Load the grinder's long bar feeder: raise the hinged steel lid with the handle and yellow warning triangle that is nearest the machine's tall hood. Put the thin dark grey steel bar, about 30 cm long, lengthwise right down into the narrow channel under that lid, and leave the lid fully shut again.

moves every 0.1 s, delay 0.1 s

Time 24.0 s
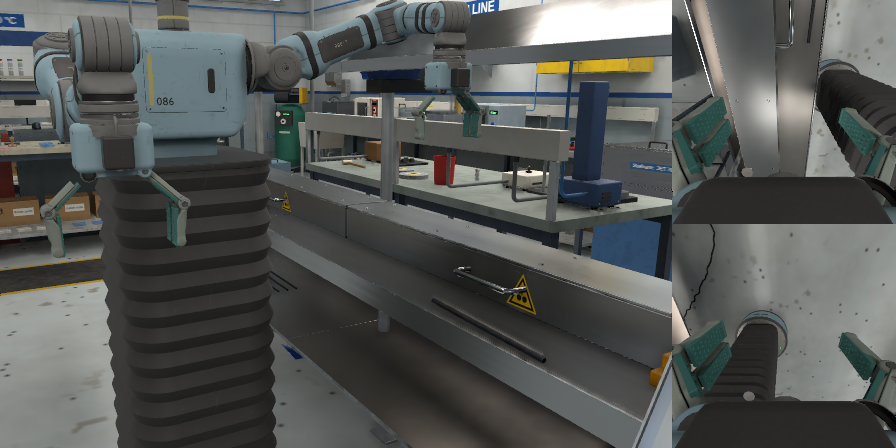C513 R436544421500600500412500453120e409506471 L556522554500600500412500452120e532461610

hold
L500501500
L503505501500501499500
L507512502500503498500
L511521503500505496500
L514529502499507494500
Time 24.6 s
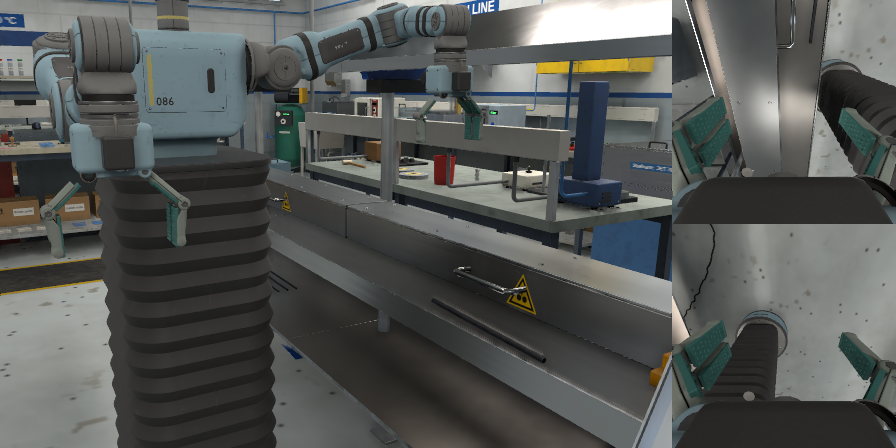C513 R436544421500600500412500453120e409506471 L557525555501600499411501454120e533463610

L517536500499508492500
Re500500500 L517542496498508490500e506554505
Re499500500 L516545491497509488500e503566503
L513547484497509486500
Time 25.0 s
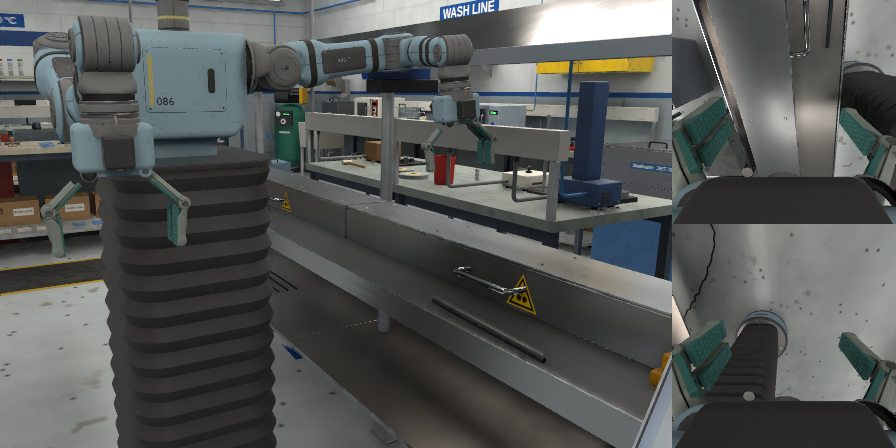C513 R436544421500600500412500453120e409506471 L564540555511599497407509464120e536481613

L509547478496508484500
L505543472495506483500
L500538468495504483500
L495532465494502483500
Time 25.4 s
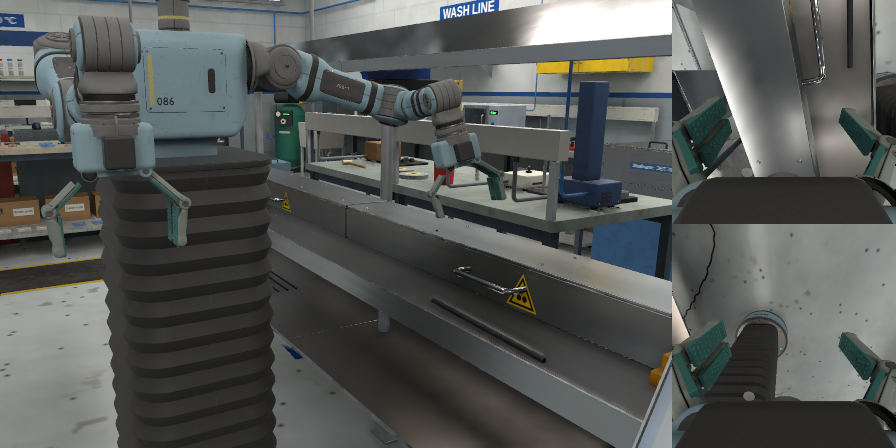C513 R436544421500600500412500453120e409506471 L569559547529595489407526474120e533511610

L490524466494500483500
L486517467494498484500
L484510471495497486500
L483505475496495488500
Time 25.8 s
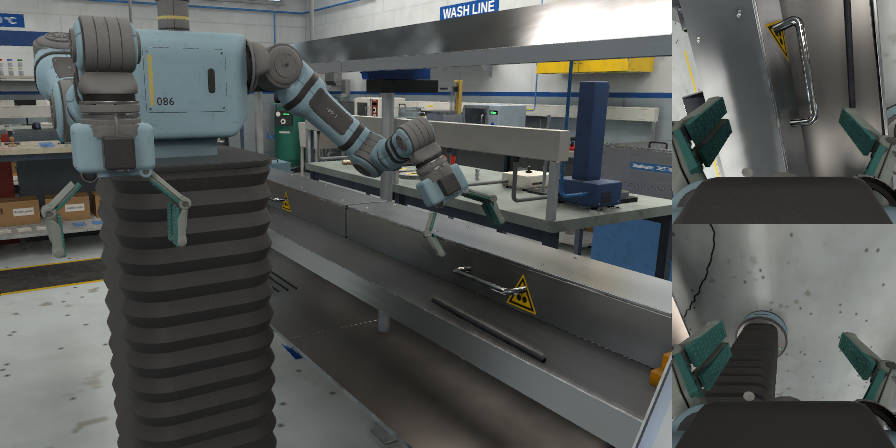C513 R436544421500600500412500453120e409506471 L565571533549585482414544473120e520538598

L482501480496494490500
L484499485497495493500
L487498489498495494500
L490498493499496496500
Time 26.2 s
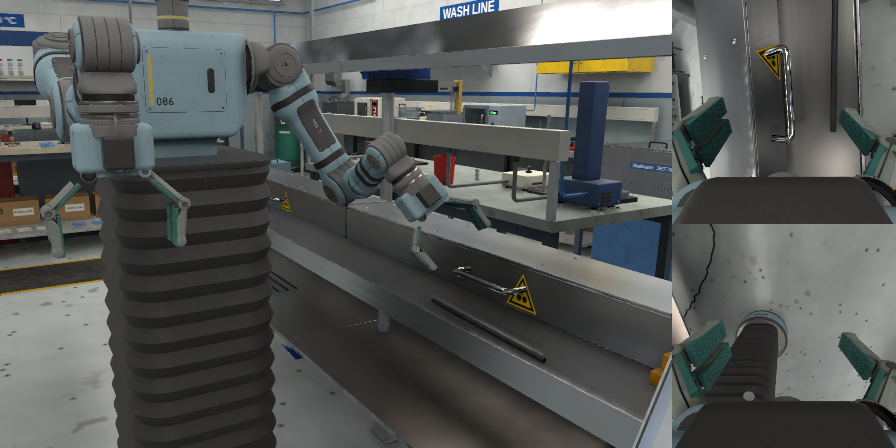C513 R436544421500600500412500453120e409506471 L558572524562577482423553464120e504551587

L494498496499498498500
hold
hold
hold
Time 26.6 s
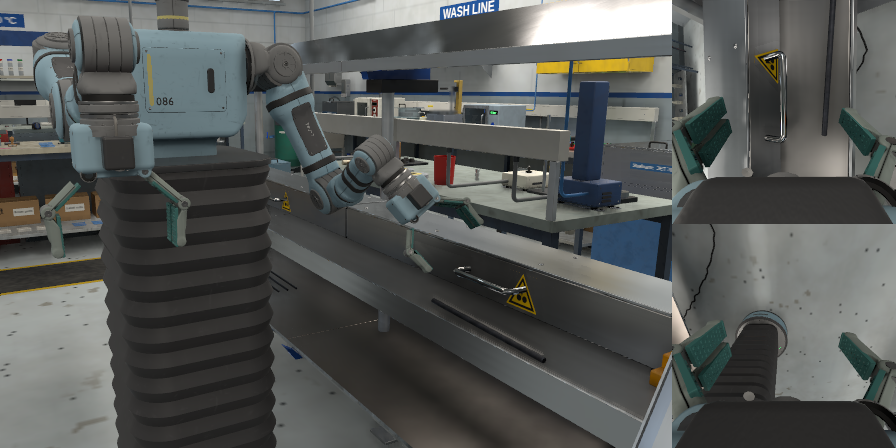C513 R436544421500600500412500453120e409506471 L556571522565574483427556461120e498554582

L503504500500500500460
L506507499500500500460
L510511497500500500460
L513514496500500500460
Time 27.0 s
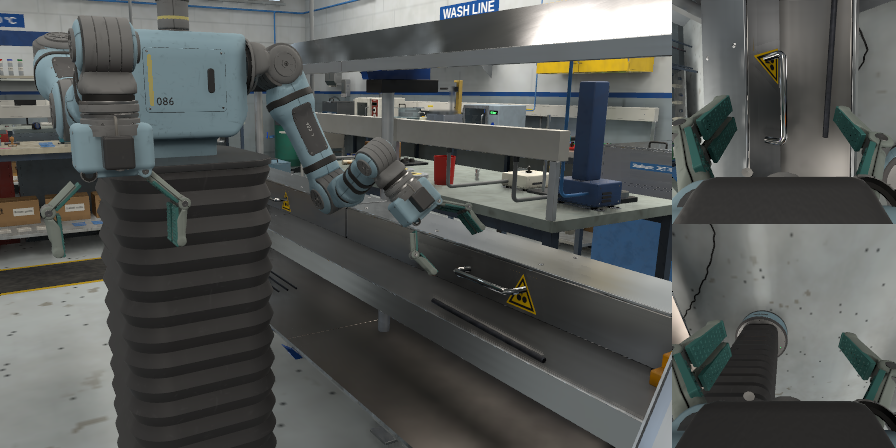C513 R436544421500600500412500453120e409506471 L557573522565574484427556461103e499554582

L516518496500500500460
L518520496500500499472
L518519496
L516517496499500500500
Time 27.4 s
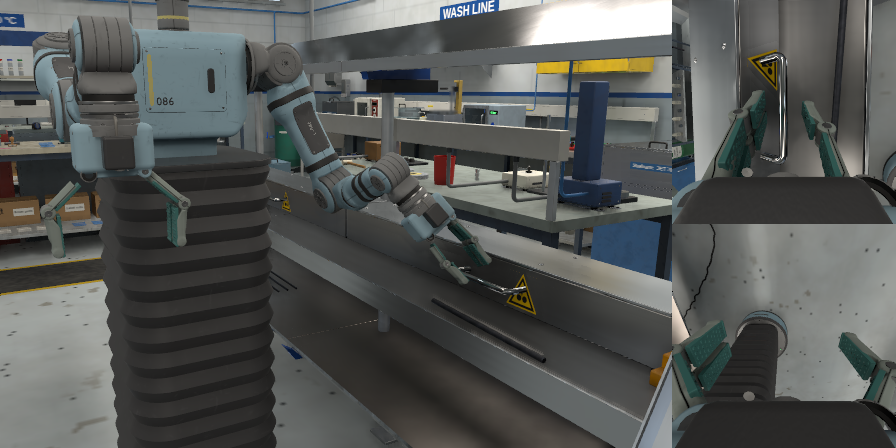C513 R436544421500600500412500453120e409506471 L564580520565574484427556461035e501553581

L512514497
L509510498
L505505499
hold
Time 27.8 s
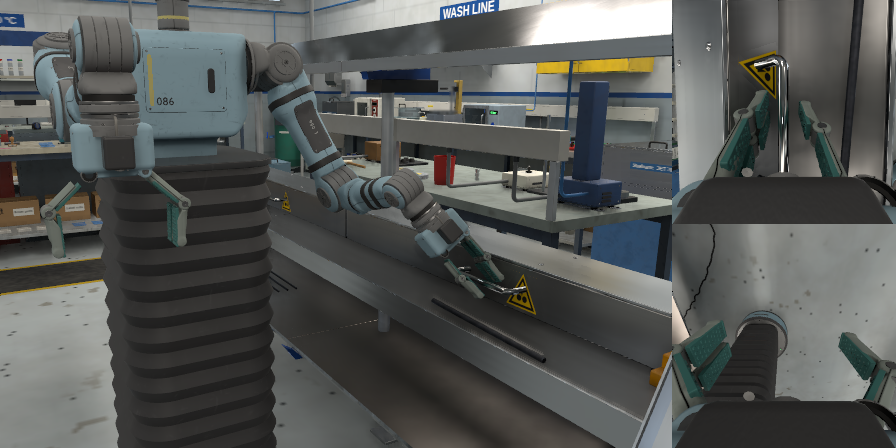C513 R436544421500600500412500453120e409506471 L570587518565574484427556460035e502552579

hold
hold
L499500500500500500465
hold
hold
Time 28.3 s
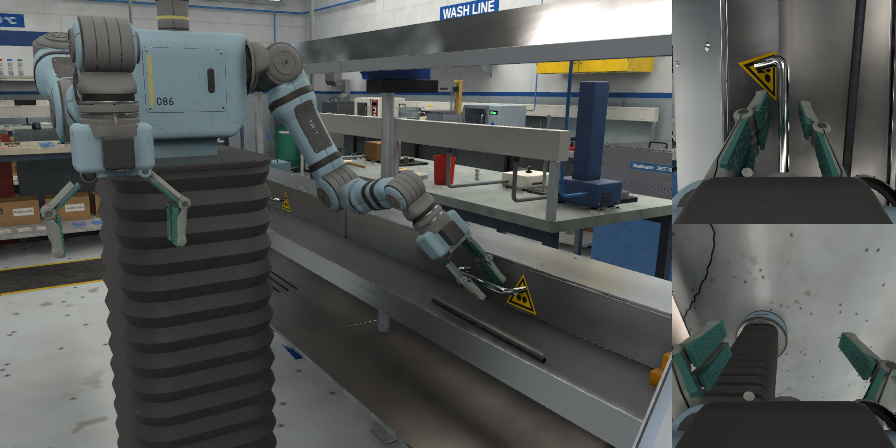C513 R436544421500600500412500453120e409506471 L570587518565574484427556460033e502552579

hold
L499501500
hold
L498499500
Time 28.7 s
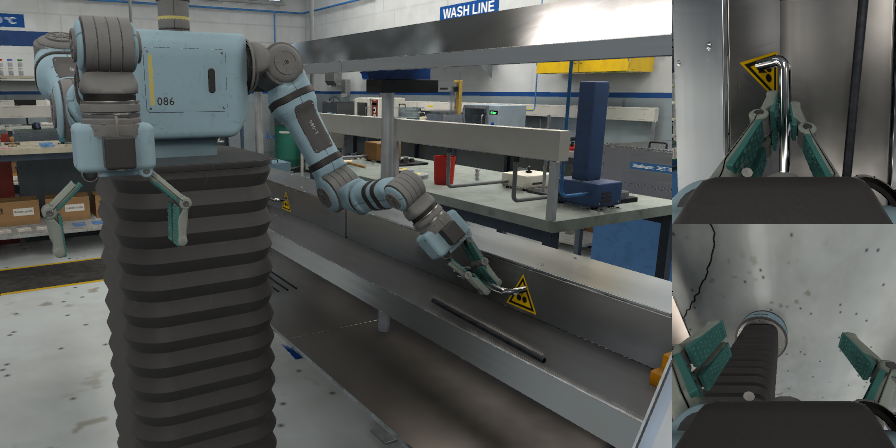C513 R436544421500600500412500453120e409506471 L570587518566574484427556460011e502552579

L497493499
L496483498500501501500
L495470498499501502500
L496459498499501501500
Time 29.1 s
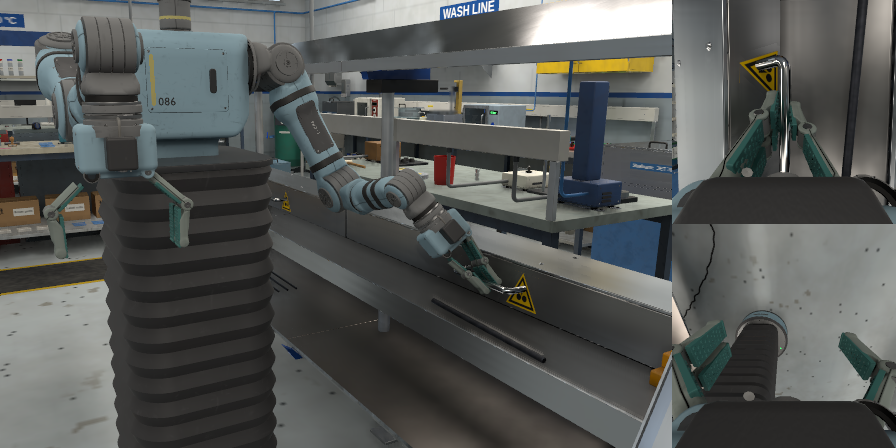C513 R437545421499600500412500453120e409506471 L570586518564575484427554460011e503552579

L499451500499502500500
L504445502498502500500
L511444506497502500500
L517444509497502499500
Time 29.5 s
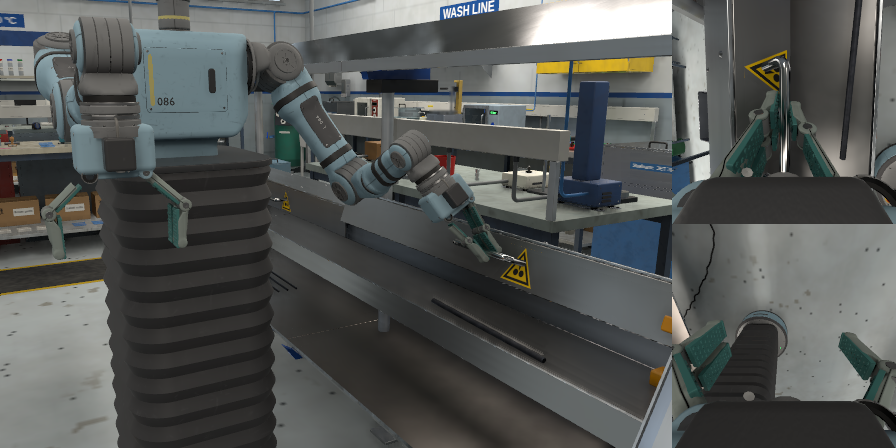C513 R436545420500600500412500453120e409506471 L569568518560579484424549458012e511546578

R498498502 L524447512498502499500
L529451515498502499500
L535456519498501499500
L539462521498501500500
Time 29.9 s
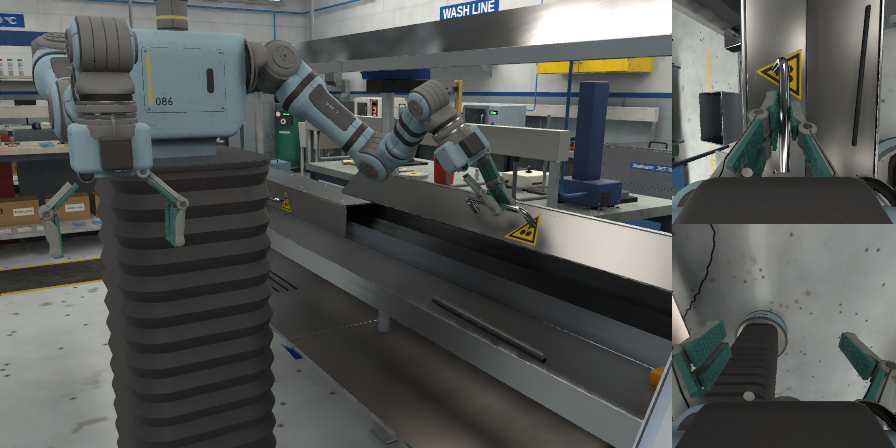C513 R435544421500600500412500453120e409506471 L577547522556580480421544457012e526533581

L544468523499501500500
L546474525499500500500
L545481524499499500500
R504500501 L540488522500499500500
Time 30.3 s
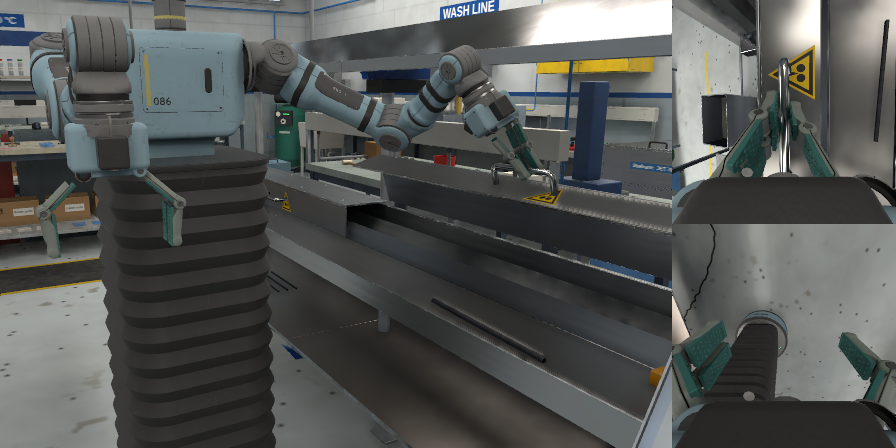C513 R435544421500600500412500452120e409506471 L591533530553582477419540457012e535518587

L535494519500500500500
L529497516500500500500
L523500513
L518501510501499499500
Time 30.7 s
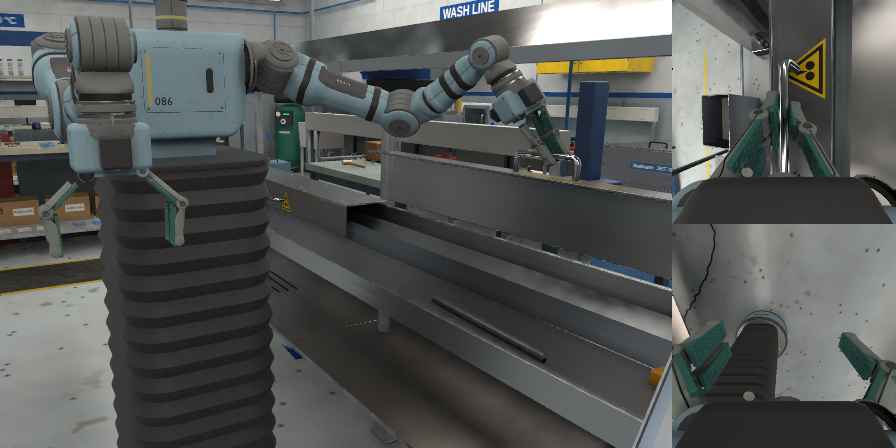C513 R435544421500600500412500452120e409506471 L605529537550583475418537456012e538511587

L511501506
R502500500
hold
hold
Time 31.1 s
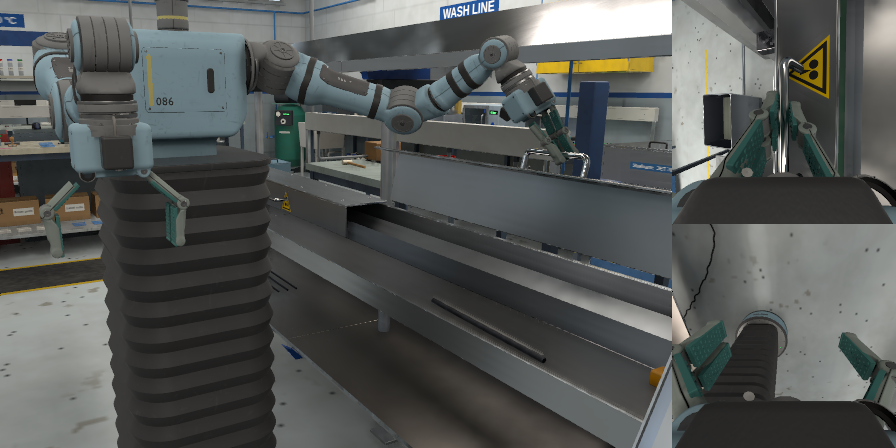C513 R436544421500600500412500453120e409506471 L609528539551583476418537456012e539509586

L501502501500500500524
hold
hold
hold
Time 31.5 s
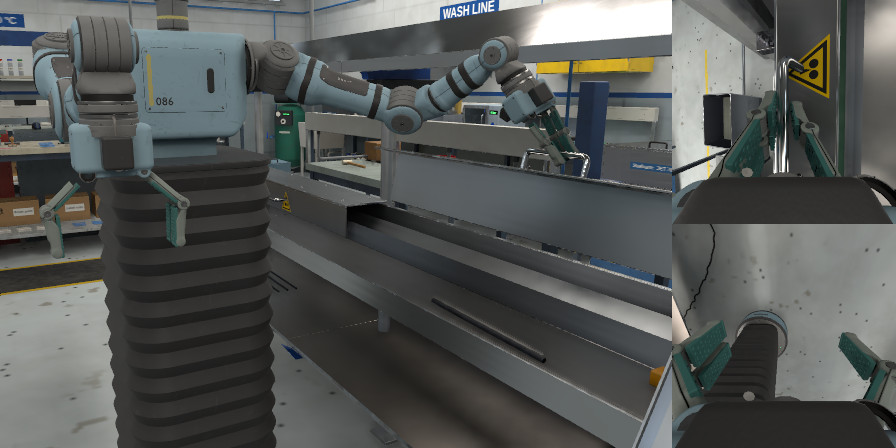C513 R436544421500600500412500453120e409506471 L609529539551583476418537456022e539510586

L499498501
L494490502
L488481504500500499500
L481476504499500499500
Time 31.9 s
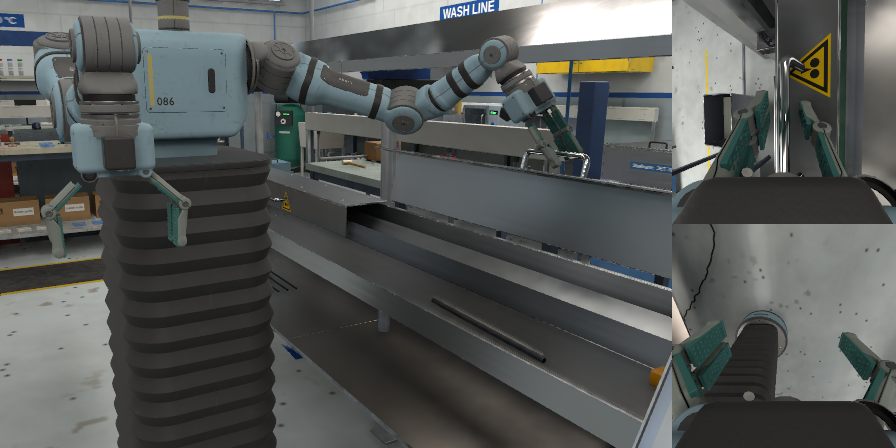C513 R436544421500600500412500453120e409505471 L609527540551583476418537456036e539509587

L475476500
L468489485499500500500
L464504470499500500500
L463517462
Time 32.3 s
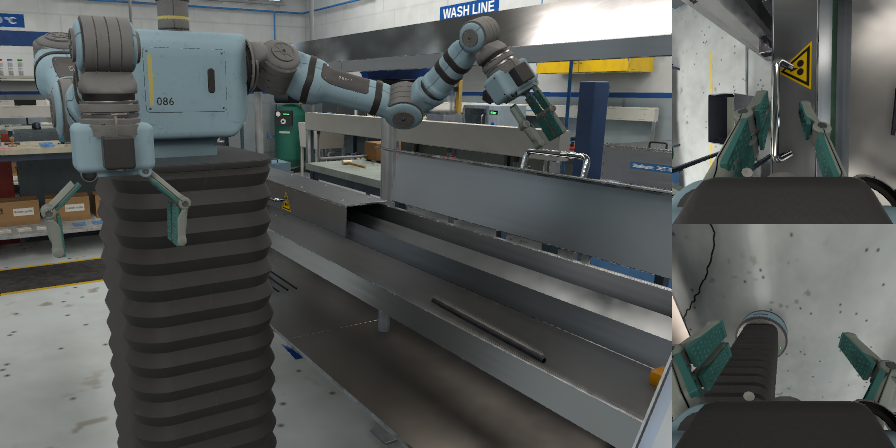C513 R436544421500600500412500453120e409505471 L599519539553581475420539455036e539508592

L465523462499501502500
L466528465500501504500
L467534469501501507500
L470539473502500509500
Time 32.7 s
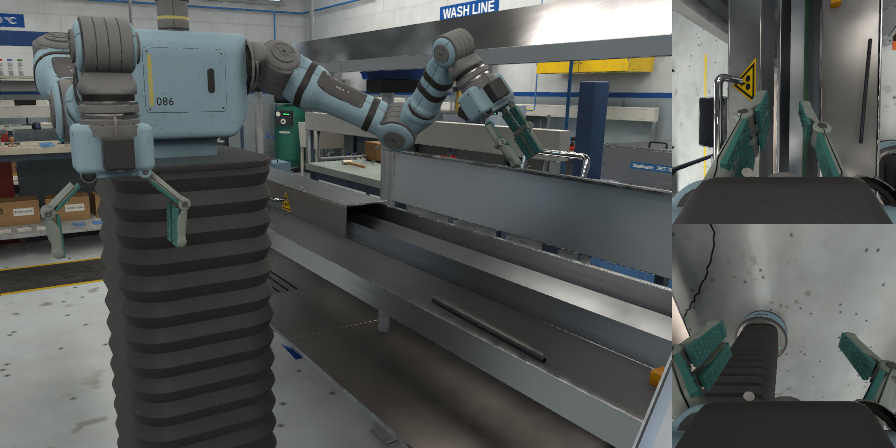C513 R436544421500600500412500453120e409505471 L584528523552581475419538455036e534520580

L472544476502500511500
L476546480504500512500
L480548483505500514500
L481551486506500515500
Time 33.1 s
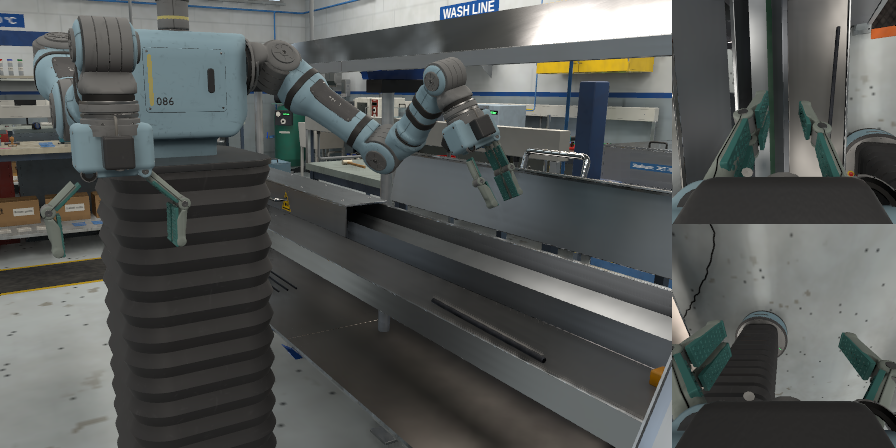C513 R436544421500600500412500453120e409506471 L572546513540589478415527456036e526530568

L483550488507500516500
L485545490508500515500
L487539491508500513500
L488533492507500511500
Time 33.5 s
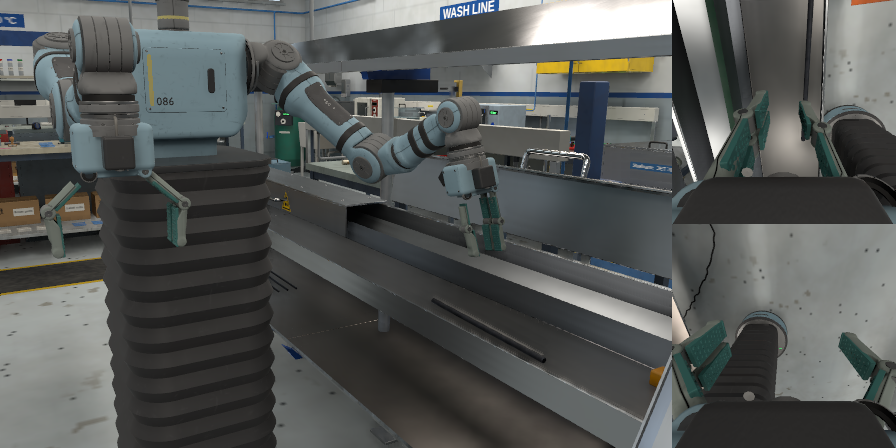C513 R436544421500600500412500453120e409506471 L565567508518598489410512458036e520533559

L490527494505500509500
L492522496504499507500
L495517497504499506500
L498509498
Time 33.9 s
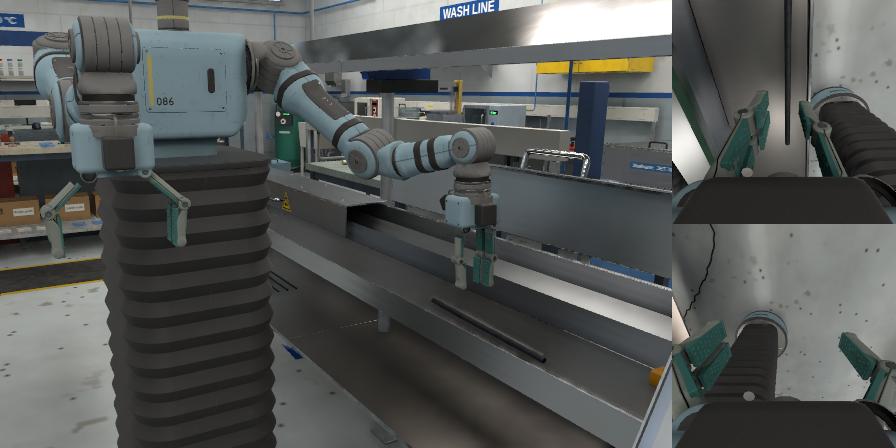C513 R436544421500600500412500453120e409506471 L560580505503600498409502458036e518529550

L500502499
hold
hold
hold
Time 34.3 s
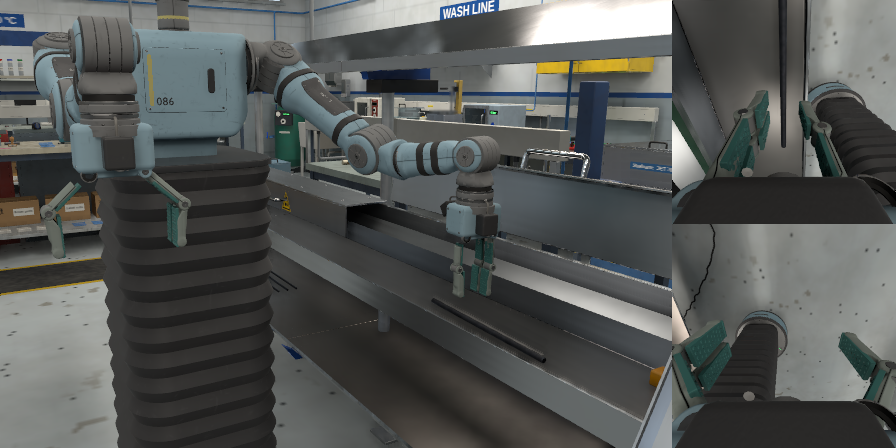C513 R436544421500600500412500453120e409506471 L560583504500600500409500458036e518527548

L500510501
L500521501
L500526500
L500524500
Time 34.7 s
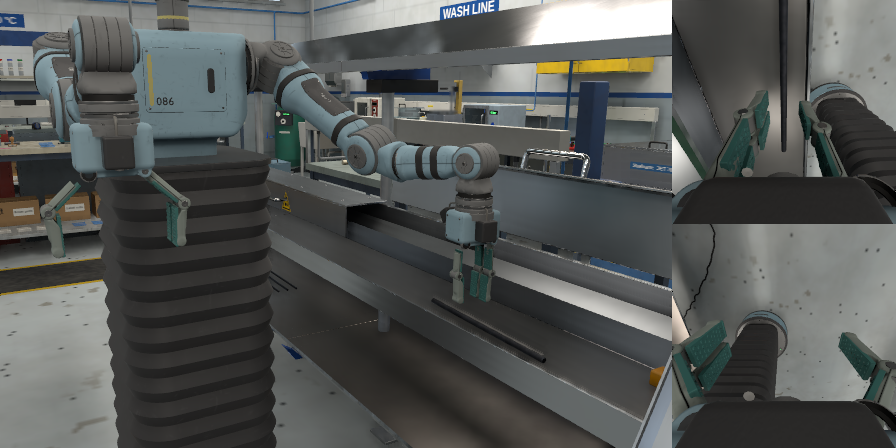C513 R436544421500600500412500453120e409506471 L560587505500600500409500458036e518527547

L500520500
L499515500
L499508500
hold
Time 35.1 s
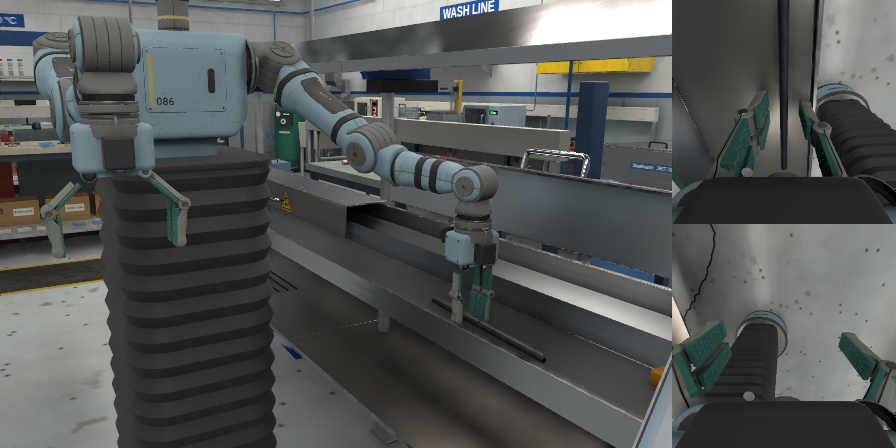C513 R436544421500600500412500453120e409506471 L560596505500600500409500458036e517526545

hold
hold
L501502500500500500490
R500500500 L500502500500500500490
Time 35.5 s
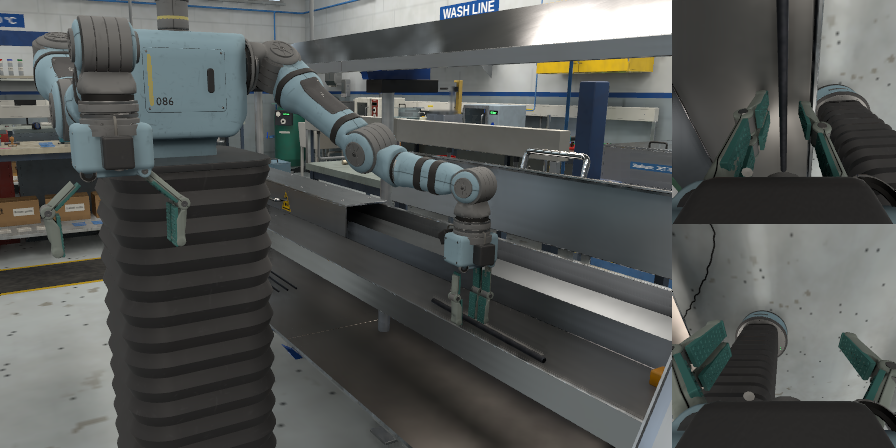C513 R436544421500600500412500453120e409506471 L559596505500600500409500458035e517526546

L500502500500500500490
L501502500500500500475
hold
hold
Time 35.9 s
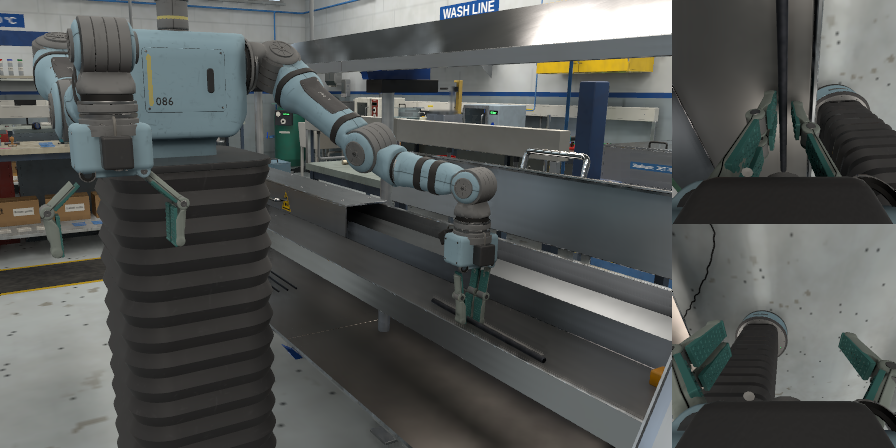C513 R436544421500600500412500453120e409506471 L559596505500600500409500458010e517526545

hold
hold
L500497500
L500490501500500499500
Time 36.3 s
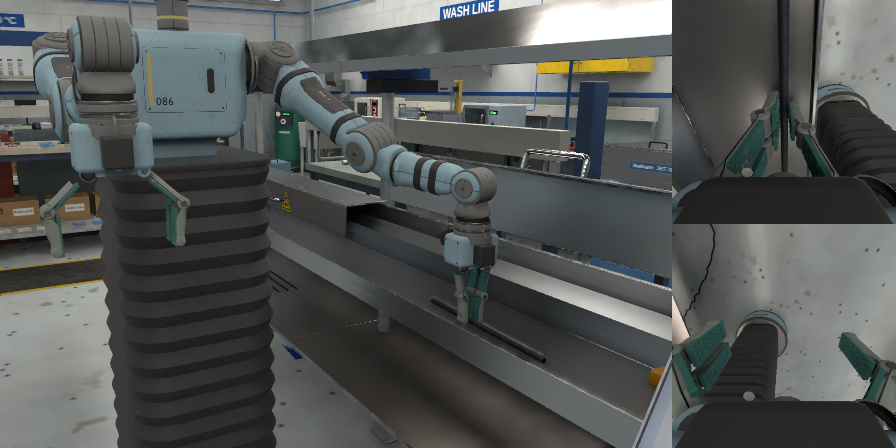C513 R436544421500600500412500453120e409506471 L559596505500600500409500458009e517526545

L501480503501500499500
L500472505501500499500
L501466508501500498500
L505461513502499497500
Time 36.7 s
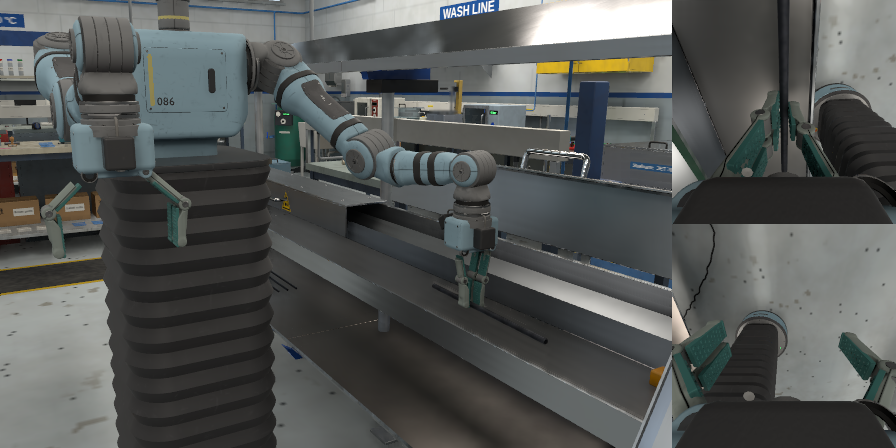C513 R436544421500600500412500453120e409506471 L560587506503600501409503458009e517529549

L513465521503498496500
L523476530504498495500
L530487536504498494500
L533495539504498493500
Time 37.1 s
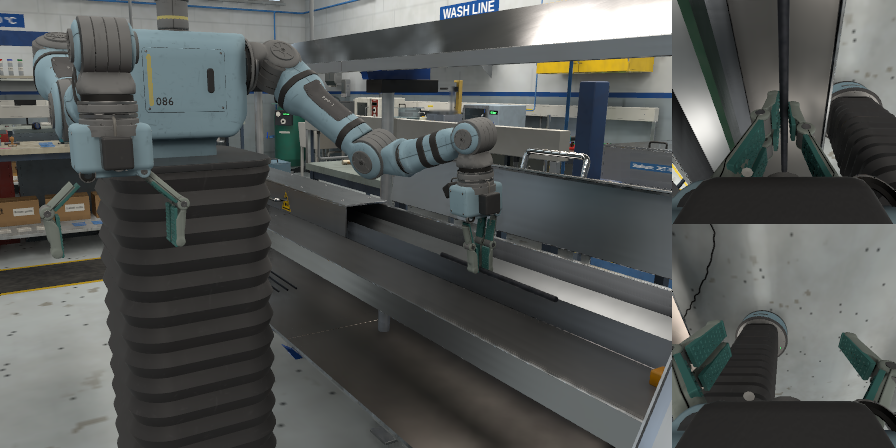C513 R436544421500600500412500453120e409506471 L567575516510599505411511456009e520530555

L532500538504499493500
L529501535503499493500
L524501529503498494500
L521500526503498494500
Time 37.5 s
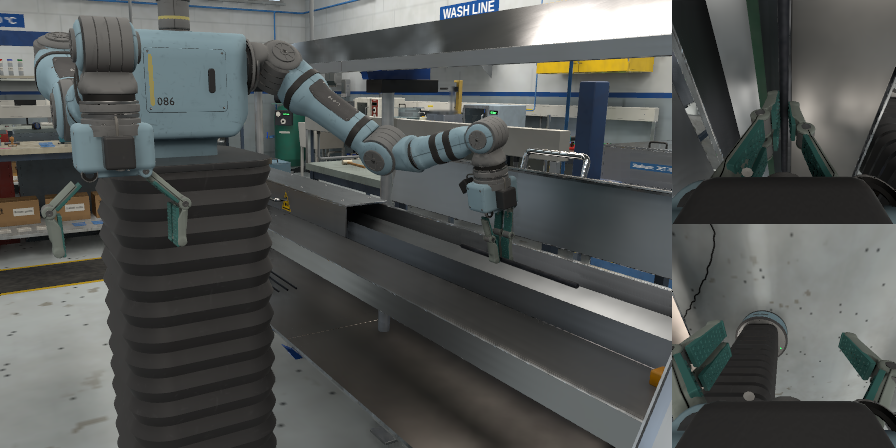C513 R436544421500600500412500453120e409506471 L580575531518598510413521455009e526529565

L518500522502499495500
L515500518501500496500
L510500512501500497500
L505499506
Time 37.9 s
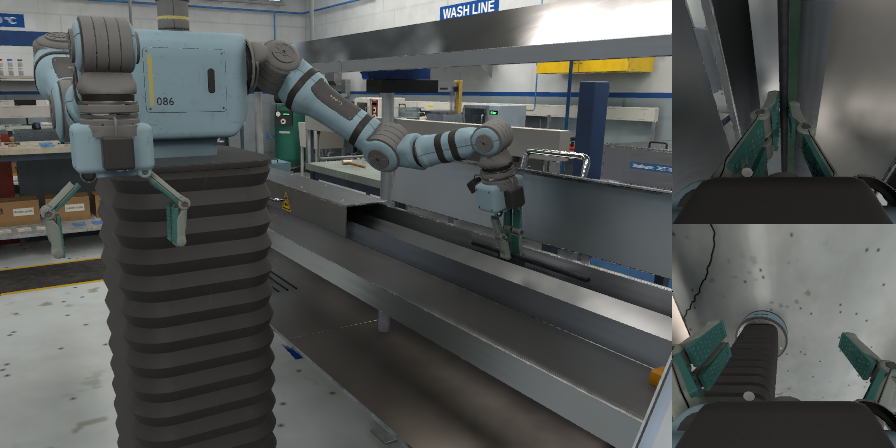C513 R436544421500600500412500453120e409506471 L587576540523596513415527455009e528528571

hold
hold
hold
hold
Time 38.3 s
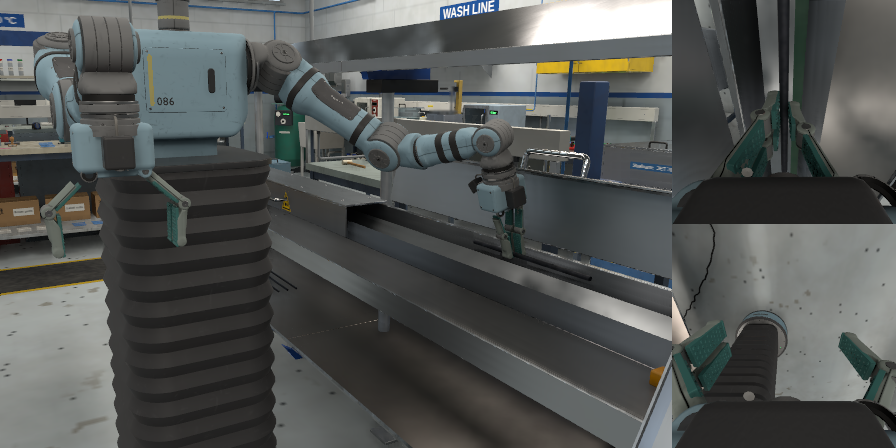C513 R436544421500600500412500453120e409506471 L588576541524596513415528455009e528528571

L499510500
L499520500
L500525500
L500523500
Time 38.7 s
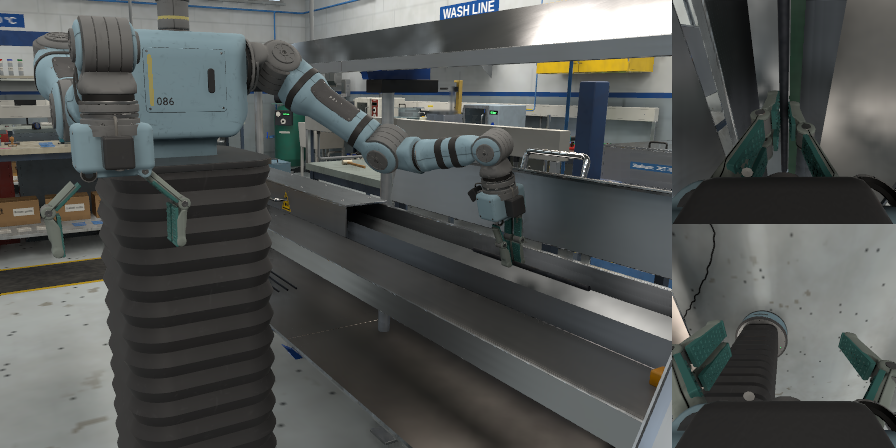C513 R436544421500600500412500453120e409506471 L588582541524596513415527455009e527529571

L499519500
L499513500
L499506500
hold
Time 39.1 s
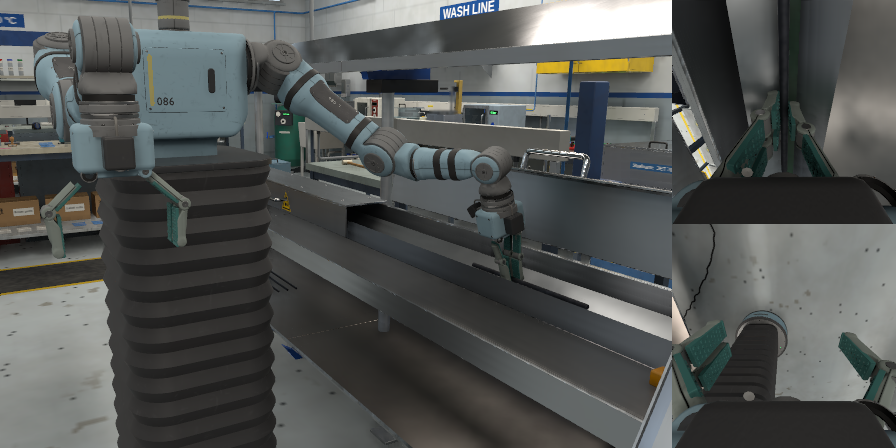C513 R436544421500600500412500453120e409506471 L588589541524596513415527455009e526530569

L500499500
hold
hold
L500499500500500500510
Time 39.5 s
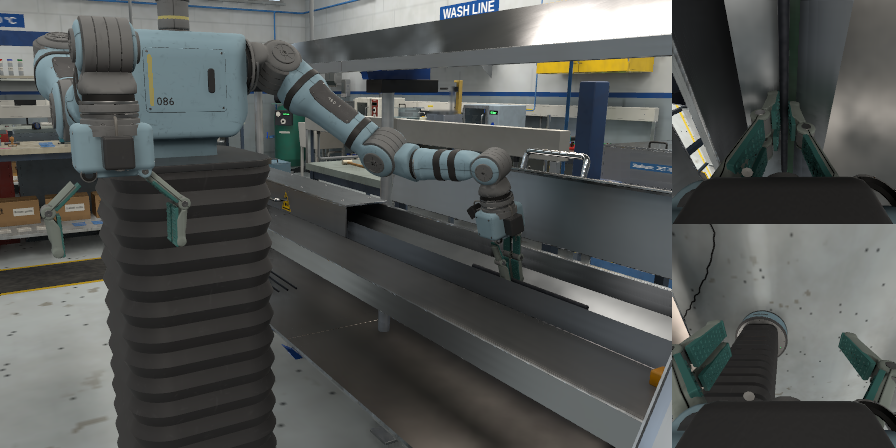C513 R436544421500600500412500453120e409506471 L588589541524596513415528455009e526531569

L499500500500500500507
hold
hold
L499499500
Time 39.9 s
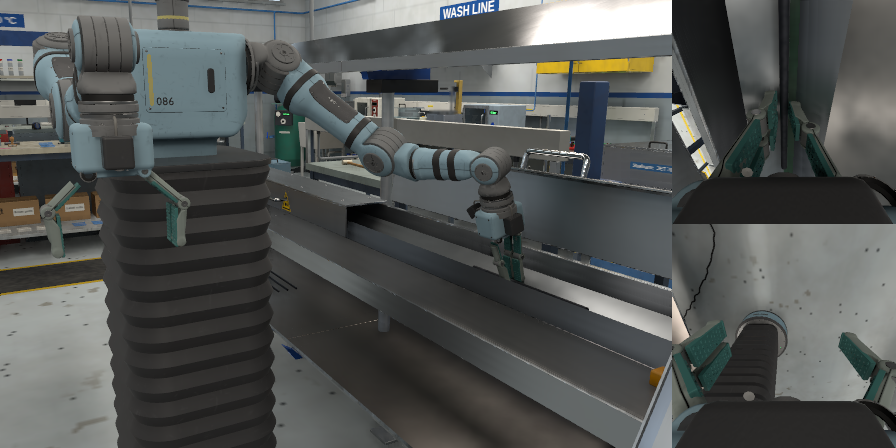C513 R436544421500600500412500453120e409506471 L588589541525596513415528455016e526530569

L498492499
L496483498499500500500
L494473496498500499500
L492467496497500499500
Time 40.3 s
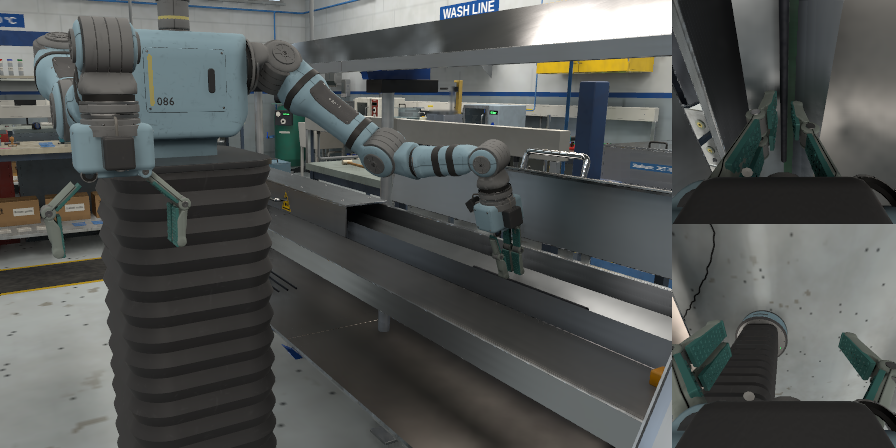C513 R436544421500600500412500453120e409506471 L587584540525596512415528454017e526531571

L492459495495500497500
L493455494492501496500
L493451493490502496500
L493450494489503496500
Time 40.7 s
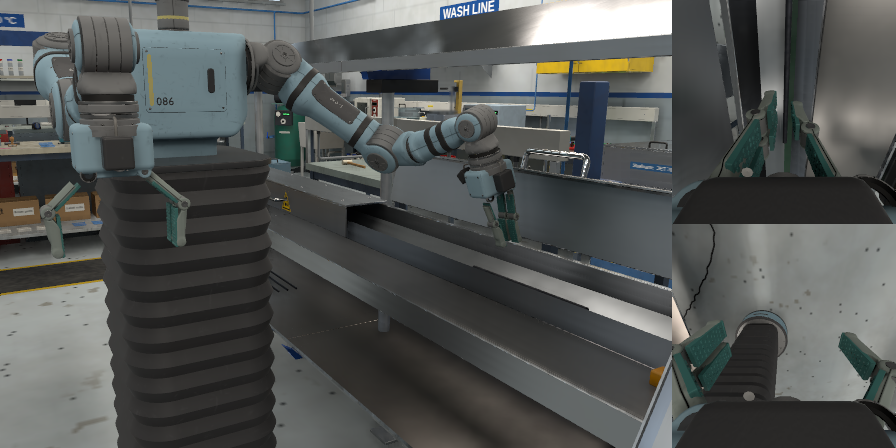C513 R436544421500600500412500453120e409506471 L583566537531595503417529453017e528530578

L493448494489503495500
L493448494489503495500
L497448495490503496500
L502447497491503495500
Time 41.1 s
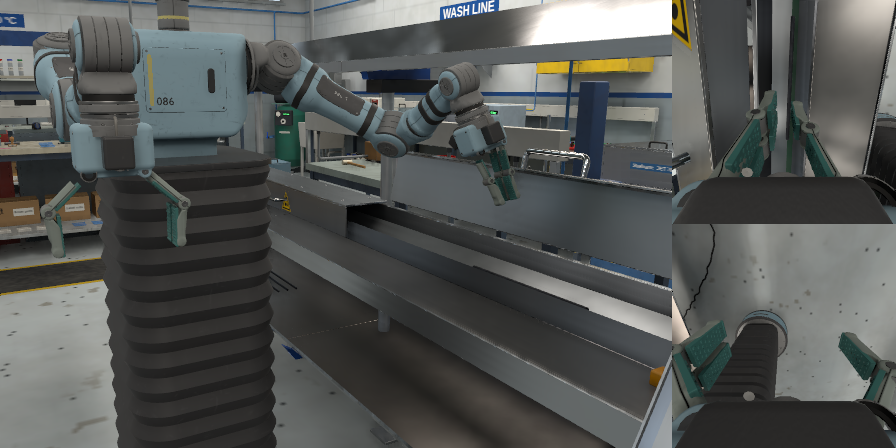C513 R436544421500600500412500453120e409506471 L580545535539591487417529452017e533523588

L511449502493503495500
L520455506494503494500
L527464510496503494500
L531472513498502494500
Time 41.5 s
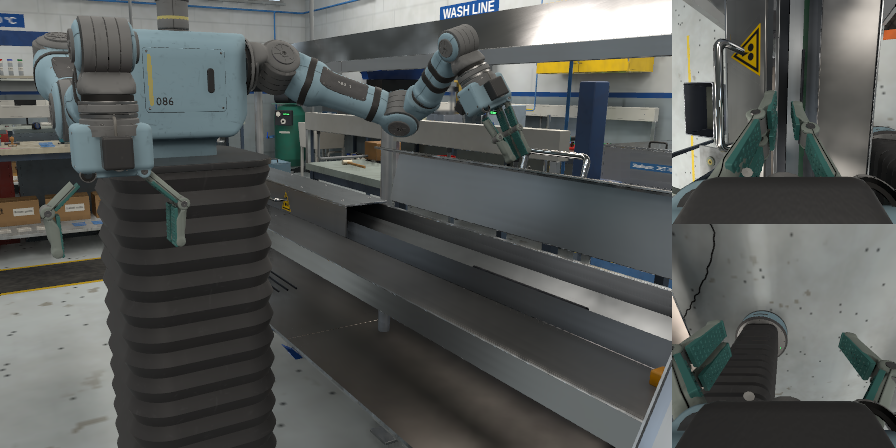C513 R436544421500600500412500453120e409506471 L586525536546586476418531452017e537512593

L530481514500502495500
L527487513501502496500
L524491511502501496500
L519495509
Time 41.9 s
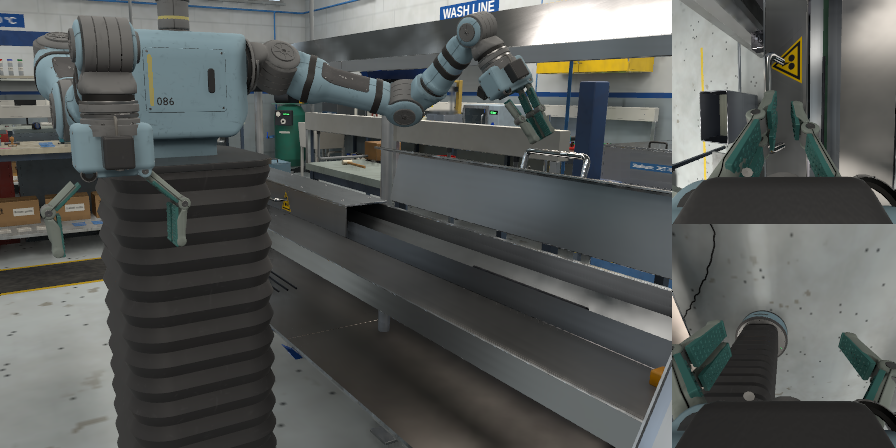C513 R436544421500600500412500453120e409506471 L598518541549584475417535456017e539506593

L511497505501500498500
hold
L500499501
hold
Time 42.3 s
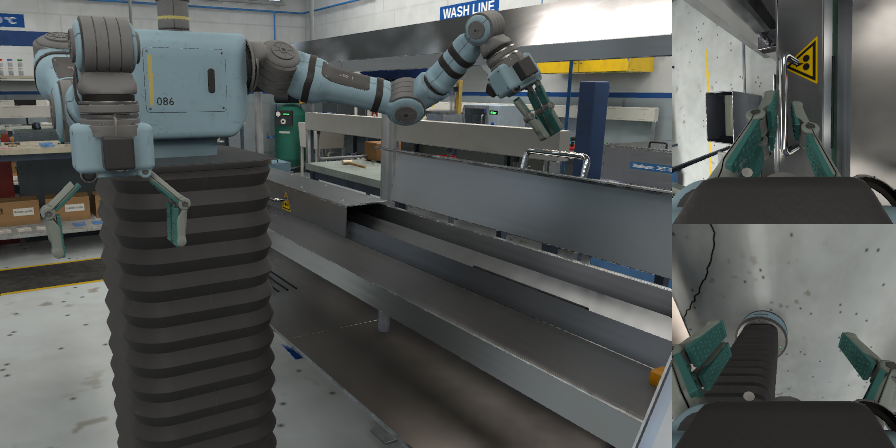C513 R436544421500600500412500453120e409506471 L602517543550583476418537456017e540505591

hold
L503506498500500499519
L507512496
L510516495
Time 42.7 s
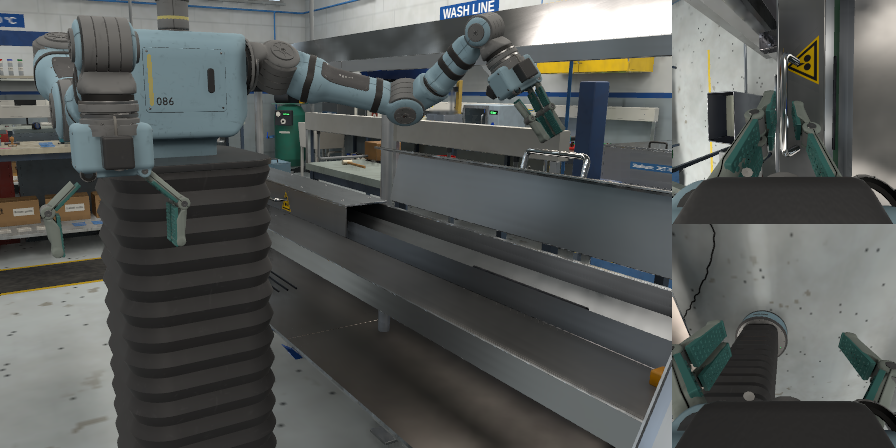C513 R436544421500600500412500453120e409506471 L603518543551583476418538456024e539505592

L512517495
L511517495
L509515496
L507512496
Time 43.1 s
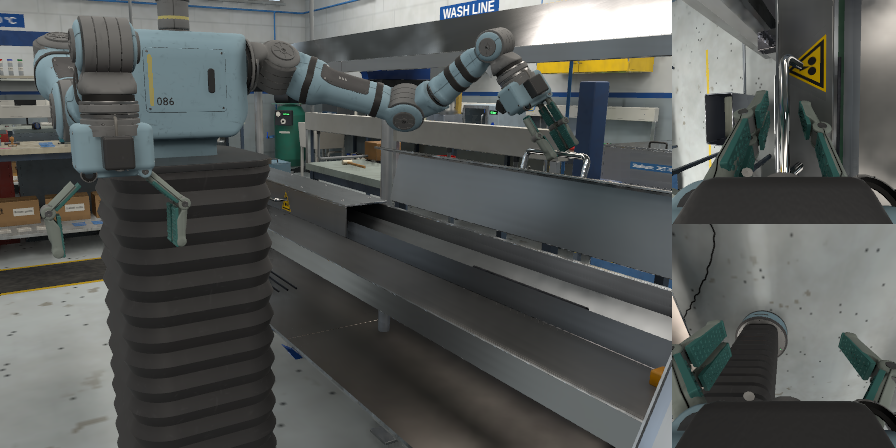C513 R436544421500600500412500453120e409506471 L608526540551583476418537456036e539508588

L505509498
L502505499
hold
hold
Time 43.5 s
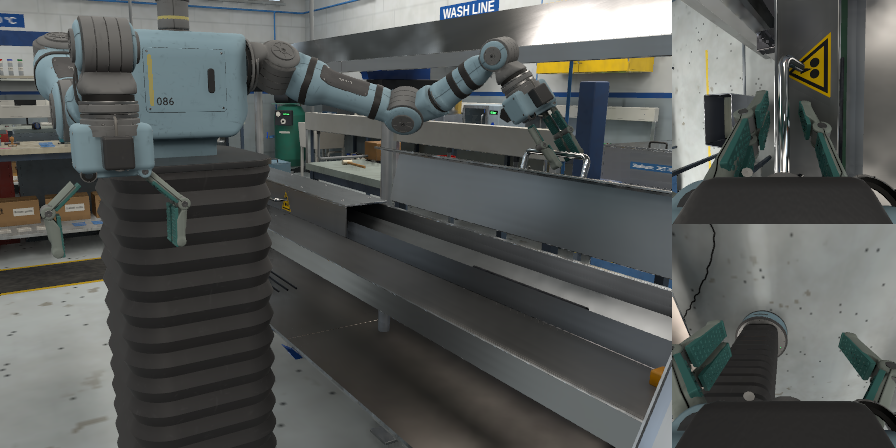C513 R436544421500600500412500453120e409506471 L610529540551583476418538456036e538510587

L500499500
L500499500500500500465
hold
hold
hold
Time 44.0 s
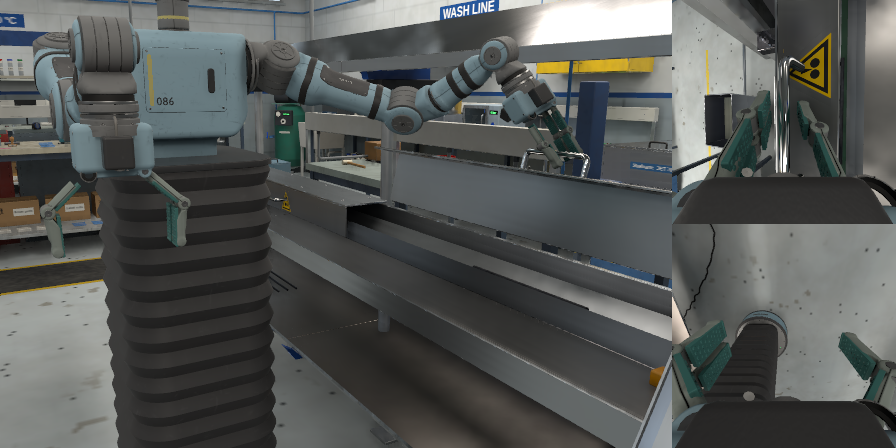C513 R436544421500600500412500453120e409506471 L610529540551583476418538456025e538510586

hold
hold
L499500499
L492500496
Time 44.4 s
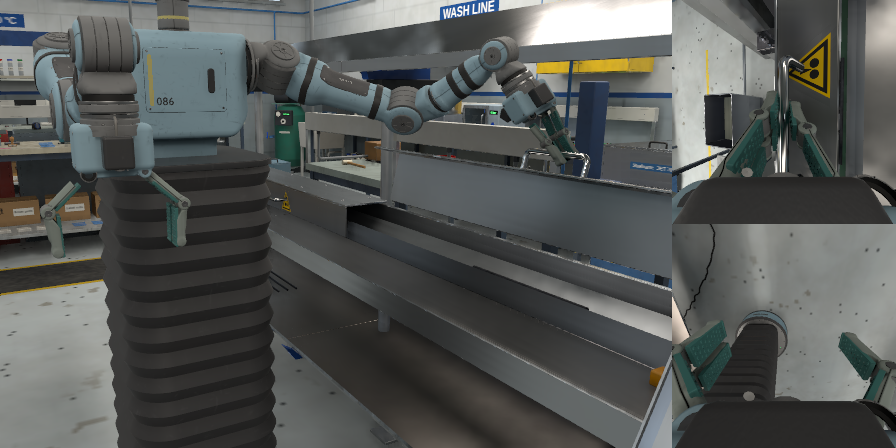C513 R436544421500600500412500453120e409506471 L610529540551583476418538456011e538510586

L484501491501500499500
L475503487501500499500
L467507482500500500500
L462513479500501500500
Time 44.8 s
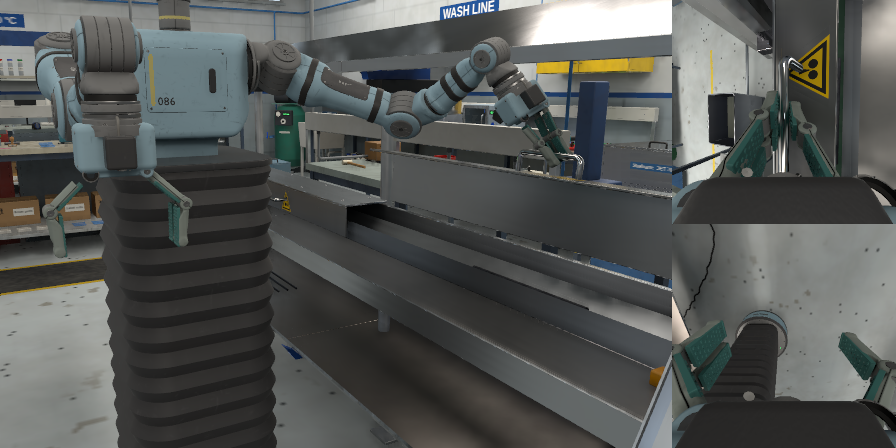C513 R436544421500600500412500453120e409506471 L604529537554581478420541456012e537513588

L459519477501501499500
L459526477501501498500
L460532478501501499500
L465537480501501499500
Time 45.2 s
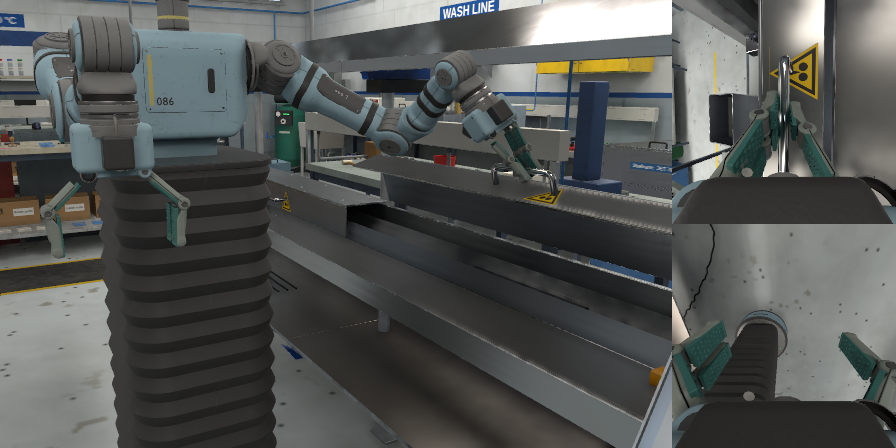C513 R436544421500600500412500453120e409506471 L587537528558579480422546457012e532523586

L469540483502501499500
L473545485502501499500
L478548487502501499500
L484548491502501498500
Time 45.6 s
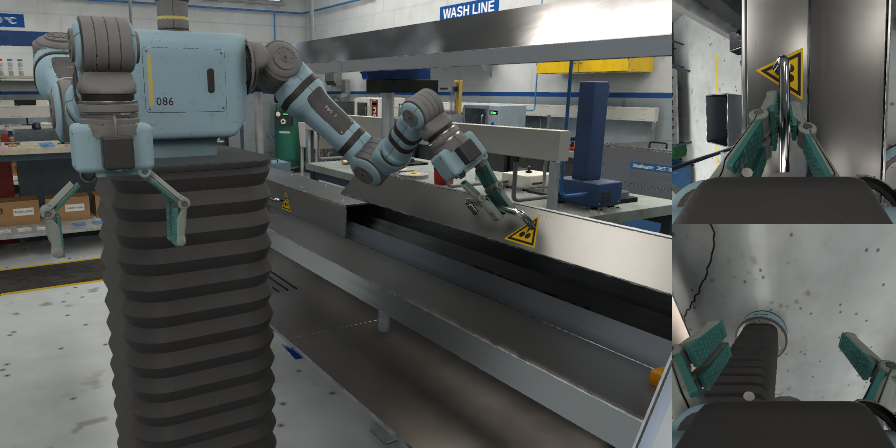C513 R436544421500600500412500453120e409506471 L574554520561577481424550458012e520539580

L490546494502501498500
L495541496502501499500
R501500500 L498535498502501500500
L500528500501501500500
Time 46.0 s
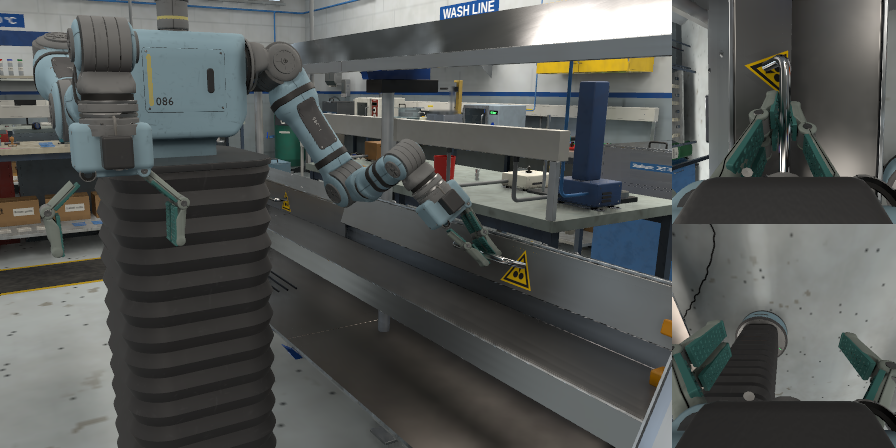C513 R436544421500600500412500453120e409506471 L569575518565574483427554459012e506550579

L501523500501501500500
L501515500
L500509500501501500500
L499502499
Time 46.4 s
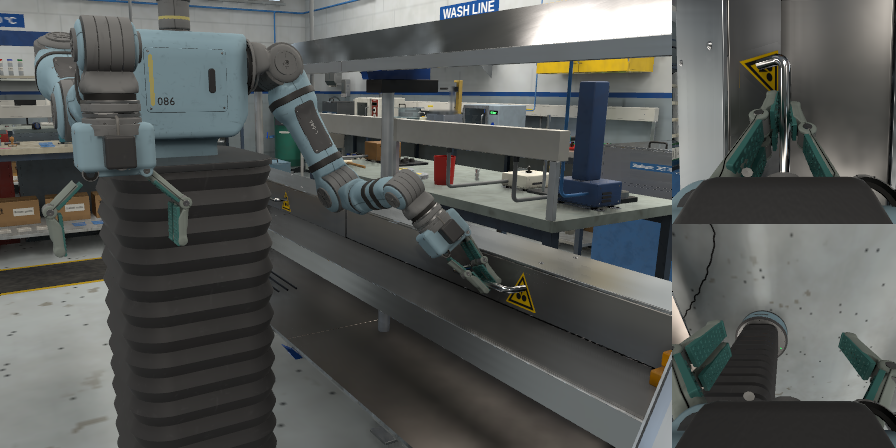C513 R436544421500600500412500453120e409506471 L570587519566573484428556460011e502552579

L499502499
hold
hold
L499502499501501501524
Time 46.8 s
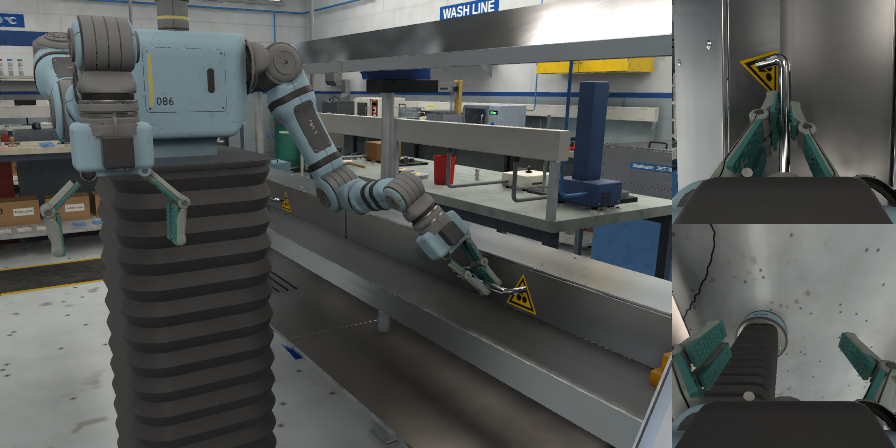C513 R436544421500600500412500453120e409506471 L570587519566573484428556460011e502552579

hold
hold
hold
R500500500
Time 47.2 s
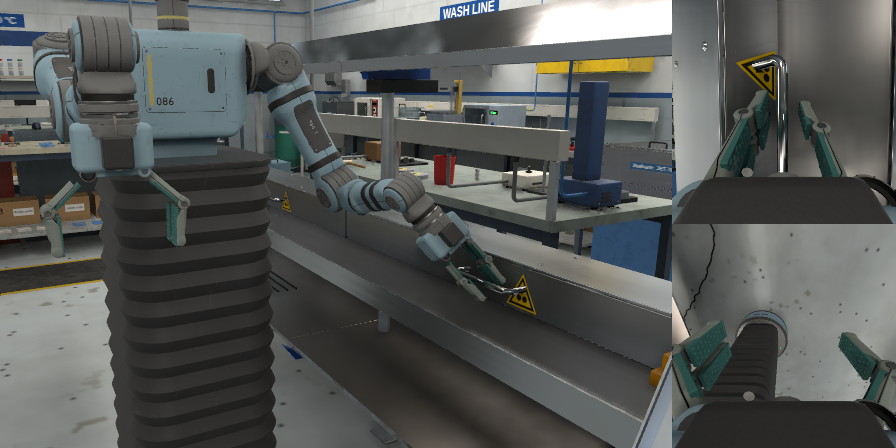C513 R436544421500600500412500453120e409506471 L570588518566574484427556461035e502552579

L500500501
L496496501
L489487502
L481479504
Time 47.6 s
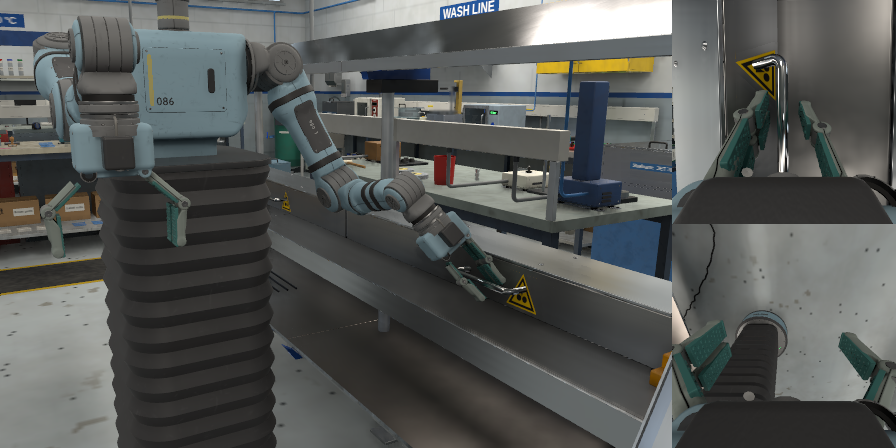C513 R436544421500600500412500452120e409506471 L570587518565574484427556461035e502552579

L476473506
L475471506
L475471506
L479476505
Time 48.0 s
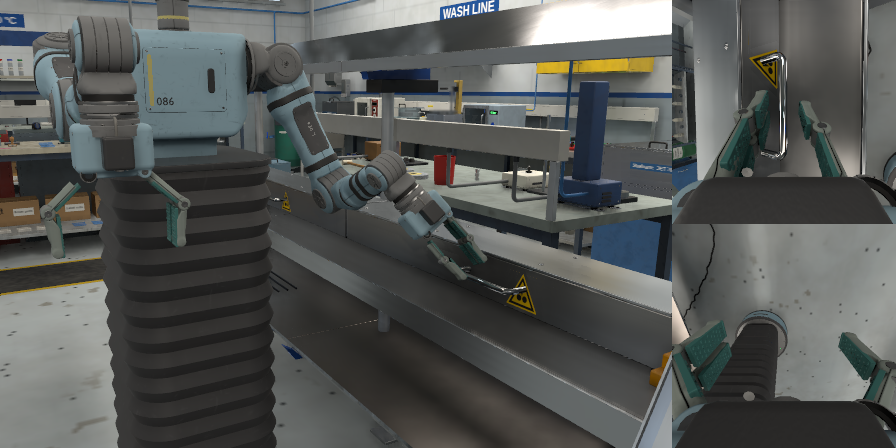C513 R436544421500600500412500453120e409506471 L560576521566574483427556461035e499554582

L483480504
L488485503
hold
L499499501
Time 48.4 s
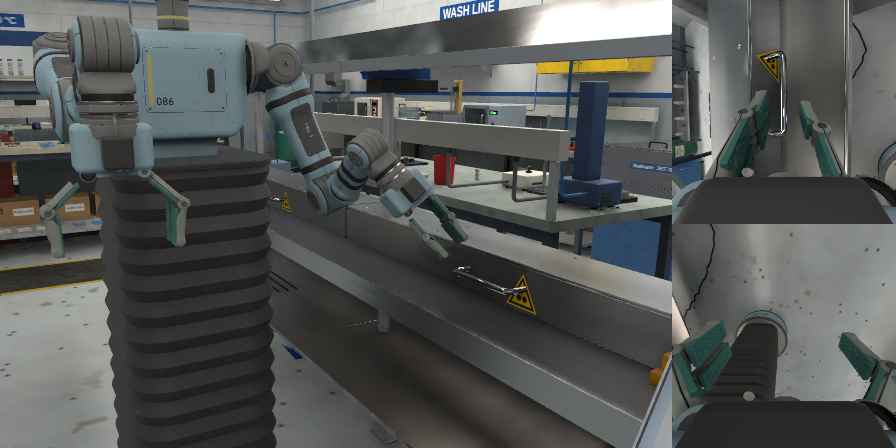C513 R436544421500600500412500453120e409506471 L552567522566574483427556461035e497555581

hold
hold
hold
hold
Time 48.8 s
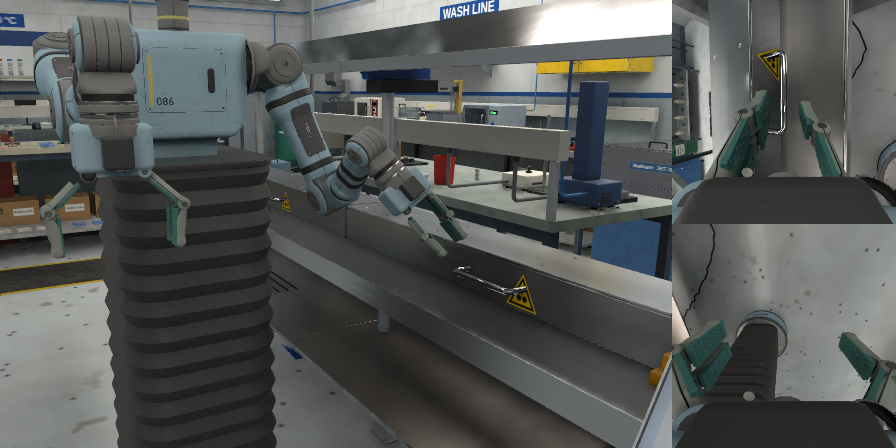C513 R436544421500600500412500453120e409506471 L552567523565574484427556461035e497555581

hold
hold
hold
hold
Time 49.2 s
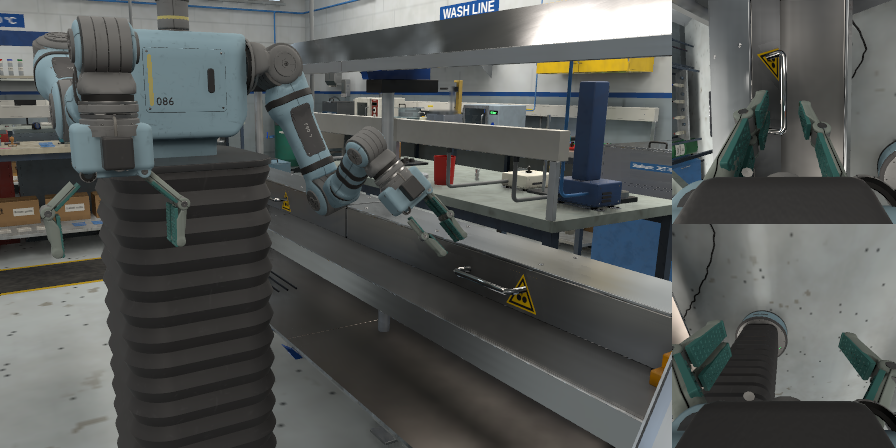C513 R436544421500600500412500453120e409506471 L552567523565574484427556461035e497555581

done
